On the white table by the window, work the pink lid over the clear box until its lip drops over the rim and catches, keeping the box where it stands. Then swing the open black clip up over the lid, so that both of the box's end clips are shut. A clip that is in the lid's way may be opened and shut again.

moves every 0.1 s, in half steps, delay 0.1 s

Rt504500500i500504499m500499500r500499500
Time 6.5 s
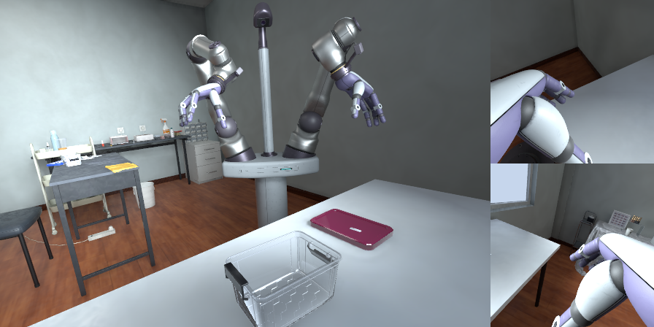C513 R470506438508590458423478439105t516488636i528615637m506616638r482616634 L593512440501590456416477451105t517512636i528385637m505384638r482384634

Rt520509500i501509496m500484501r501490501
Rt519520502i501507497m500483501r502483503
Rt514537502i501507497m500487502r502483502
Rt507538499i501507496m500483498r502483501
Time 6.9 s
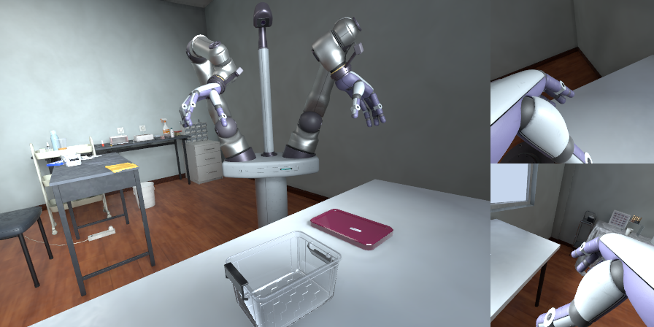C513 R470506438508590458423478439093t535502637i529622634m505601639r484603636 L593512440501590456416477451105t517512636i528385637m505384638r482384634

Rt505541493i501508496m500483498r502483500
Rt504539487i501507496m500483497r501483499
Rt503537482i501506496m500484496r501483497
Rt501533477i501506496m500484495r501484496
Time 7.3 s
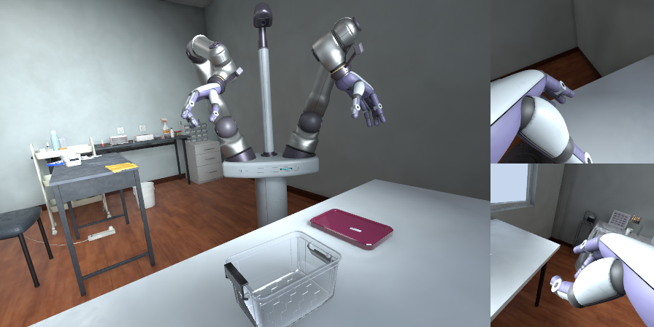C513 R470506438508590458423478439036t541554629i530632629m506581637r486581636 L593512440501590456416477451105t517512636i528385637m505384638r482384634

Rt498529475i501506496m500485494r501484495
Rt497521477i501506496m500485493r501485494
Rt497512485i501506496m500486492r501485493
Rt501504491i501506495m500487491r501486492
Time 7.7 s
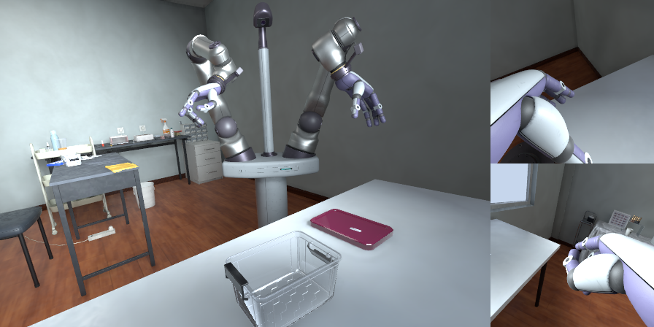C513 R470506438508590458423478439000t541590599i531639624m506560629r487560629 L593512440501590456416477451105t517512636i528385637m505384638r482384634

Rt505501496i501506495m500488490r501487492 Lt503502499i500501500m500501500r500497499
Rt504500498i501505495m500488490r501487491 Lt501513495i500498499m500516501r498484494
Rt504500498i501505495m500489489r501488490 Lt500513495i499513503m500517501r498484493
Rt503500499i501507494m500490489r501489489 Li498517504m500515500r498484492
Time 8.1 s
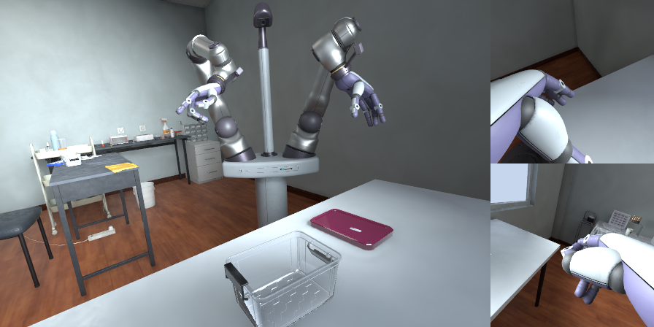C513 R470506438508590458423478439000t544593593i532647618m505544616r489543618 L593512440501590456416477451105t518519633i528385637m505394639r481374630

Rt501499500i501508492m500491488r501490489 Li498517503m500508499r498485491
Rt498500501m500492487r501491488 Li499511501r498485490
Rt497500502m500493487r501492488 Li499507500r499486489
Rt497500502m500494487r500492487 Li499506500r499490492
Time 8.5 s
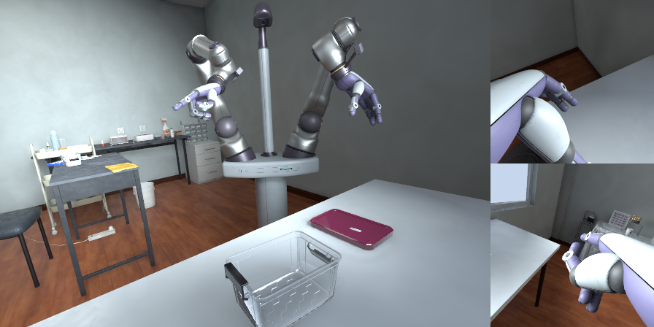C513 R470506438508590458423478439000t545592593i533655610m506532600r490530603 L593512440501590456416477451103t517525631i526405641m506405638r479354619

Rt497500501m500496488r500493487 Li499506500r499493495
Rm500498490r500496489 Li500505499r500496497
Rr500499492 Li500504499r500496496
Rm500500497r500501494 Li500504499r499495495
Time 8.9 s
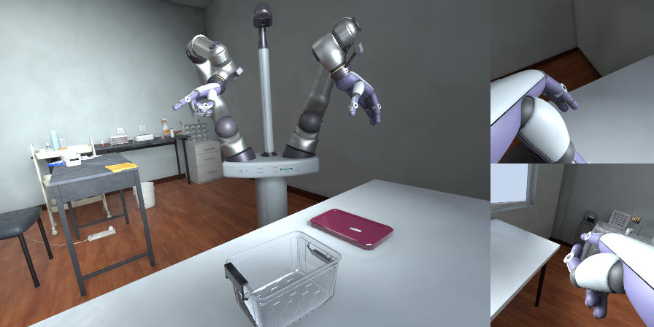C513 R470506438508590458423478439000t542592595i533655610m506528585r490522588 L593512440501590456416477451100t517525631i526413640m506405638r478345611

Rr500501495 Li500505499
Rr500501495 Li500505499
R502506495499498503500r500501495 L494502496498504496500i500505499r500499499
R502516486498492505500r500501495 L485506492496510491500i500503499r500499499
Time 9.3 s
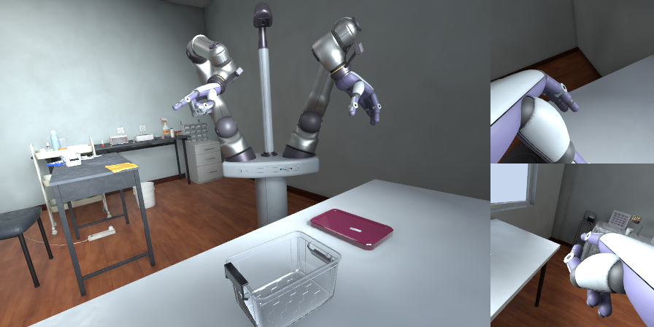C513 R470506438508590458424478439000t542592595i533655610m506528584r490523581 L593512440501590456416477451097t517525631i525418639m505405638r478340607

R501524479496486511500r500501497 L476510487491516486500
R500530476493484514500 L473512484489522481500
R499532474492480515500 L470512483488526479500
R496530473492478515500 L469512486488526479500
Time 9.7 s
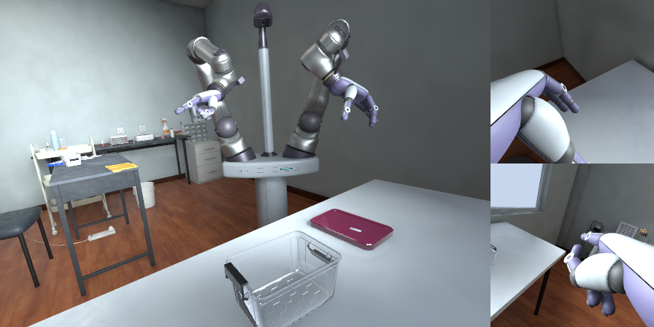C513 R470512433504589455432470433000t542592595i533655610m505528584r489524577 L588514436505586450408485465096t517525631i525421638m505405638r478340606

R496530473493476512500 L473514489486526480500
R495530471494476511500 L474514488486528480500
R496528473493476510500 L475514489487530482500
R495526471493476510500 L475514489488530484500
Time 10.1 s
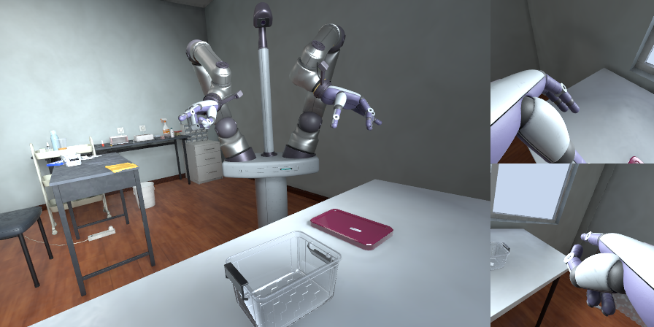C513 R469518427504587452449461424000t542592595i533655610m506528584r489524577 L582516433506580441401497485096t517525631i525421638m505405638r478340606

R496526469495476509500 L477514489487530486500
R496526467496474506500 L477512489487530486500
R497526464496474506500 L479514488488532488500
R496524462496474506500 L480514485487532491500
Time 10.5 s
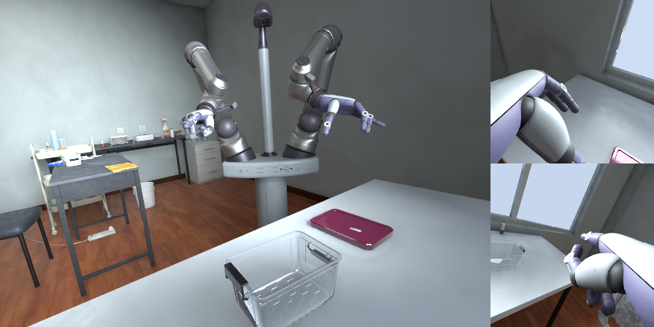C513 R468524420509586450467456417000t542592595i533655610m506528584r489524577 L576519430500574432401508508096t517525631i525421638m506405638r478340606

R497522461499474507500 L481514482488532493500
R495522460501474506500 L478512482489534494500
R497520460499474507500 L480512481488534497500
R496522458500474509500 L479514479488534499500
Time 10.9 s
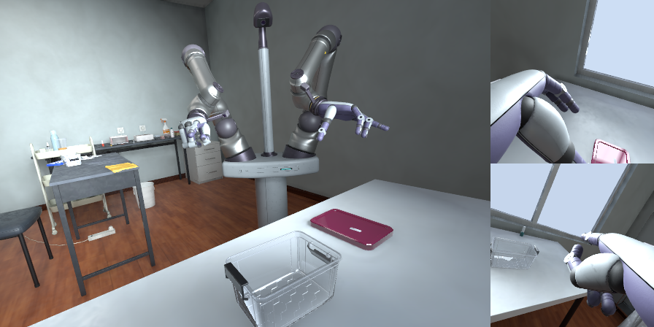C513 R468529412514587453486454412000t542592595i533655610m505528584r489524577 L571521426486568428406515532096t517525631i525421638m505405638r478340606

R496520458502476508500 L480514476490534502500
R495520456502476510500 L480512472491534504500
R498518457501476513500 L479512470492534506500
R497518455502478514500 L478512466494534507500
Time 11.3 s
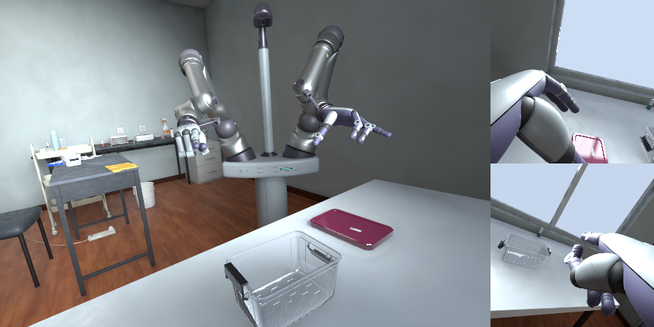C513 R467534402516589457506456411000t542592595i533655610m505528584r489524577 L566524420466562429417517554096t517525631i525421638m505405638r478340606

R497516455503480516500 L478512462494536507500
R497514455503480516500 L477512460496536506500
R499512454502480519500 L476514458499536507500
R499512454501482522500 L476512454499534507500
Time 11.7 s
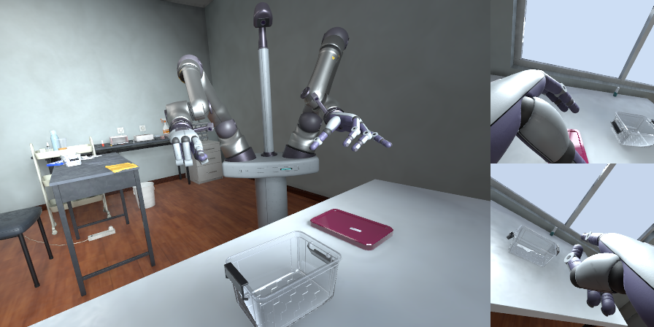C513 R466537393512592462525460412000t542592595i533655610m506528584r489524577 L560527413446558439434515574096t517525631i525421638m506405638r478340606

R499510454502486523500 L476512449500536504500
R499510456502488523500 L475512450501536502500
R502508457500488524500 L474512448501534497500
R502506457498488525500 L472512445501534493500
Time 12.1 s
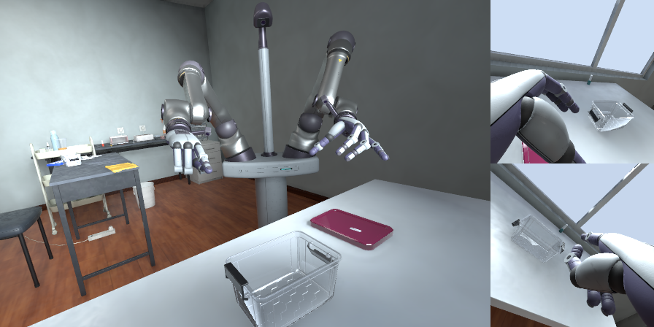C513 R466540383500594465541468415000t542592595i533655610m506528584r489524577 L553530403430557457456513589096t517525631i525421638m506405638r478340606

R505504458498490525500 L471512443501534488500
R505504458498492525500 L469514444500532485500
R505504458498492525500 L468512445498530481500
R507504459497494526500 L467512443499526478500
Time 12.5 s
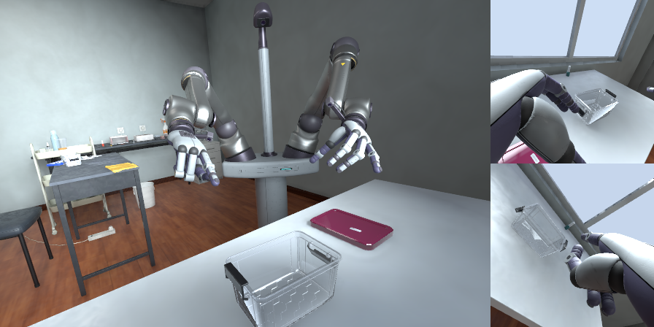C513 R467541375485592463552476418000t542592595i533655610m506528584r489524577 L546533392428565476481515597096t517525631i525421638m505405638r478340606

R508504461497496526500 L468510445497522475500
R510502460495496527500 L466510445494520472500
R511504462493498528500 L464510446493518470500
R512504464490498527500 L464512451492516468500
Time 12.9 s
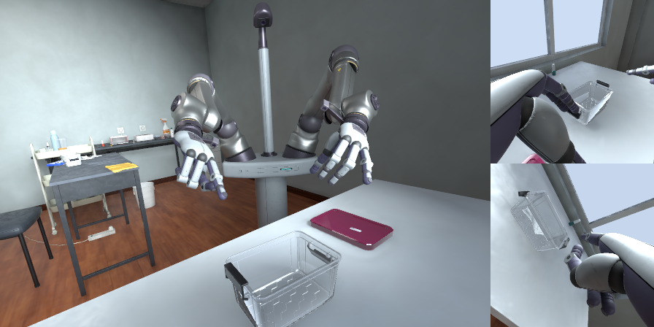C513 R468542366469586460559485421000t542592595i533655610m505528584r489524577 L539537381439578486501518598096t517525631i525421638m505405638r478340606

R512506464489498527500 L464512451489514467500
R513506465489498525500 L465512453487510468500
R517508466489498525500 L463514453487508467500
R517508466488500526500 L462514456485508467500
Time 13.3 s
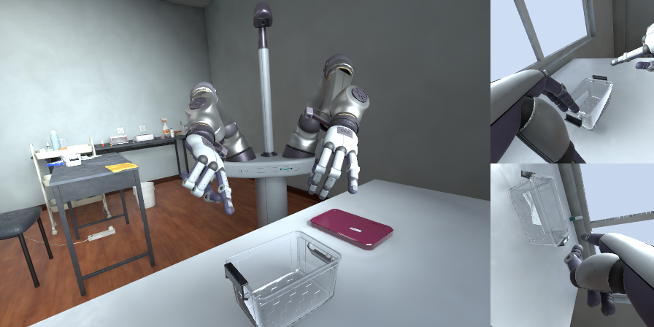C513 R470543359453576455562492422000t542592595i533655610m506528584r489524577 L532541371459590485515523596096t517525631i525421638m505405638r478340606

R516512468487500524500 L465516454484506470500
R515512471488500521500 L467514458483502473500
R514514474487500519500 L469518462482500475500
R514516478489500518500 L470520463481500478500
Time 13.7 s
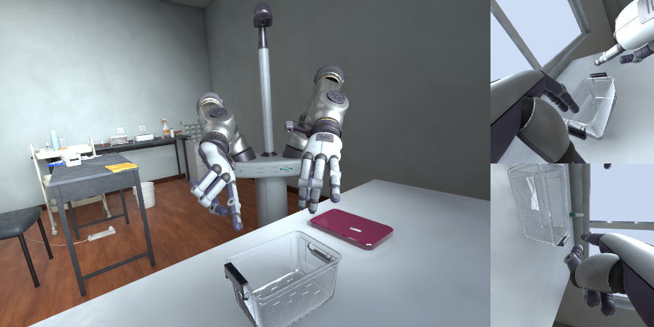C513 R473545352441563449563495422000t542592595i533655610m505528584r489524577 L526544362479595477524528593096t517525630i525421638m505405638r478340606

R509520482490500516500 L477526469483500482500
R506520489493500514500 L484530481488502484500
R500518496495500509500 L491528491493502490500
R502510499 L496516497497500495500
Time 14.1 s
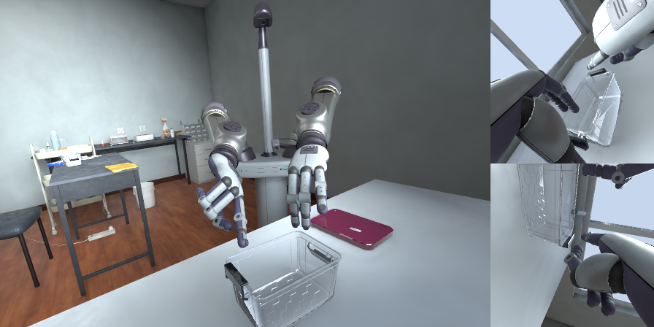C513 R475548349435552445563498422000t542592595i533655610m505528584r489524577 L522550357492594467529534590096t517525630i525421638m505405638r478340606

hold
hold
hold
R503514496501500502500 L497528504
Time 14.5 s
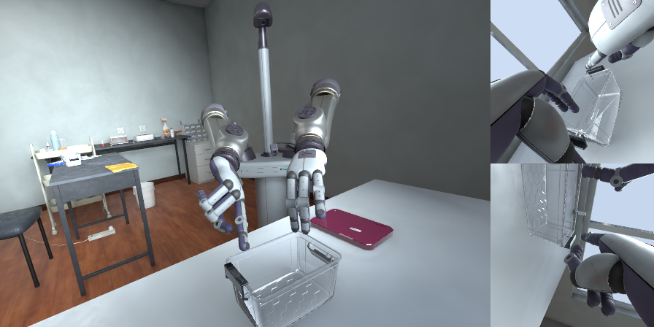C513 R475549349434551445563497423000t542592595i533655610m505528584r489524577 L522551357493594466529534589096t517525630i525421638m506405638r478340606

R505526496 L495552509
R502530495 L500560509
R493524494 L506546508
R488518493 L512530507
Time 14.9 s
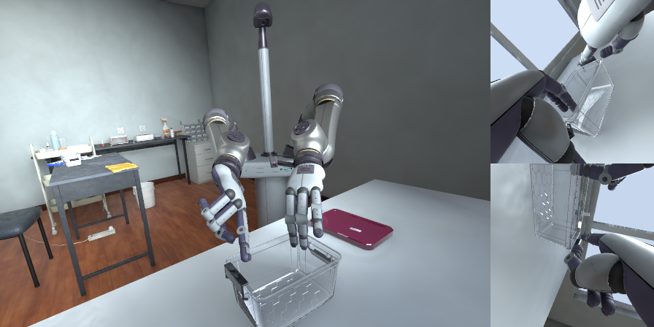C513 R475554348434551445563498422000t542592595i533655610m506528584r489524577 L522561358494594466529534589096t517525630i525421638m506405638r478340606

R483506492 L516508510
R487500495 L512498507
R490498502 L506500508
R494498516i500503496 L505502515
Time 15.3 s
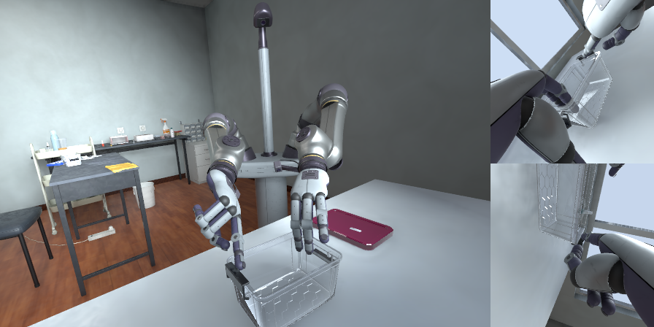C513 R472556347434551445563498423000t542592595i533656609m505528584r489524577 L524563360493594466529534589096t517525630i525421638m505404638r478340606

R496498529i501504494 L507500523m500503500
R497500532i501504494 L506500526m500505500
R500500529i500503495 L504500522m500506499
R501500517i500501498 L504500514
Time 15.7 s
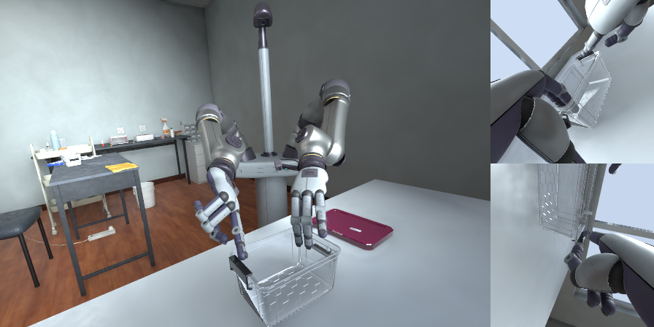C513 R472555353434551445563498423000t542592595i534661602m506528584r489524577 L525563364493594466529534589095t517525630i525420638m505406638r478340606

Ri500496504 L502500504m500501499
Ri499494508 Lm500497500
Ri499492510 Lm500494501
Ri499493508 Lm500492501
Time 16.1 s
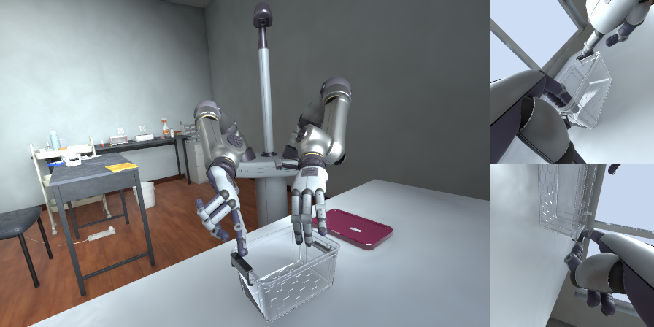C513 R472555354434551445563498423000t542592595i534659605m506528584r489524577 L525563365493594467529534589095t518525630i525420638m505406637r478340606

Ri499489511 Lm500494501
Ri499490510 Lm500499501
Ri499492508 Li500502499m500505500
Ri499495505 Li500504499m500510500
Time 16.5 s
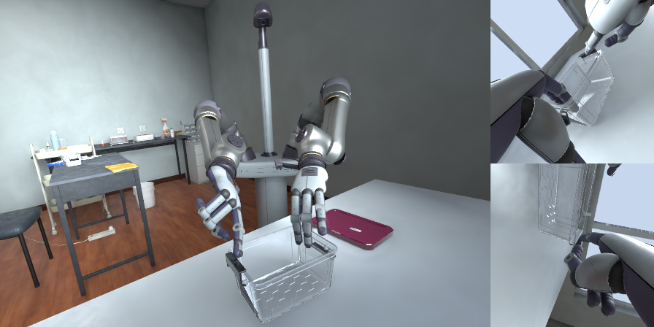C513 R472555354435551444564497423000t542592595i533652613m505528584r489524577 L525563365493594467529534589100t517525630i525419638m505399639r478340606

R496504500i500499502 Li500505499m500509499
Ri500501499 Li500505499
Ri500502497
Ri500502497 Li500501500
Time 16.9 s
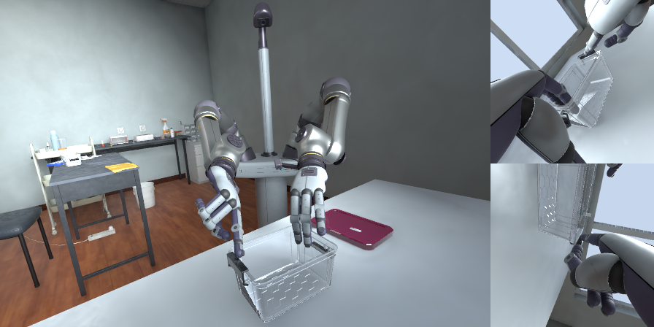C513 R472555354435551444564497423000t542592595i533655610m506528584r489524577 L525563365493594467530534589095t517525630i525423637m505404638r478340606

Ri501504494 Li500499501m500504500
Ri501504494 Li500496502
Ri501504494 Li500495501
Ri500500499 Li500498500
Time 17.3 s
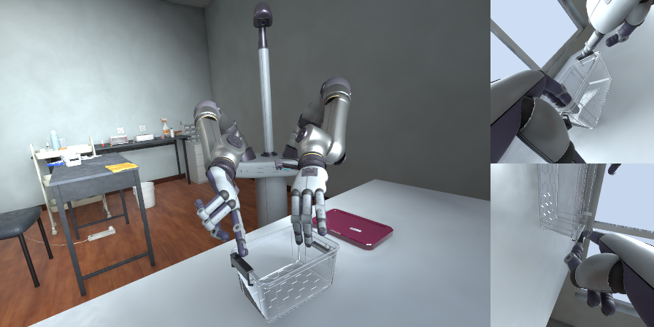C513 R472556354434551445564498423000t542592595i534661602m506528584r489524577 L525563365493594467529534589095t517525630i525421639m506408638r478340606

Ri499493508 Li500501499
Ri499493509
R496500497i499496506
R488504493i499496506
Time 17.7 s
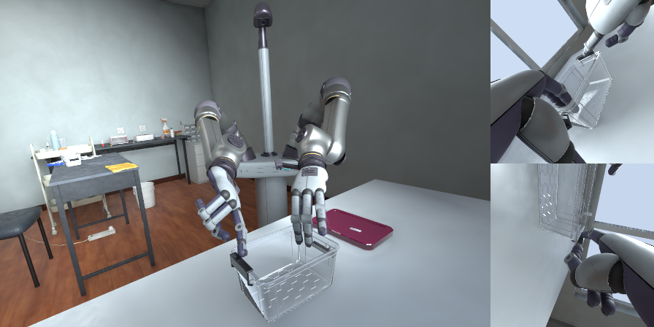C513 R472555354434551445564498423000t542592595i533658606m505528584r489524577 L525563365493594467529534589095t518525630i525421638m505407638r478340606

R480506490i499495506
R474504486500502500500i499489512
R466504483
R458506482 Li500502500
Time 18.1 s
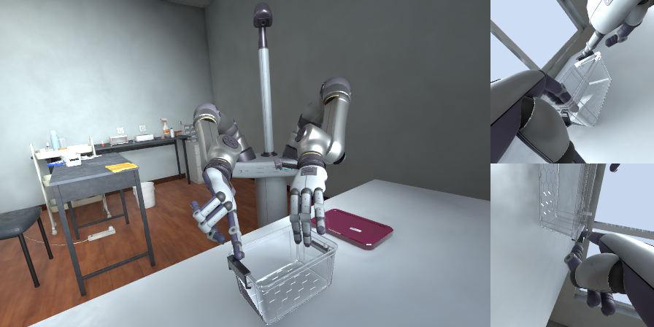C513 R470555351436552443565497424000t542592595i534660605m506528584r489524577 L525563365493594466530534589098t518525630i525419638m505403639r478340606

R460508485 Li500504500
Ri500500499 Li500501500
Ri501505495
Ri501506494 Li500499500
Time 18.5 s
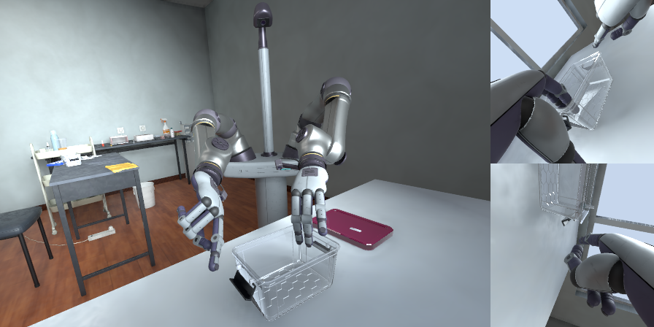C513 R464556349434551445563498423000t542592595i532650615m506528584r489524577 L525563365493594467529534589094t517525630i525422638m505408638r478340606

hold
R497498499499500498500i500502498 L500488500
R492498497496502497500 L496464497
R486498498495504494500i500501499 L496446497501502502500
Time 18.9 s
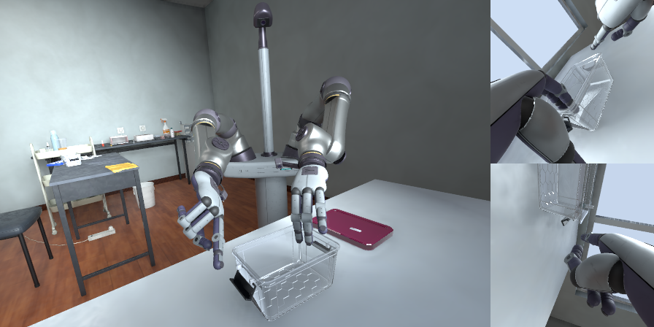C513 R464556349435552445563497423000t542592595i533655610m506528584r489524577 L525562365493594467529534589094t518525630i525421638m506409638r478340606

R483500501498506490500 L502446499506506508500
R486500509501504488500 L516458506512510512500
R496502520503502488500 L534476517522510514500
R502502528505500487500 L547492525527510516500
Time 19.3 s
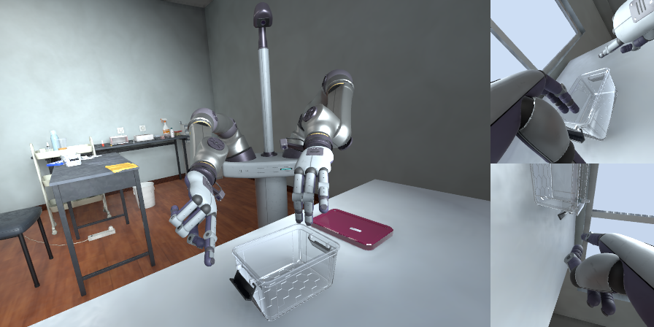C513 R461556350437556446560492421000t542592595i533656609m506528584r489524577 L527551366486595473532530590094t518525630i525421638m506409638r478340606

R505502531507500486500 L549502526528512518500
R505506531507500488500 L549508524526512519500
R507510530507500488500 L549512526526512519500
R506516528507502486500 L551514525525512519500
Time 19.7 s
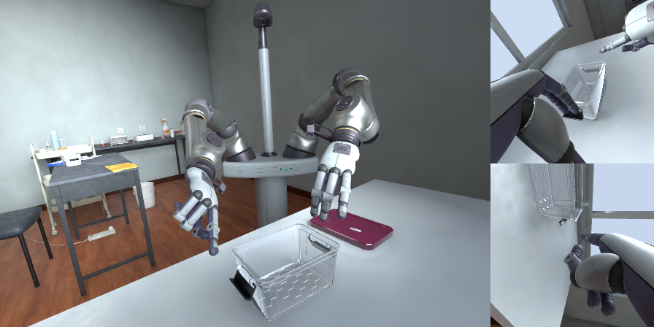C513 R463558357442564449559490420000t542592595i533656609m506528584r489524577 L537552373472596495537516592094t518525630i525421638m506409638r478340606

R506524526507502486500 L551516525525512521500
R504530522507502486500 L553518524524512522500
R505532520507504486500 L554518526522512523500
R506532517505504487500 L557522527522514523500
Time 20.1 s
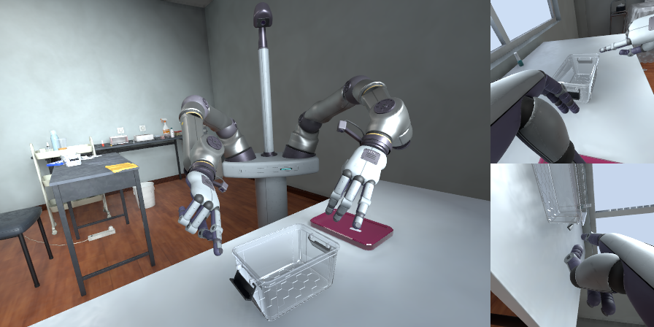C513 R464563362449572453557487419000t542592595i533656609m506528584r489524577 L548555379458590514543506590094t518525630i525421638m505409638r478340606

R507528515504502489500 L557524527520516524500
R505524511504502489500 L557526527516516525500
R504516509503502492500 L551524525511514524500
R501512506 L541520523508510518500
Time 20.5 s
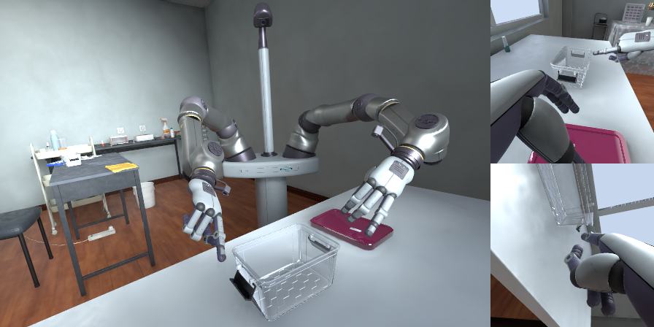C513 R465569365454577456554485417000t542592595i533656609m505528584r489524577 L559560385445578530552503585094t518525630i525421638m506409638r478340606

L533518520506508513500
L522512514504506509500
L511506508
hold
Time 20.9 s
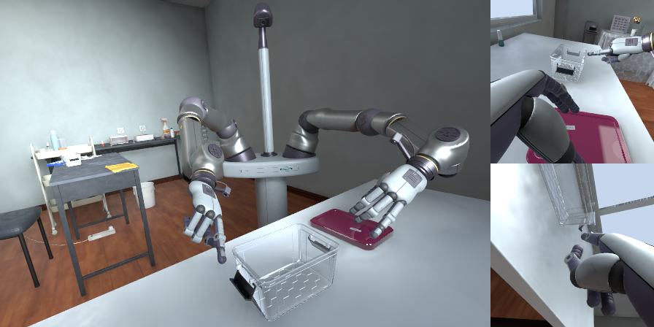C513 R465570366454577456554485417000t542592595i533656609m505528584r489524577 L565563389441572536557505582094t518525630i525421638m506409638r478340606

hold
hold
Li501487500m500485500
Li502483501m500483500
Li502483500m500483500
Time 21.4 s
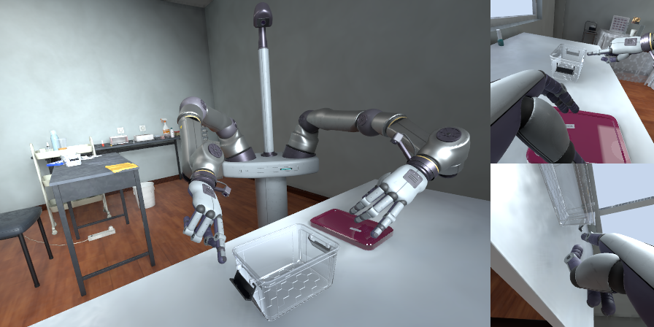C513 R465570366454577456554485417000t542592595i533656609m506528584r489524577 L566563390441572537557505582097t518525630i525418638m505405638r478340606

Li502483499m500483498
Li502483498m500483497
Li502483497m500483496
Li502484495m500488497
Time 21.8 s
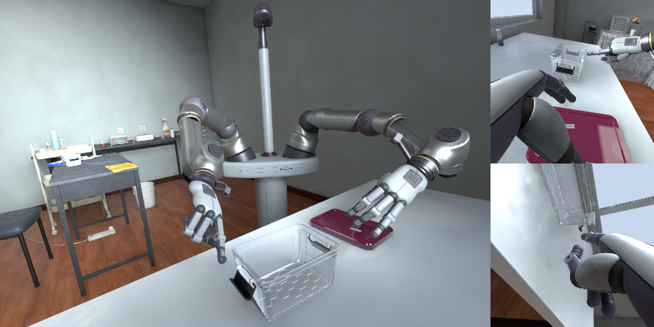C513 R465570366454577456554485417000t542592595i533656609m505528584r489524577 L566563390441572537557505582105t517525630i528394638m506381637r478340606

Li502484494m500492498
Li502484493m500494499
Li502485492m500495499
Li502485491m500495499
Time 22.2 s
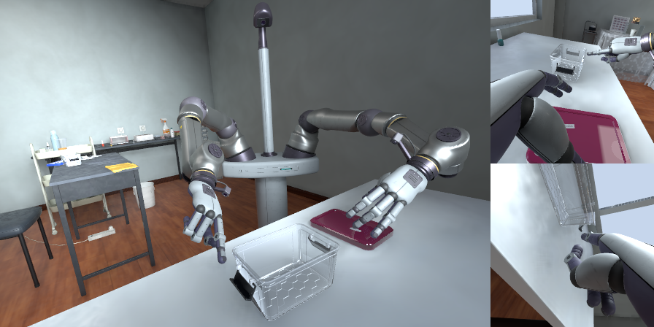C513 R465570366454577456554485417000t542592595i533656609m505528584r489524577 L566563390441572537557505582105t518526630i530373631m505367634r478340606

Li502486490m500495499
L497504499i502486489
L487524506499500498500i501488489m500498500
L476544511496500497500i501489489
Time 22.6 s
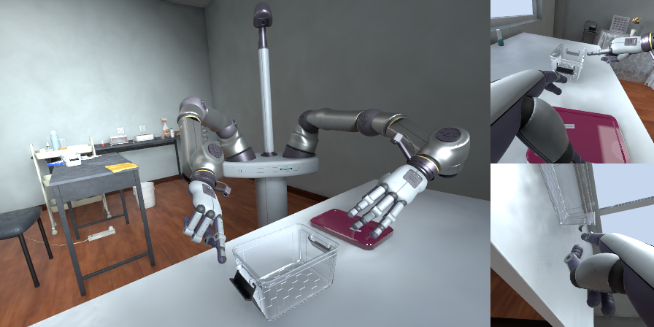C513 R465570366454577456554485417000t542592595i533656609m505528584r489524577 L565563389441572536557505582105t517526630i532354618m505361633r478340606

L477544513496500497500i501492491
L486534509498496496500
L492520506498490496500
L495510503499482498500i500499499
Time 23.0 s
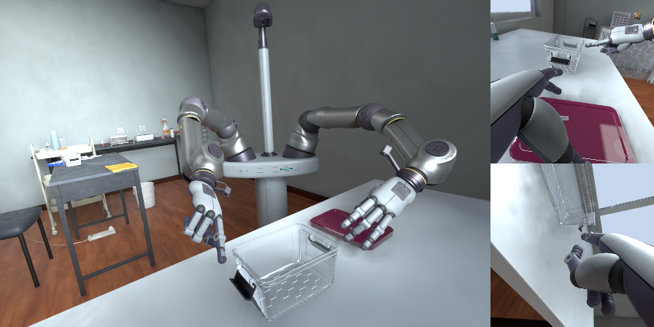C513 R465570366454577456554485417000t542592595i533656609m505528584r489524577 L561572392442574535556505583105t518525630i533342607m505361633r478340606

L496506502500474500500
L499502503500466500500
L500500504499464498500
L500502504499468498500
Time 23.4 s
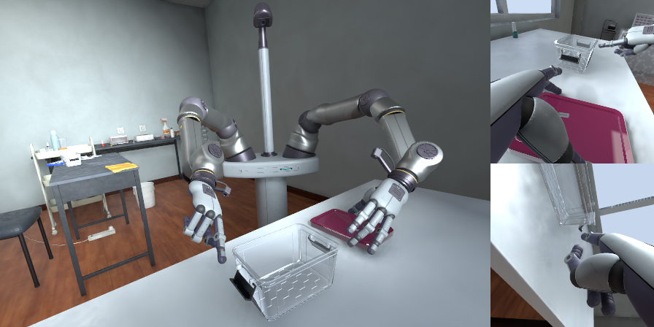C513 R465570366454577456554485417000t542592595i533656609m505528584r489524577 L560573391436574523540506592105t517525630i533341605m505361633r478340606

L500504504502474499500
L499502503503482501500
L500500500501500502500
L501500497499518503500
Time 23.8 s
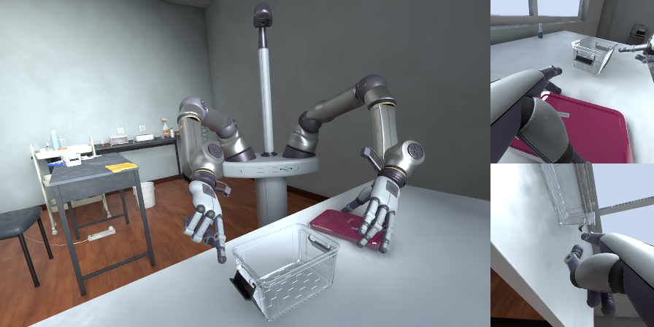C513 R465570366454577456554485417000t542592595i533656609m506528584r489524577 L560573392433574510521505598105t517526630i533341605m506360632r478340606

L500500496501530502500
L500500496501534502500
L511500495502534504500
L517500494502532504500
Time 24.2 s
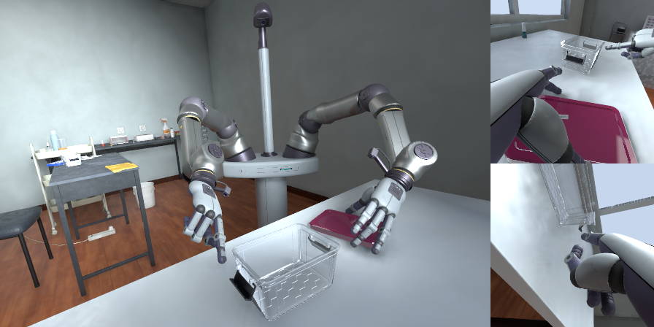C513 R465570366454577456554485417000t542592595i533656609m506528584r489524577 L560573391436573523539506592105t517526630i533341605m505360633r478340606

L514502498501520502500
hold
hold
L499500498
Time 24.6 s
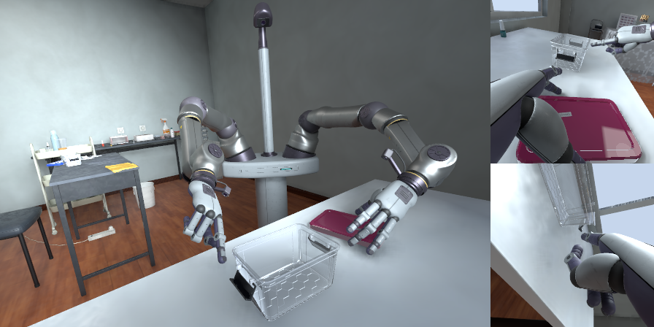C513 R465570366454577456554485417000t542592595i533656609m506528584r489524577 L563573391439572533552505585105t517526630i533341605m506360633r478340606

L499500498500500500500
hold
hold
Lt499484506m500509503
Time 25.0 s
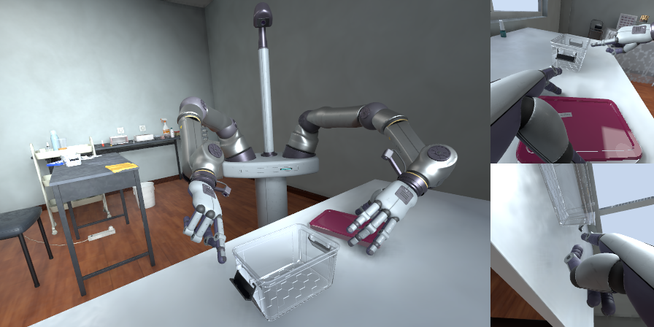C513 R465570366454577456554485417000t542592595i533656609m505528584r489524577 L563573391439572533552505585105t517526630i533341605m506360633r478340606

Lt498478507m500517507
Lt497470507m500517506
Lt498473504m500518504
Lt496476504m500518504
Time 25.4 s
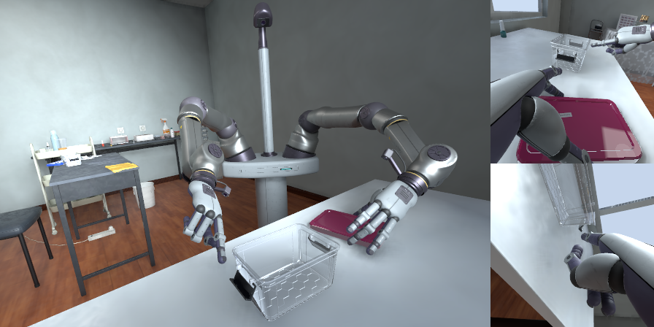C513 R465570366454577456554485417000t542592595i533656609m506528584r489524577 L563573391439572533552506585105t516509636i533341605m506371637r478340606

Lt501479504
L500502500t501480504m500520505
Lt503481504
hold
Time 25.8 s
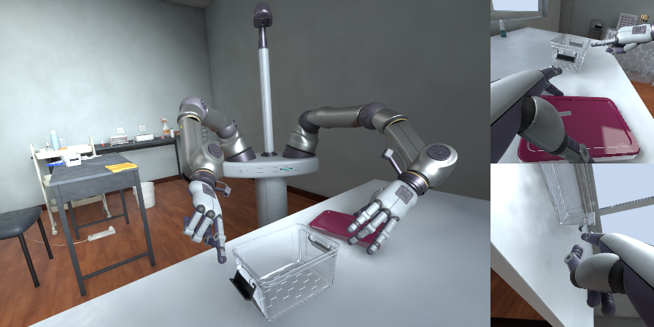C513 R465570366454577456554485417000t542592595i533656609m505528584r489524577 L563573391439572533553505585105t517506636i533341605m506369636r478340606

hold
L500488500503496501500
L500474500506492499500
L496458497508484498500
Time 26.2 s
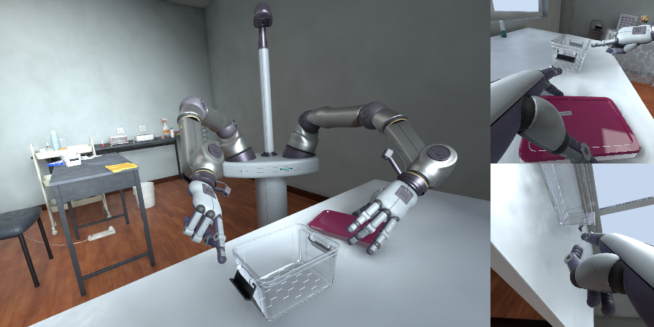C513 R465570366454577456554485417000t542592595i533656609m506528584r489524577 L563573391438572533552505586105t519506636i533341605m505369636r478340606

L490448493507478497500
L480438485506470495500
L468434475506466495500
L459434468506464493500
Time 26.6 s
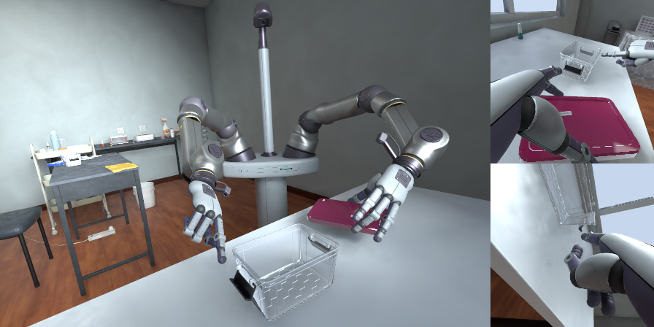C513 R465570366454577456554485417000t542592595i533656609m506528584r489524577 L560562389435571526537499593105t519506636i533341605m505369636r478340606

L452438463503464492500
L447448458498464492500
L442458452497462493500
L439472449497462495500
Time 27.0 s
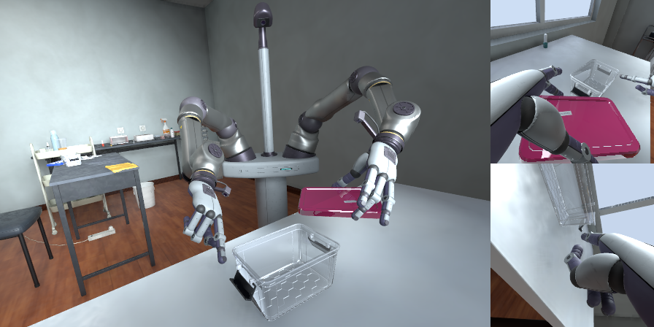C513 R465570366454577456554485417000t542592595i533656609m506528584r489524577 L550549381433574510510496599105t519506636i533341605m506369636r478340606

L433482447498462496500
L433492445498464496500
L432498444496464495500
L432502444494462496500
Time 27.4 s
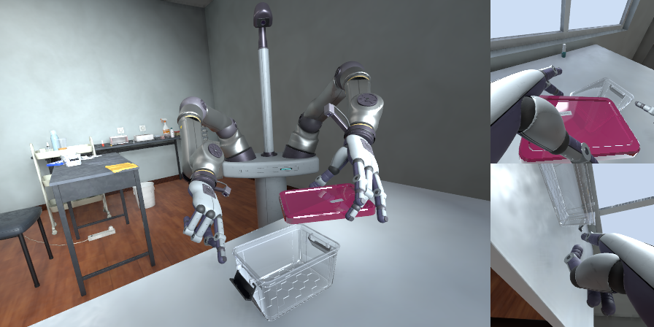C513 R465570366454577456554485417000t542592595i533656609m505528584r489524577 L537544369435576491482497598105t519506636i533341605m506369636r478340606

L434500445493462499500
L436500448490462502500
L440502451490464502500
L447506456490468502500
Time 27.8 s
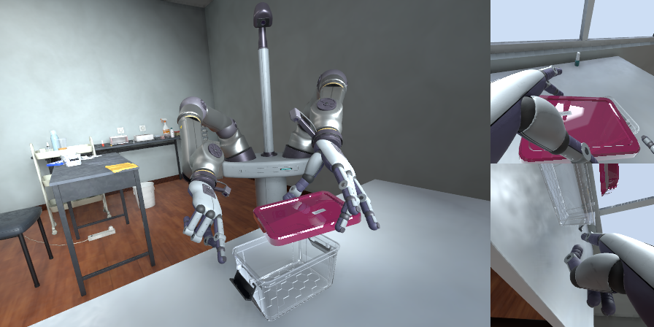C513 R465570366454577456554485417000t542592595i533656609m506528584r489524577 L523544357441575470456501590105t519506636i533341605m505369636r478340606

L454512468490474502500
L472518478492480502500
L483522488496486500500
L493516494498492501500
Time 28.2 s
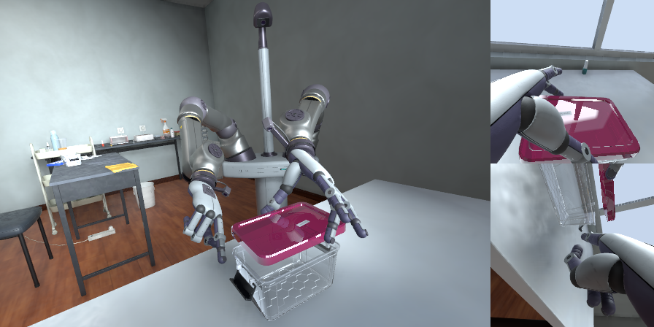C513 R465570366454577456554485417000t542592595i533656609m506528584r489524577 L515546349447572454439505579105t519506636i533341605m506369636r478340606

L497506499
hold
hold
L499508498498502501500
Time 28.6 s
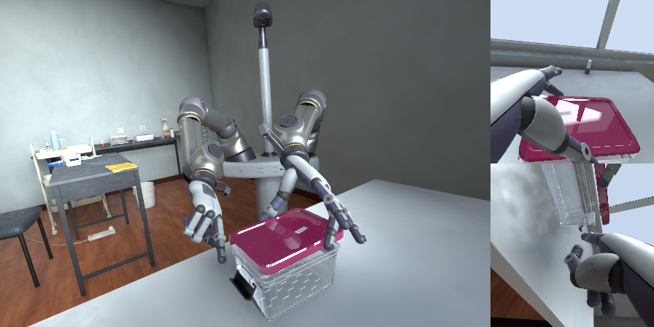C513 R465570366454577456554485417000t542592595i533656609m506528584r489524577 L514548348449571452436506577105t519506636i533341605m505369636r478340606

L499518498497504504500
L500526500
L500526500
L498526501
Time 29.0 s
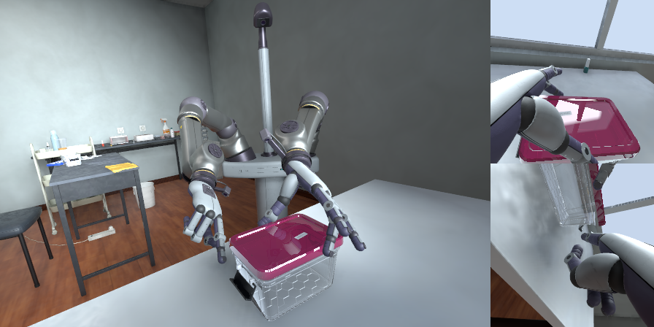C513 R465570366454577456554485417000t542592595i533656609m506528584r489524577 L514552348447570452437506578105t519506636i533341605m506369636r478340606

L500526500
L500526500
L500528500
L500516500
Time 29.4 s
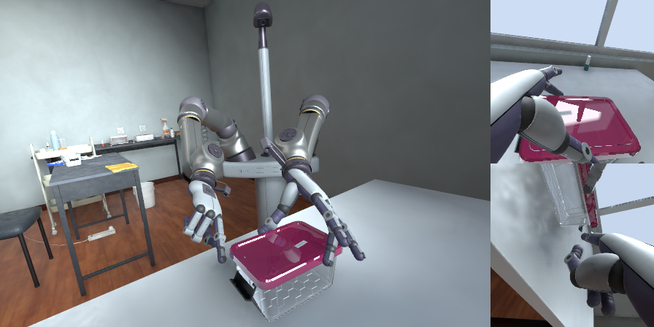C513 R465570366454577456554485417000t542592595i533656609m505528584r489524577 L514555348447569451437507577105t521506636i533341605m505369636r478340606

L500504500
L498494501
L498488501
L500488500
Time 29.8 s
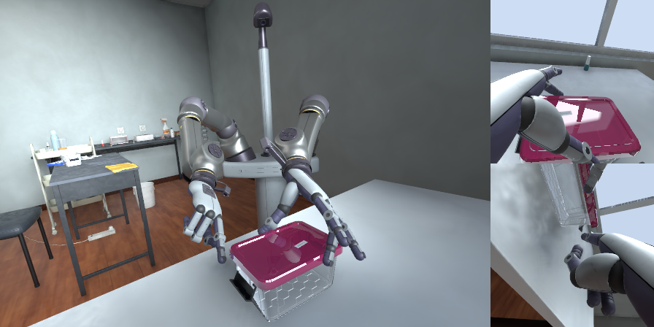C513 R465570366454577456554485417000t542592595i533656609m505528584r489524577 L514555348447570452437506578105t521506636i533341605m506370636r478340606

hold
hold
hold
hold
R504516498 L502498499500512500500
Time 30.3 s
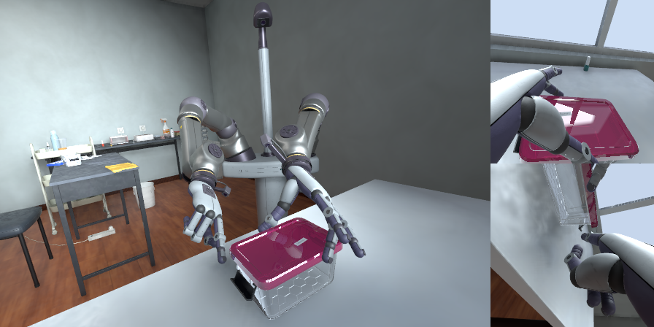C513 R465570366454577456554485417000t542592595i533656609m505528584r489524577 L514554348447570452437506578105t520505636i533341605m506370637r478340606

R507532497 L505500496501524502500
R509542496499500498500 L509504496501528502500
R507538492 L505510497500526500500t504490502m500511502
R515530475496500497500 L505514497499518498500t506491502m500512502
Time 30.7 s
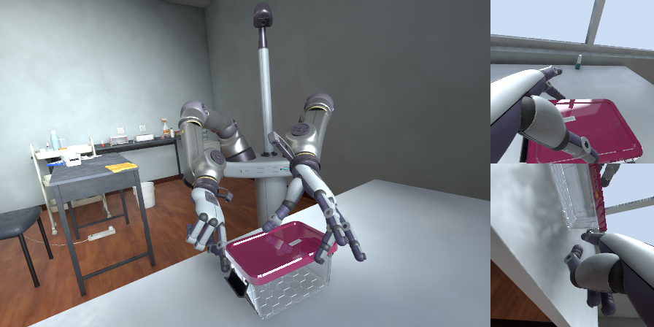C513 R467575365455578456553485417000t542592595i533656609m506528584r489524577 L514553348440569460448505585105t523497638i533341605m505380639r478340606

R519516460494500496500 L501518497
R515500466 L497518499t496492501
R511488482t498498500i501504495 L496520502t486493501m501511502
R508486494 Lt478493501m501509502
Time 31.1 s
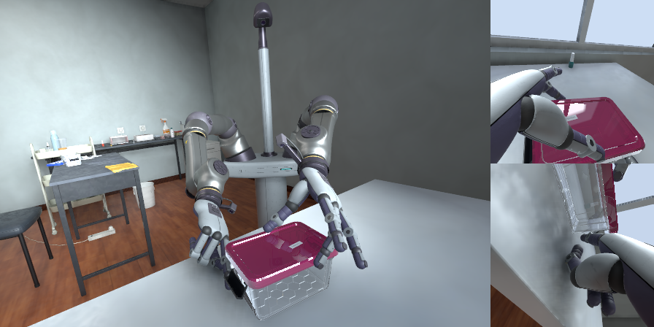C513 R469579359456577455552481417000t542592594i533654612m506528584r489524577 L515554348438569464454506589105t532496639i533341605m506381640r478340606

R505486497t499500500i501505494
R501488497t501501500 L492520502t484493502m500510502
R498486496i501504494 Lt485491501m500513502
R496484497 Lt482490501m500515502
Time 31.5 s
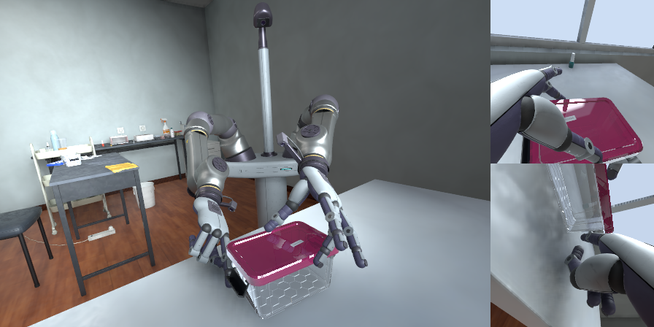C513 R469577358456578455552481417000t540591594i533654611m505528584r489524577 L515554348437569464454505589105t527497639i533341605m505381640r478340606

R496482497i501505493 Lt481489501
R496478495i501508491 Lt480488501
R494476492i501505495 Lt483487501
R493472490i500503498
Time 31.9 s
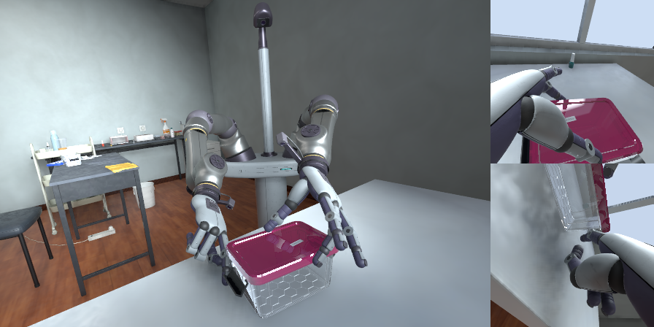C513 R468576358455578455553483417000t541592594i533652612m506528584r489524577 L515553348437569463454505589105t526498639i533341605m506383640r478340606

R494472487i500502498
R499470487
R502472490i501507493
R501476493i500504496
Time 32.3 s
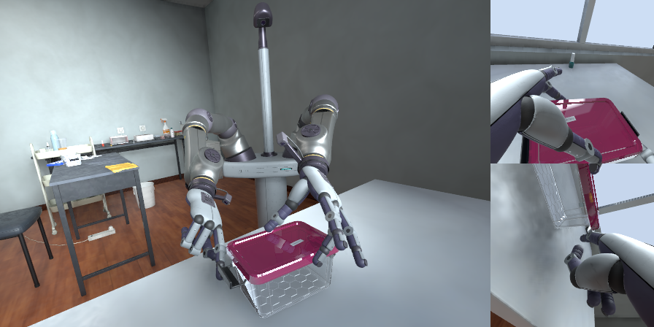C513 R467571356456577455553482417000t541592594i533653612m505528584r489524577 L515553348437569464454505589105t526498639i533341605m505383640r478340606

R504478494i500504496
R507482497
R511484499i500501499
R514488502i500500499
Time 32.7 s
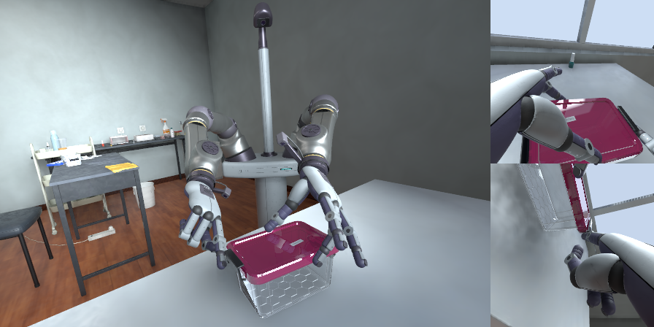C513 R467566355456577454553481417000t541592594i533656609m506528584r489524577 L515553348437569464454505589105t526498639i533341605m506383640r478340606

R517490503i501504495
R512494501500498500500i501504494
R501496497i501508491
R489494492i501511488 L492518502
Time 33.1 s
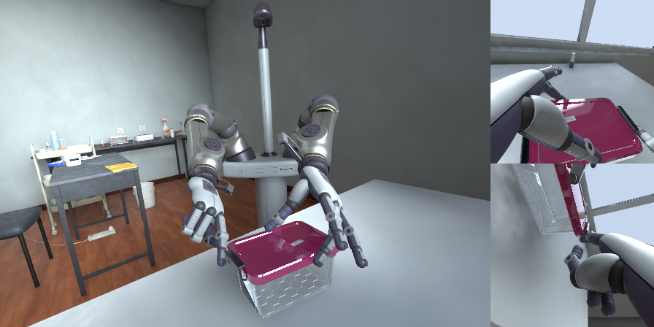C513 R468565356455577455552481417000t541592594i533651613m505528584r489524577 L515553348437569464454505589105t526498639i533341605m506382640r478340606

R478490490i501510489 L492510502
R483492492i501508490
Ri500502498
Ri499496505 L499514498
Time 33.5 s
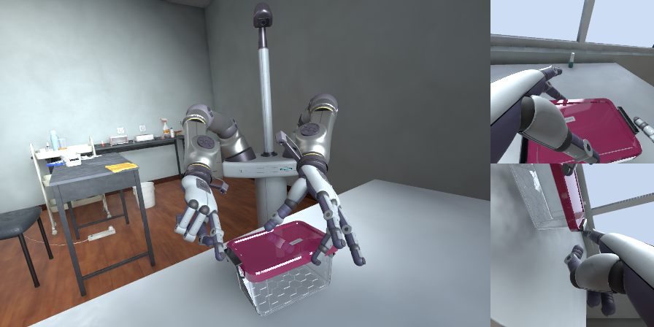C513 R465563355456577454553481417000t541592594i534661602m506528584r489524577 L514553348437569464454504589105t523498639i533341605m505382640r478340606

R497500499i499494508
Lt507505499m500490498
Lt512508498m500483495
Ri500499501 Lt516511496m500483494
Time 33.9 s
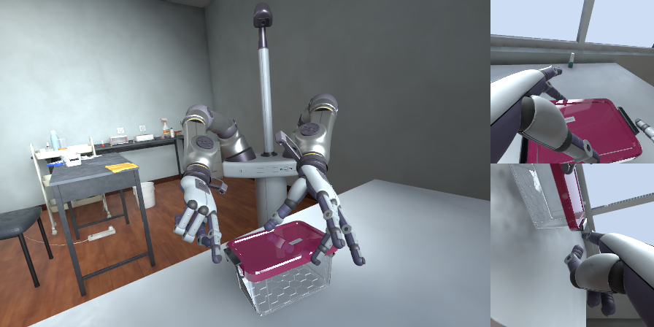C513 R465563355456577454553481417000t541592594i533657608m505528584r489524577 L515553348437569464454505589105t524499639i533341605m506381640r478340606

Lt511511495m500487495
Lt504508496m500493498
Lt495510497m500496499
Lt492510498
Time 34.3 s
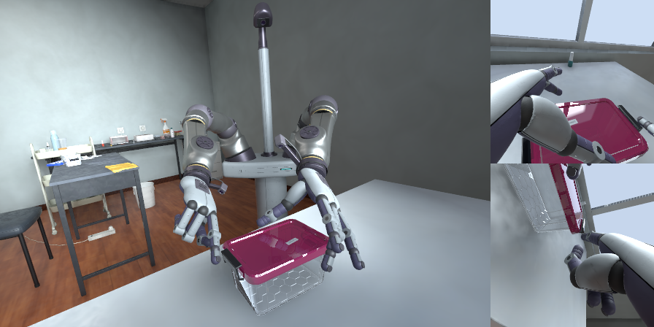C513 R465563355456577454553481417000t541592594i533656610m505528584r489524577 L514555348438570464455506589105t540512634i533341605m505362634r478340606

Lt492510498
Lt495508498
Lm500500499
Lt499503498
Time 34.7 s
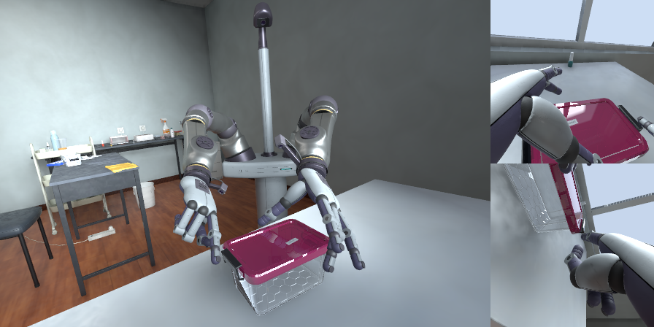C513 R465563355456577454553481417000t541592594i533656609m505528584r489524577 L514555348438570464455506589105t530523632i533341605m505360633r478340606

hold
hold
R503498501501504493500 L504478500502504504500t500501500
R506498504502506486500 L509458505503508507500
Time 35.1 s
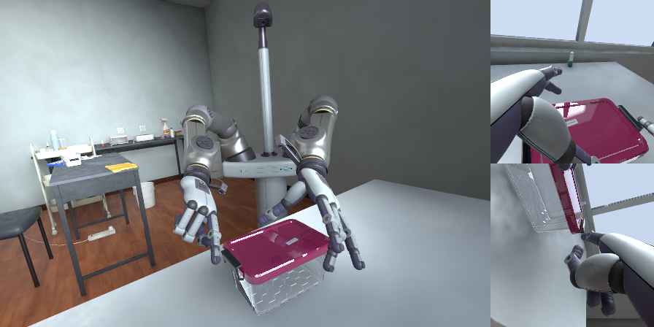C513 R465563355456577454553481417000t541592594i533656609m505528584r489524577 L514555348438570464455506589105t529526630i533341605m505361633r478340606

R509498505503506483500 L514460516507510510500
R506500504503506483500 L517474527509512509500
R509498505503506483500 L520480533511512508500
R507498506503508483500 L521480535509510509500
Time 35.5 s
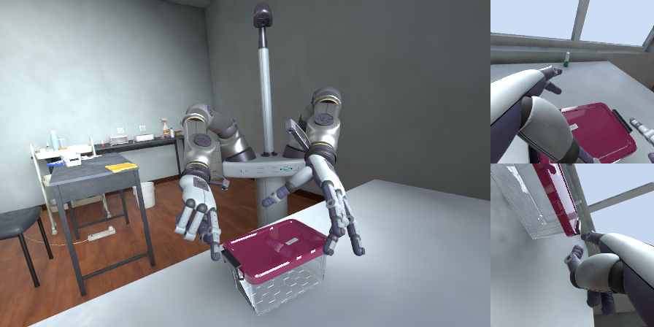C513 R467563355463583458547477415000t541592594i533656609m506528584r489524577 L517547351431567472461499592105t529526630i533341605m506361632r478340606

R508498503502506486500 L519484531506508508500
R506500504503504488500 L516494530503506507500
R506500504503504488500 L512500530503506507500
R508498503503504488500 L514498529502504508500
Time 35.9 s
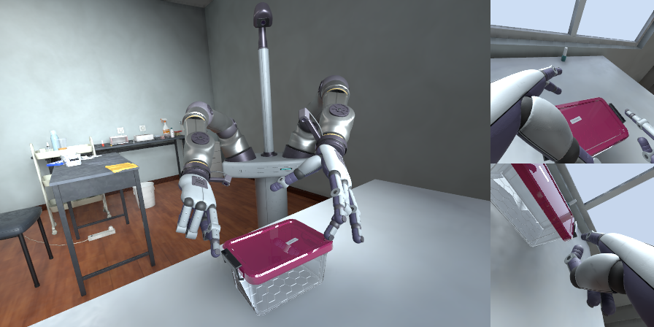C513 R469563357471587461541474412000t541592594i533656609m506528584r489524577 L520544358426564480468491594105t530527630i533341605m505361632r478340606

R509500505501504488500 L514498529502504508500
R510500507503506488500 L514500535502504508500
R516502510505508478500 L521508550501504511500
R526500512508510470500 L523518564500502513500
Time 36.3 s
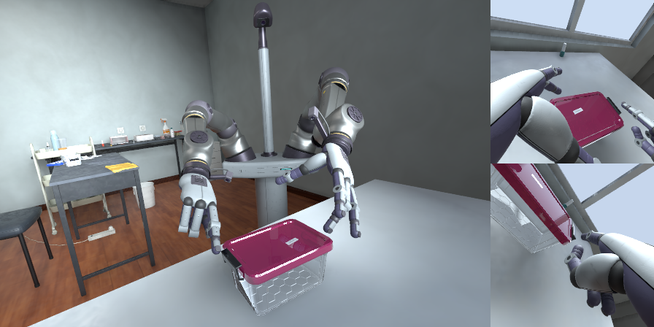C513 R471563358478591464535473410000t541592594i533656609m505528584r489524577 L523543364421559484472488595105t530527630i533341605m505361632r478340606

R526500514509512467500 L518538562497496512500
R531500514509512467500 L511556552494492507500
R529500515509512467500 L501570544493486499500
R532500516510512469500 L494574534492484493500
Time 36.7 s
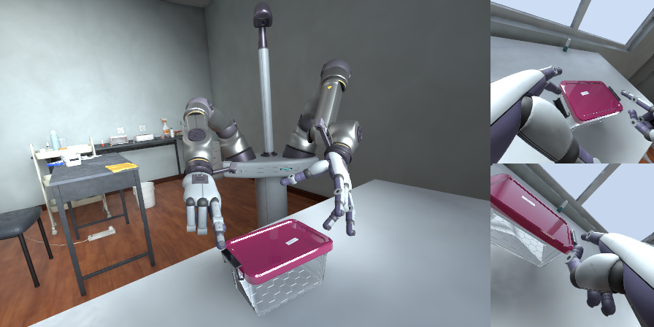C513 R477563361498596471520472406000t541592594i533656609m506528584r489524577 L527550377417552480471489595105t530527630i533341605m506361632r478340606

R532498516510514469500 L488570526492484488500
R533496513510512469500 L485560516493484485500
R531496514511512466500 L480546505494488487500
R528496513510512469500 L482532495496494491500
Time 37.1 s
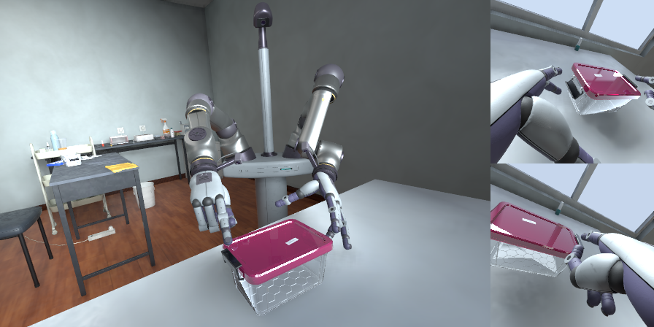C513 R485563364518596477505476403000t541592594i533656609m505528584r489524577 L525565382424556467458497591105t530527630i533341605m506361632r478340606

R525496511509510476500 L489514496498498496500
R519496507507508481500 L497504499
R516496506506506484500
R517496508506508484500
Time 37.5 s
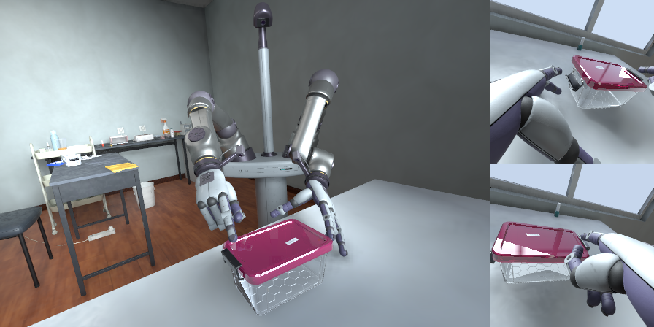C513 R491562367535592481493482402000t541592594i533656609m505528584r489524577 L523569381427558464456500590105t530527630i533341605m506361632r478340606

R524494509507510477500
R528492509509512472500
R529490511510514469500
R532488512510516469500
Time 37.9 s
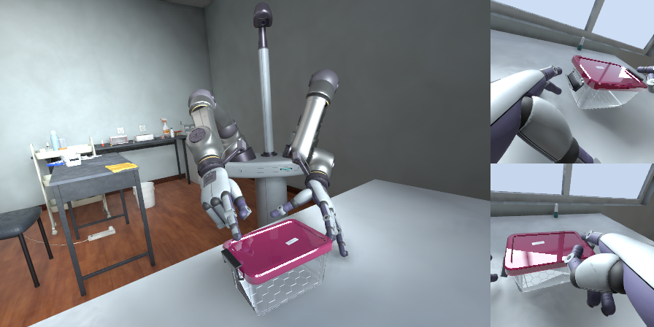C513 R496560368548586483484489402000t541592594i533656609m505528584r489524577 L523569381427558464456500590105t530527630i533341605m506361632r478340606

R531488510510516469500
R530490508510516469500
R528486507508516470500
R529484506510514469500
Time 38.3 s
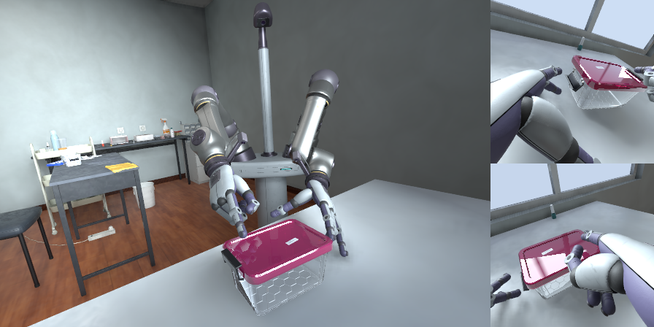C513 R504557370565574482471502404000t541592594i533656609m505528584r489524577 L523569381427558464456500590105t530527630i533341605m506361632r478340606

R528484507510514469500
R525486506510516469500
R527482505510516469500
R526484503510516469500
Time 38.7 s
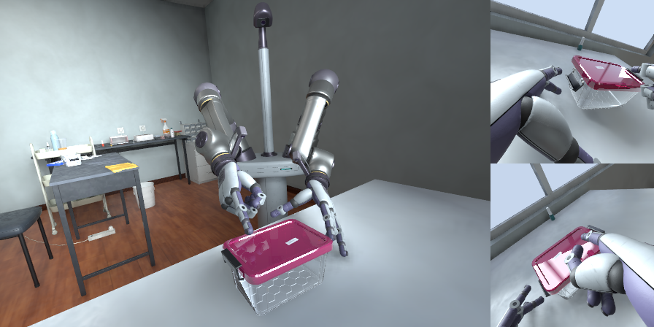C513 R510553372579558478463517409000t541592594i533656609m506528584r489524577 L523569381427558464456500590105t530527630i533341605m505361632r478340606

R523484502508516470500
R523484502509518472500
R521482501511518471500
R521484501509516472500
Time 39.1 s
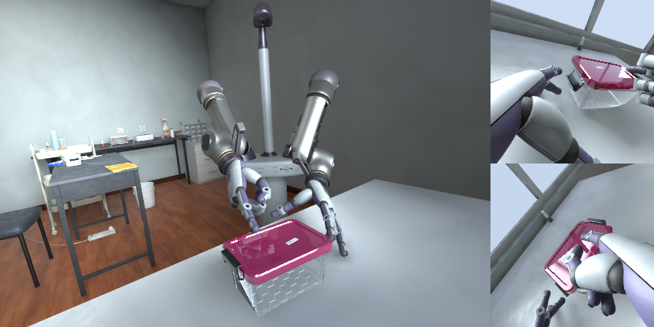C513 R516549372587541471457532416000t541592594i533656609m505528584r489524577 L523569381427558464456500590105t530527630i533341605m506361632r478340606

R515490500508514474500
R512498497506512480500
R504512498504506489500
R503522501
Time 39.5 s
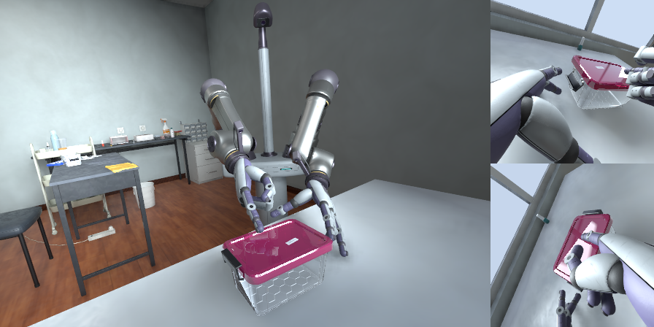C513 R519546372589526464455546423000t541592594i533656609m505528584r489524577 L523569381427558464456500590105t530527630i533341605m506361632r478340606

R499526503
R498520505
hold
hold
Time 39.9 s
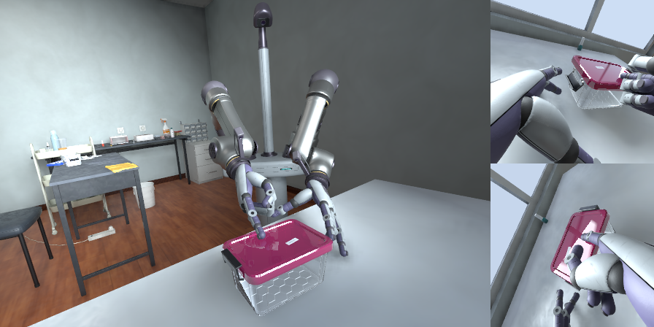C513 R519549372590525463456545423000t541592594i533655610m505528584r489524577 L523569381427558464456500590105t530527630i533341605m505361632r478340606

R499512503
Ri500501499
Ri500501498 L494500496
Ri500503496 L480502490
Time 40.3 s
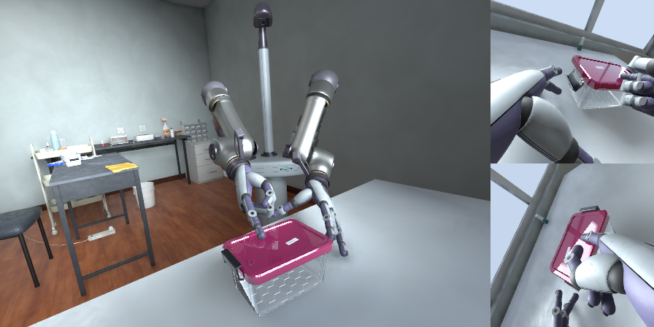C513 R519549372589525463455544422000t541592594i533654611m505528584r489524577 L523569381427558464456500590105t530527630i533341605m505361632r478340606

Ri501504495 L468504484
Ri501505494 L467504482
L476500487
Ri500502498 L488492493
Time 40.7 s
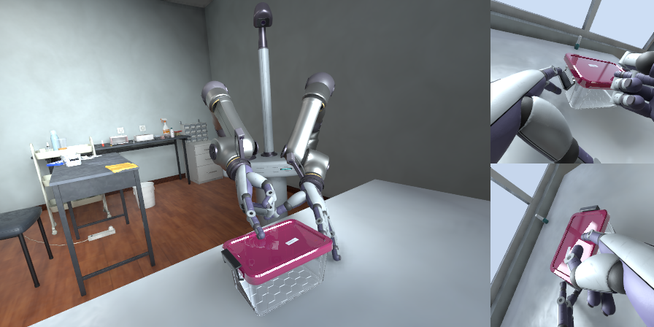C513 R519549372589525463455544422000t541592594i533656609m505528584r489524577 L518570378427558464456500590105t530527630i533341605m506361632r478340606

Ri500498503 L497486499
Ri499495506 L506486504
L511490506
Ri499495506 L511492504
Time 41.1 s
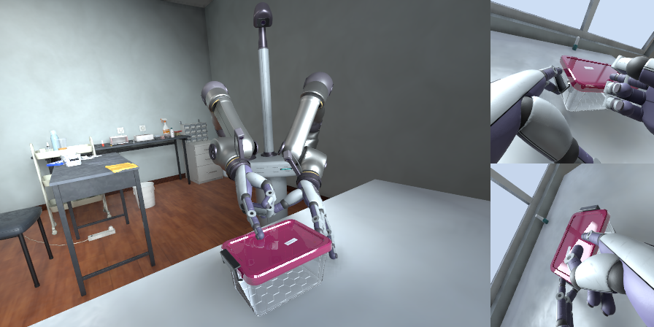C513 R519549372589525463455544422000t541592594i533656609m506528584r489524577 L516567378427558464456500590105t530527630i533341605m505360632r478340606

L508494503
Ri500496504 L505494502
Ri500501499 L506490504m500500501
Ri501505494 L508484503
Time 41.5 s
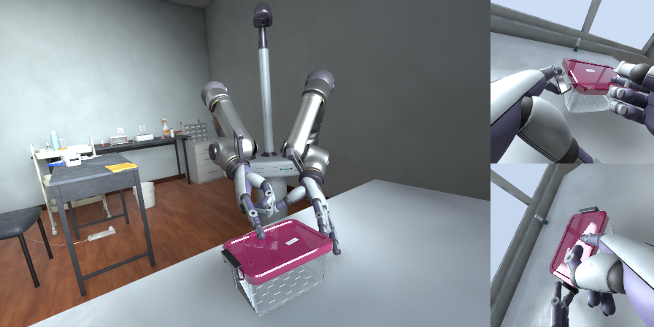C513 R519549372589525462455544422000t541592594i533653612m506528584r489524577 L518566379427558464456500590105t530527630i533341605m506361632r478340606

L508476503m500500501
Ri501505494 L506474504
Ri501504494 L505474502
Ri501504494 L503476501m500501499
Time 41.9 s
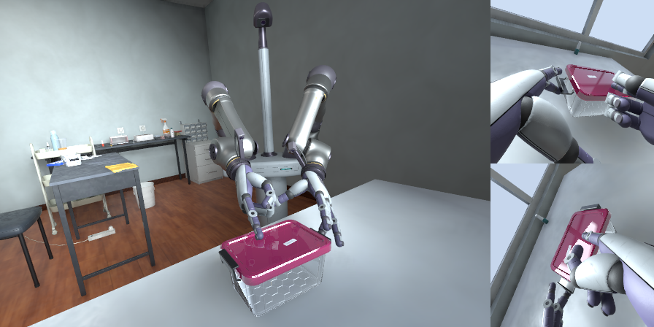C513 R519549372589525463455544422000t541592594i533657607m505528584r489524577 L520561380427558464455500590105t530527630i533341605m506360633r478340606

R500506504i501504494 L499478498
R500488504 L496482497
R493476499503502496500i500499500 L496484497
R474476486494500496500i499494507 L495486498
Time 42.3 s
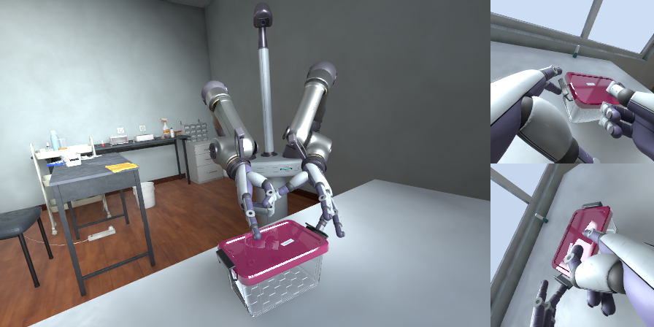C513 R519549372590525463456545423000t541592594i534661602m505528584r489524577 L520557379427558464456500590105t530527630i533341605m505361632r478340606

R453492471487498495500 L494490496
R438508461480498496500 L496494497
R434516458478498495500i500499502
R431518457478498495500 L500500500
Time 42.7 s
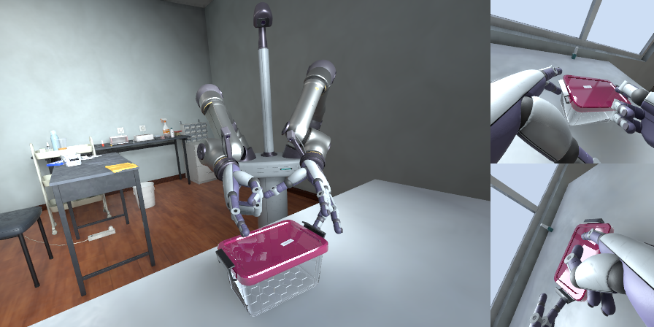C513 R511546367590520462457539419000t541592594i533656609m505528584r489524577 L519554379427558464456500590105t530527630i533341605m506361632r478340606

R441518463479498497500
R460528477483498497500
R479536488488498499500
R494534496
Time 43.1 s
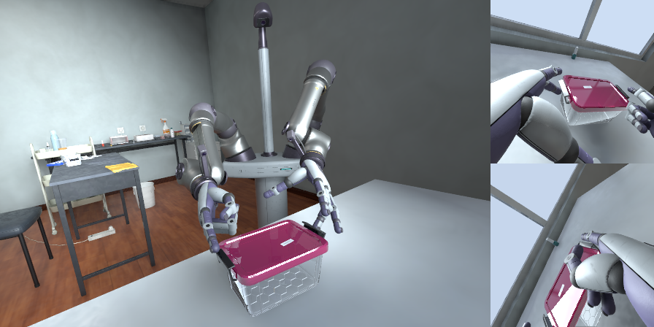C513 R499550359592512462460528413000t541592594i533655610m506528584r489524577 L519554379427558464456500590105t530527630i533341605m505361632r478340606

R503524501497500499500
R504514500
hold
hold
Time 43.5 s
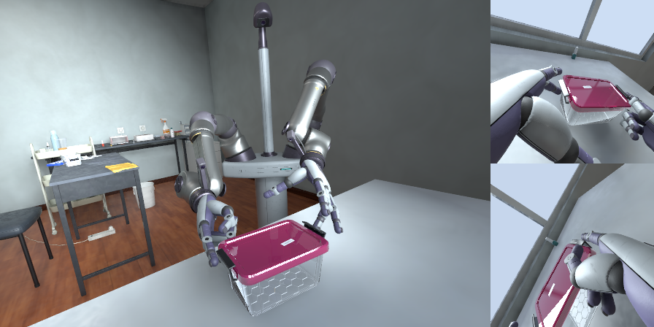C513 R498556359592510462461525412000t541592594i533656609m505528584r489524577 L519554379427558464456500590105t530527630i533341605m505361632r478340606

R497496504 L494496496
R499494507 L487494491
R506496508 L482494489
R513500509 L482498489m500499501
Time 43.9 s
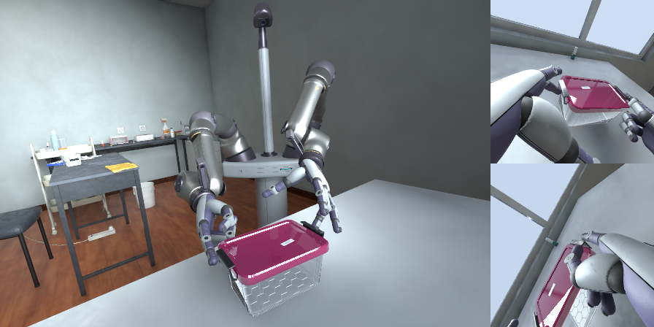C513 R498555359592510462461525412000t541592594i533656609m506528584r489524577 L518554378427558464456500590105t530527630i533341605m506361632r478340606

R518500509i500498502 L481500491m500501502
R519500509i499494507 L479500492m500505504
R520500506i499490511 L479498492m500513507
R520500506i499488513 L480500494m500517508
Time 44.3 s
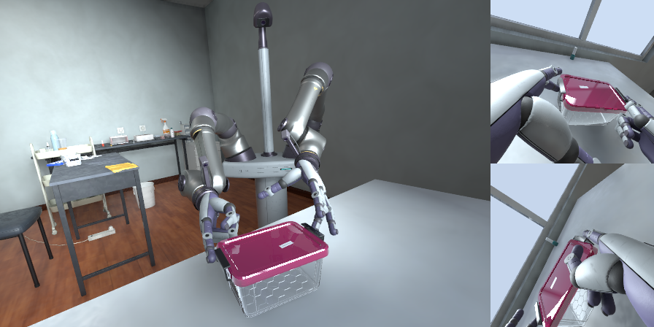C513 R499555361591510460459526412000t541592594i534660603m506528584r489524577 L515554376428558462454500589105t530527630i533341605m505353629r478340606

R520500506 L480500496
Lm500517508
L484498499m500517508
hold
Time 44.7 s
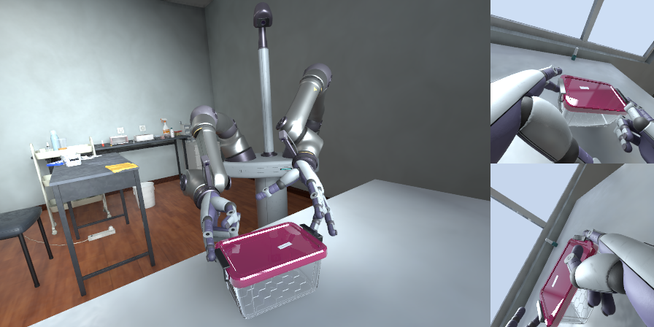C513 R499555361591510459458525413000t541592594i534660604m506528584r489524577 L515554375428558461452500588105t530527630i533341605m506355630r478340606

hold
R525504506 L479498497m500517508
R530504508 L472498493
R533504509 L469498495
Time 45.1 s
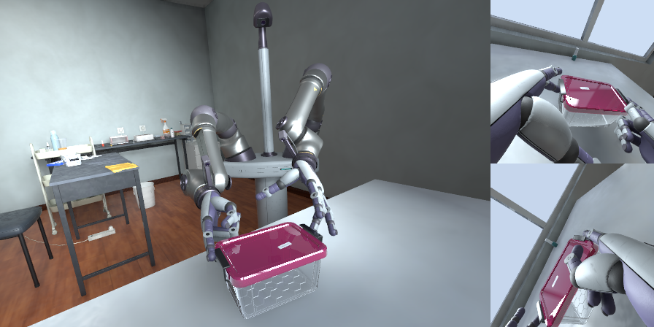C513 R500555361591510459458525413000t541592594i534661603m506528584r489524577 L515554375429558460451500587105t530527630i533341605m505356631r478340606

R535506508i499489513 L469498495m500517508
Ri499489513 Lm500517508
R530504508i499489514 Lm500517508
Ri499489514 Lm500517508
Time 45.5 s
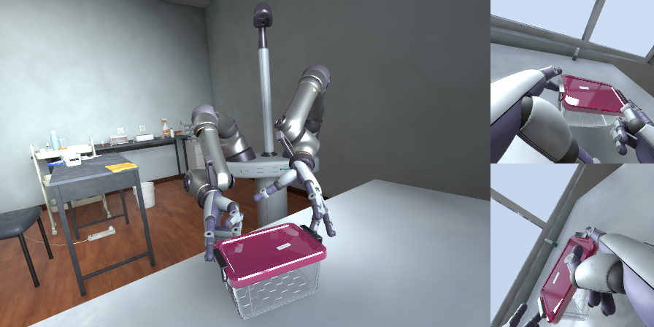C513 R501555361590510458457525413000t541592594i534665597m505528584r489524577 L513554374429558459450500587105t530527630i533341605m505353629r478340606

Ri499490514 Lm500517508
R527504505i499490514 L476496496
R530504508i499490514 L471498496
R535504508i499490515 L469498495
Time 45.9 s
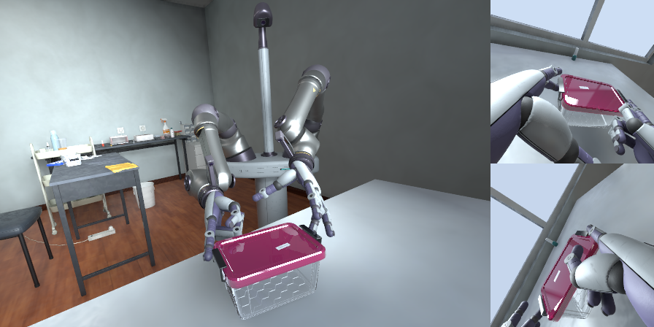C513 R501555362590510458457525413000t541592594i535667592m506528584r489524577 L513554374429558460451500587105t530527630i533341605m505352628r478340606

R537504509i499491515 L466498494
R537504509i499491515 L468496493
L469496495
Ri499491515
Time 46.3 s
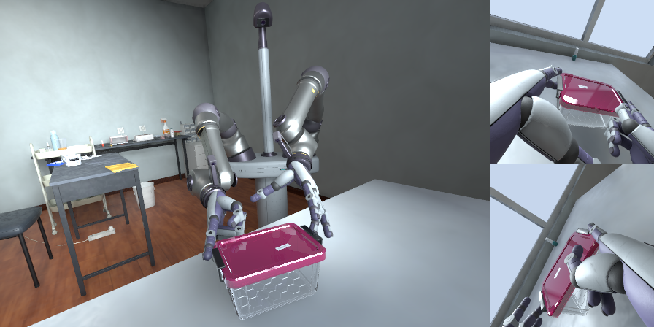C513 R503555362590510457456525414000t541592594i535670588m506528584r489524577 L512554373430558459449500586105t530527630i533341605m506348625r478340606

Ri499491515 L471498498
hold
Ri499492515
Ri499492516
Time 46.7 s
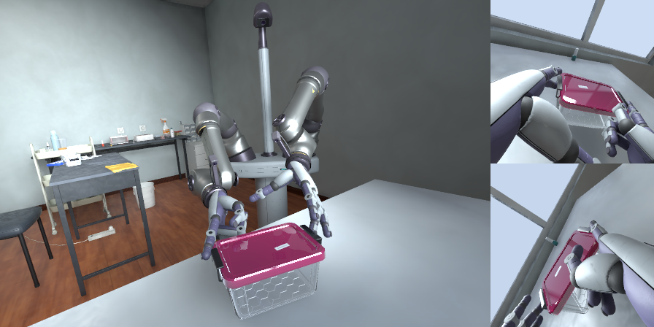C513 R503555363590510458456525414000t541592594i535672582m506528584r489524577 L511554373430558459449500586105t530527630i533341605m506347625r478340606

Ri499492516
hold
R528502507502486499500 L473498499500518500500
R528502509502480499500i499492516 L471498500500522500500
R531504510500478500500i499492516 L470498501500526500500
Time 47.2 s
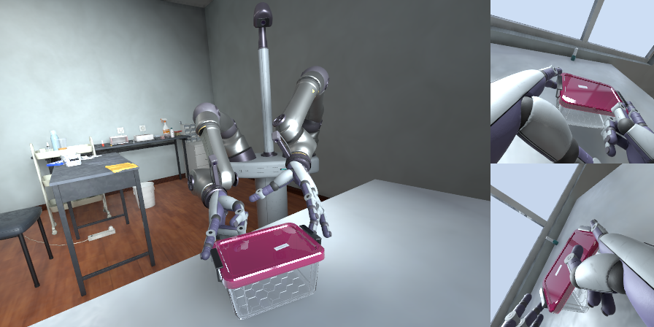C513 R503555363590510459457526413000t541592594i536673581m505528584r489524577 L511554373430558459450500587105t530527630i533341605m506347625r478340606

R534504511500478500500i499492516 L468498502500526500500
R534504511500480500500i499493516 L467498500m500523513
Ri499493516 L465496496498520501500
Ri499493516
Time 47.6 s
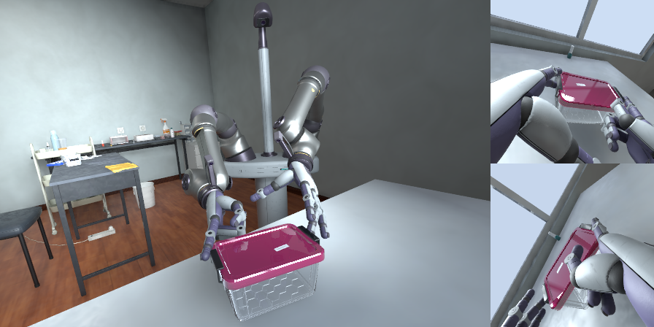C513 R503555363593510464463526411000t541592594i536674576m506528584r489524577 L511554374428558463454500589105t530527630i533341605m505346624r478340606

Ri499493516
R535504508i499493516
Ri499494516
R525504506500488500500 L473496495
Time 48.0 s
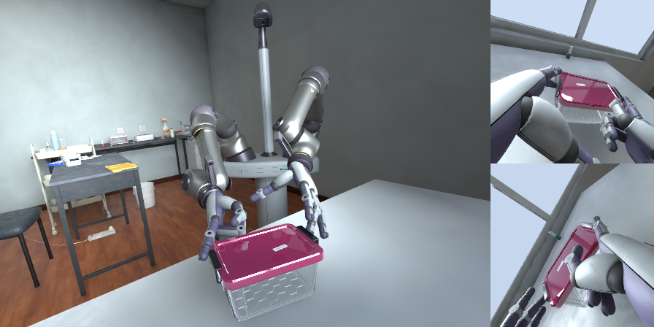C513 R503555363593510465463526411000t541592594i536675573m505528584r489524577 L510554374428558463455501589105t530527630i533341605m505345624r478340606

R512502503500492500500i499494516 L481496493500514500500
R499502498500496500500 L491494491500510500500
R489502496499498498500i499494516 L499494487498508501500
R486500493499500498500i499493516 L503496488500506500500
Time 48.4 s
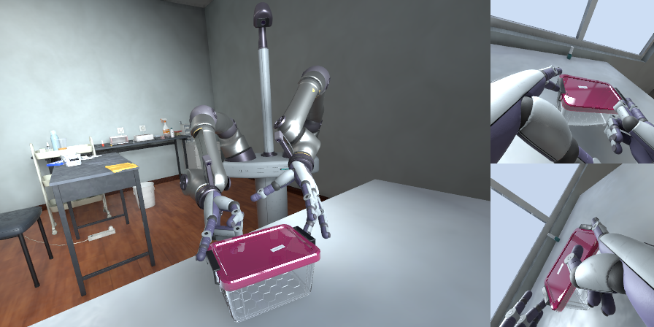C513 R501555362592511463462525411000t541592594i536674578m506528584r489524577 L511554373428558462454501589105t530527630i533341605m505356631r478340606

R487500491502500499500i499492516 L505498491500504500500m500512506
R498500486502500499500i499492515 L507500492m500510504
R511502482i499491515 L509500491
R523502478i499490514 L511500490
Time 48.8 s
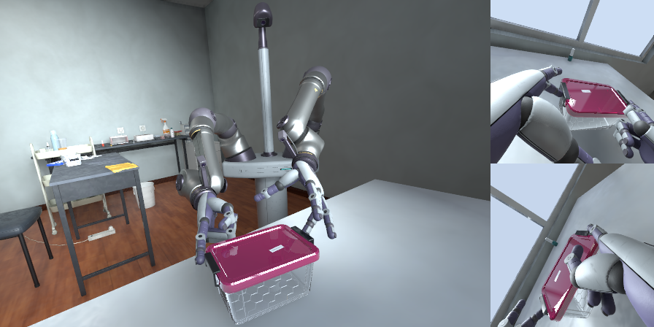C513 R498555360592510461460526412000t541592594i535667592m506528584r489524577 L514553372428558462454501589105t530527630i533341605m505367636r478340606

R527502477i499490514 L509500491
R531502477i499490514 L509500491
R530502479i499493510 L506500493m500505502
R528502485i499493510 L501500493
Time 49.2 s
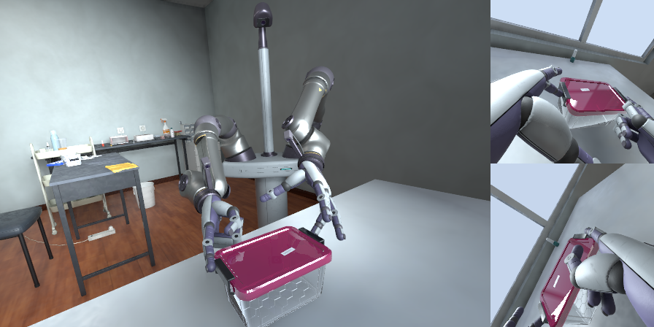C513 R502555354591510461460526412000t541592594i534663599m505528584r489524577 L517553370428558462454501589105t530527630i533341605m506366635r478340606

R523502492i499491511 L497500495
Ri499490513
R514502502i499489514
Ri499489513
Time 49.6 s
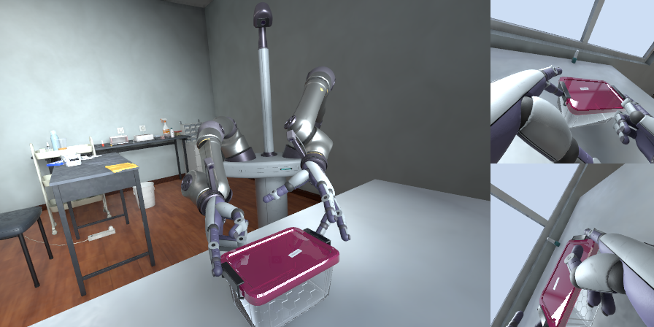C513 R504555352591510461459526412000t541592594i534662601m505528584r489524577 L519553369428558461453501588105t530527630i533341605m506365635r478340606

Ri499489513
R513502505500496500500i499489513
Ri499488513
hold
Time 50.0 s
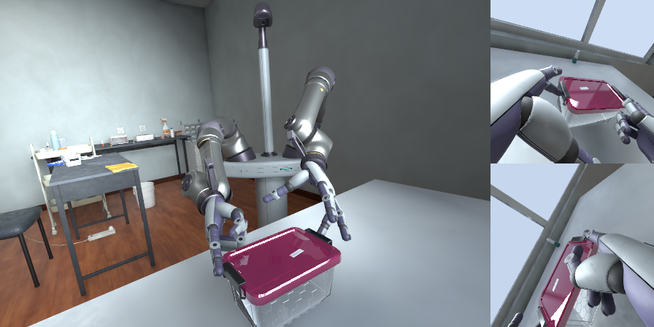C513 R503555352591510460459526413000t541592594i534660604m505528584r489524577 L519553370428558461453501588105t530527630i533341605m505364635r478340606

R512502501500496500500i499488513 L491500500
R504500498500500500500i498488513 L497500504
R496498495500502500500i498488512 L502500508
R489494494500502500500i499489510 L510498513
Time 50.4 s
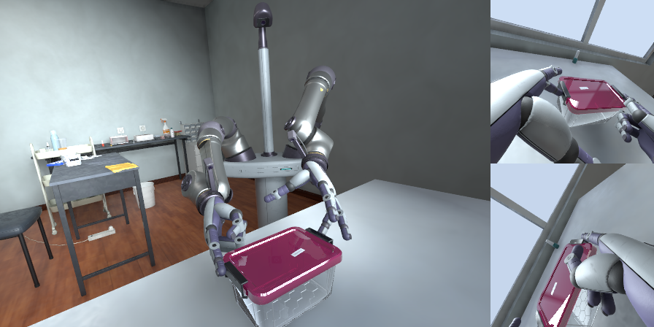C513 R503555351590510459457526413000t541592594i533654611m506528584r489524577 L520554370428558461453501588105t530527630i533341605m505365635r478340606

R484484499502502499500i499494505 L515488517
R484466508503500501500i500502498 L516470521
R483448517504498500500i501507493 L517452527
R484436523506496499500i501507493 L521438536500504500500
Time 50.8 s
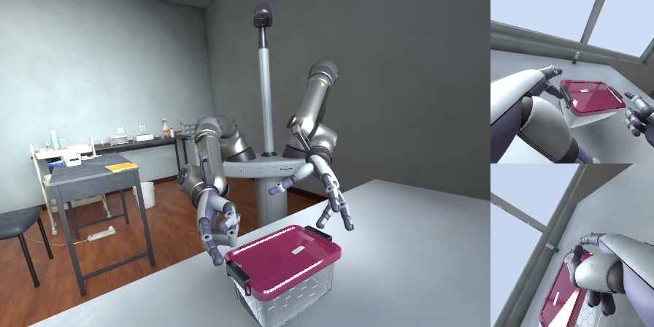C513 R499550351590511458456527414000t541592594i532649616m505528584r489524577 L523549375427558463455501589105t529527630i533341605m505371638r478340606

R483428530 L522432543
R483428534504496500500i500502498 L524432546500504500500
R485430534i500501499 L521436545
R487442528503498501500 L518446538498502501500
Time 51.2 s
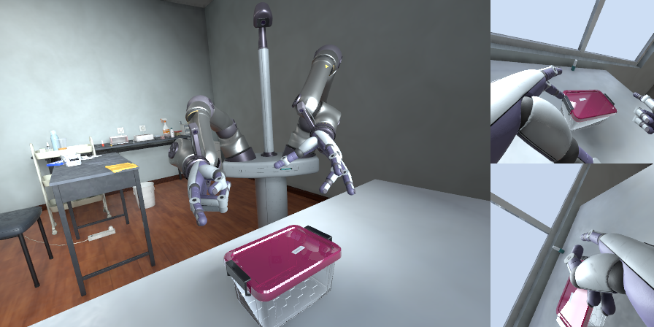C513 R496534358591512460459530414000t541592594i533655610m505528584r489524577 L528535384426558464457501590105t529527630i533341605m506371638r478340606

R492460521 L513462527
hold
R501498502 L501498502
hold
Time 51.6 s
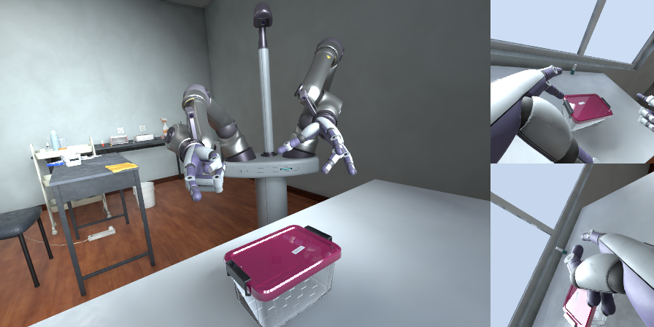C513 R494527362591512461459531414000t541592594i533655610m506528584r489524577 L530528389426557464458502591105t530527630i533341605m505371638r478340606

hold
R494484507t494460534i495453527m500526540r499524541 L507484510
R491468518t480427543i494444528m500557553r496562556 L514470526498502501500
R488462536504498500500t478426533i495456518m500560541r495562545 L519464546500502500500
R490468549509496500500t483445511i498485504m500544516r495556517 L520470557504504498500
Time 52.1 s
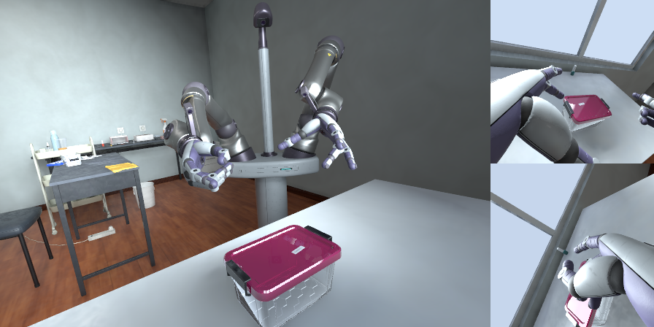C513 R493524363591512461459530414010t536558626i529617634m505551622r488548617 L531525392426557464458502591105t530527630i533341605m506371638r478340606

R491470551506496499500t491466501i500504501m500530504r498527503 L516474554
R494480540504498500500t496477499i501508501m500526501r498524500 L513484542
R498488523t498483498i501507501m500520500r499513500 L507490525
Ri500504500r499510500
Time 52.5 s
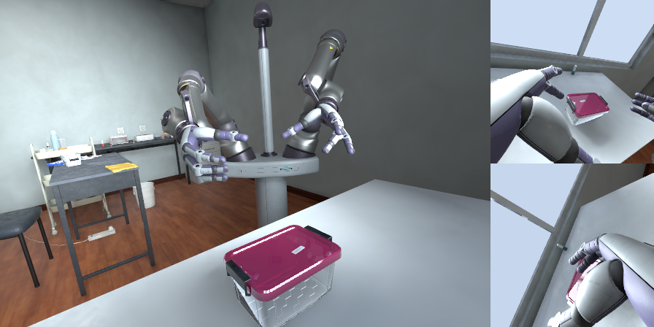C513 R491518373592514463460535415092t517497637i528608638m505605638r483604634 L535520403426558466460501591105t530527630i533341605m506371638r478340606

Ri501505499r499506500 L498502501502502499500
hold
hold
hold
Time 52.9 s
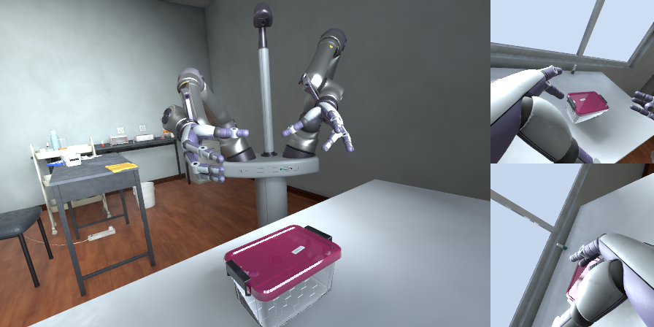C513 R491517374592514463460535415105t517488636i528614638m506616638r482616634 L535519404425558467460501592105t530527630i533341605m505371638r478340606

hold
hold
hold
hold
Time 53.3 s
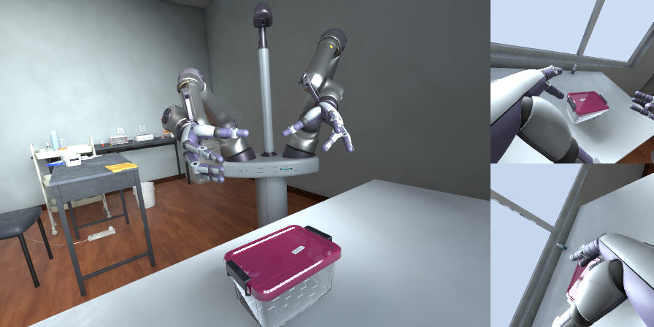C513 R491517374592514463461535415105t517488636i528615637m506616638r482617634 L535519404425558467460501592105t530527630i533341605m506371638r478340606

hold
hold
hold
hold
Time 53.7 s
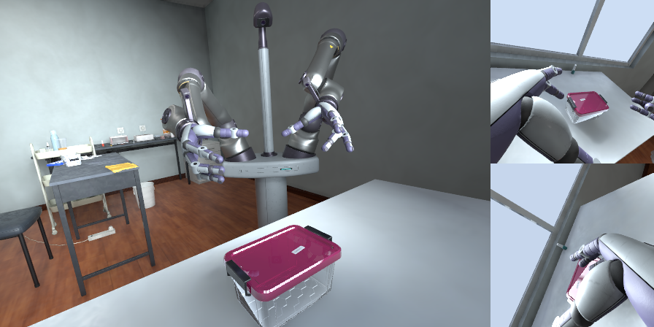C513 R491517374592514463461535415105t517488636i528615637m505616638r482617634 L535519404425558467460501592105t530527630i533341605m506371638r478340606

done
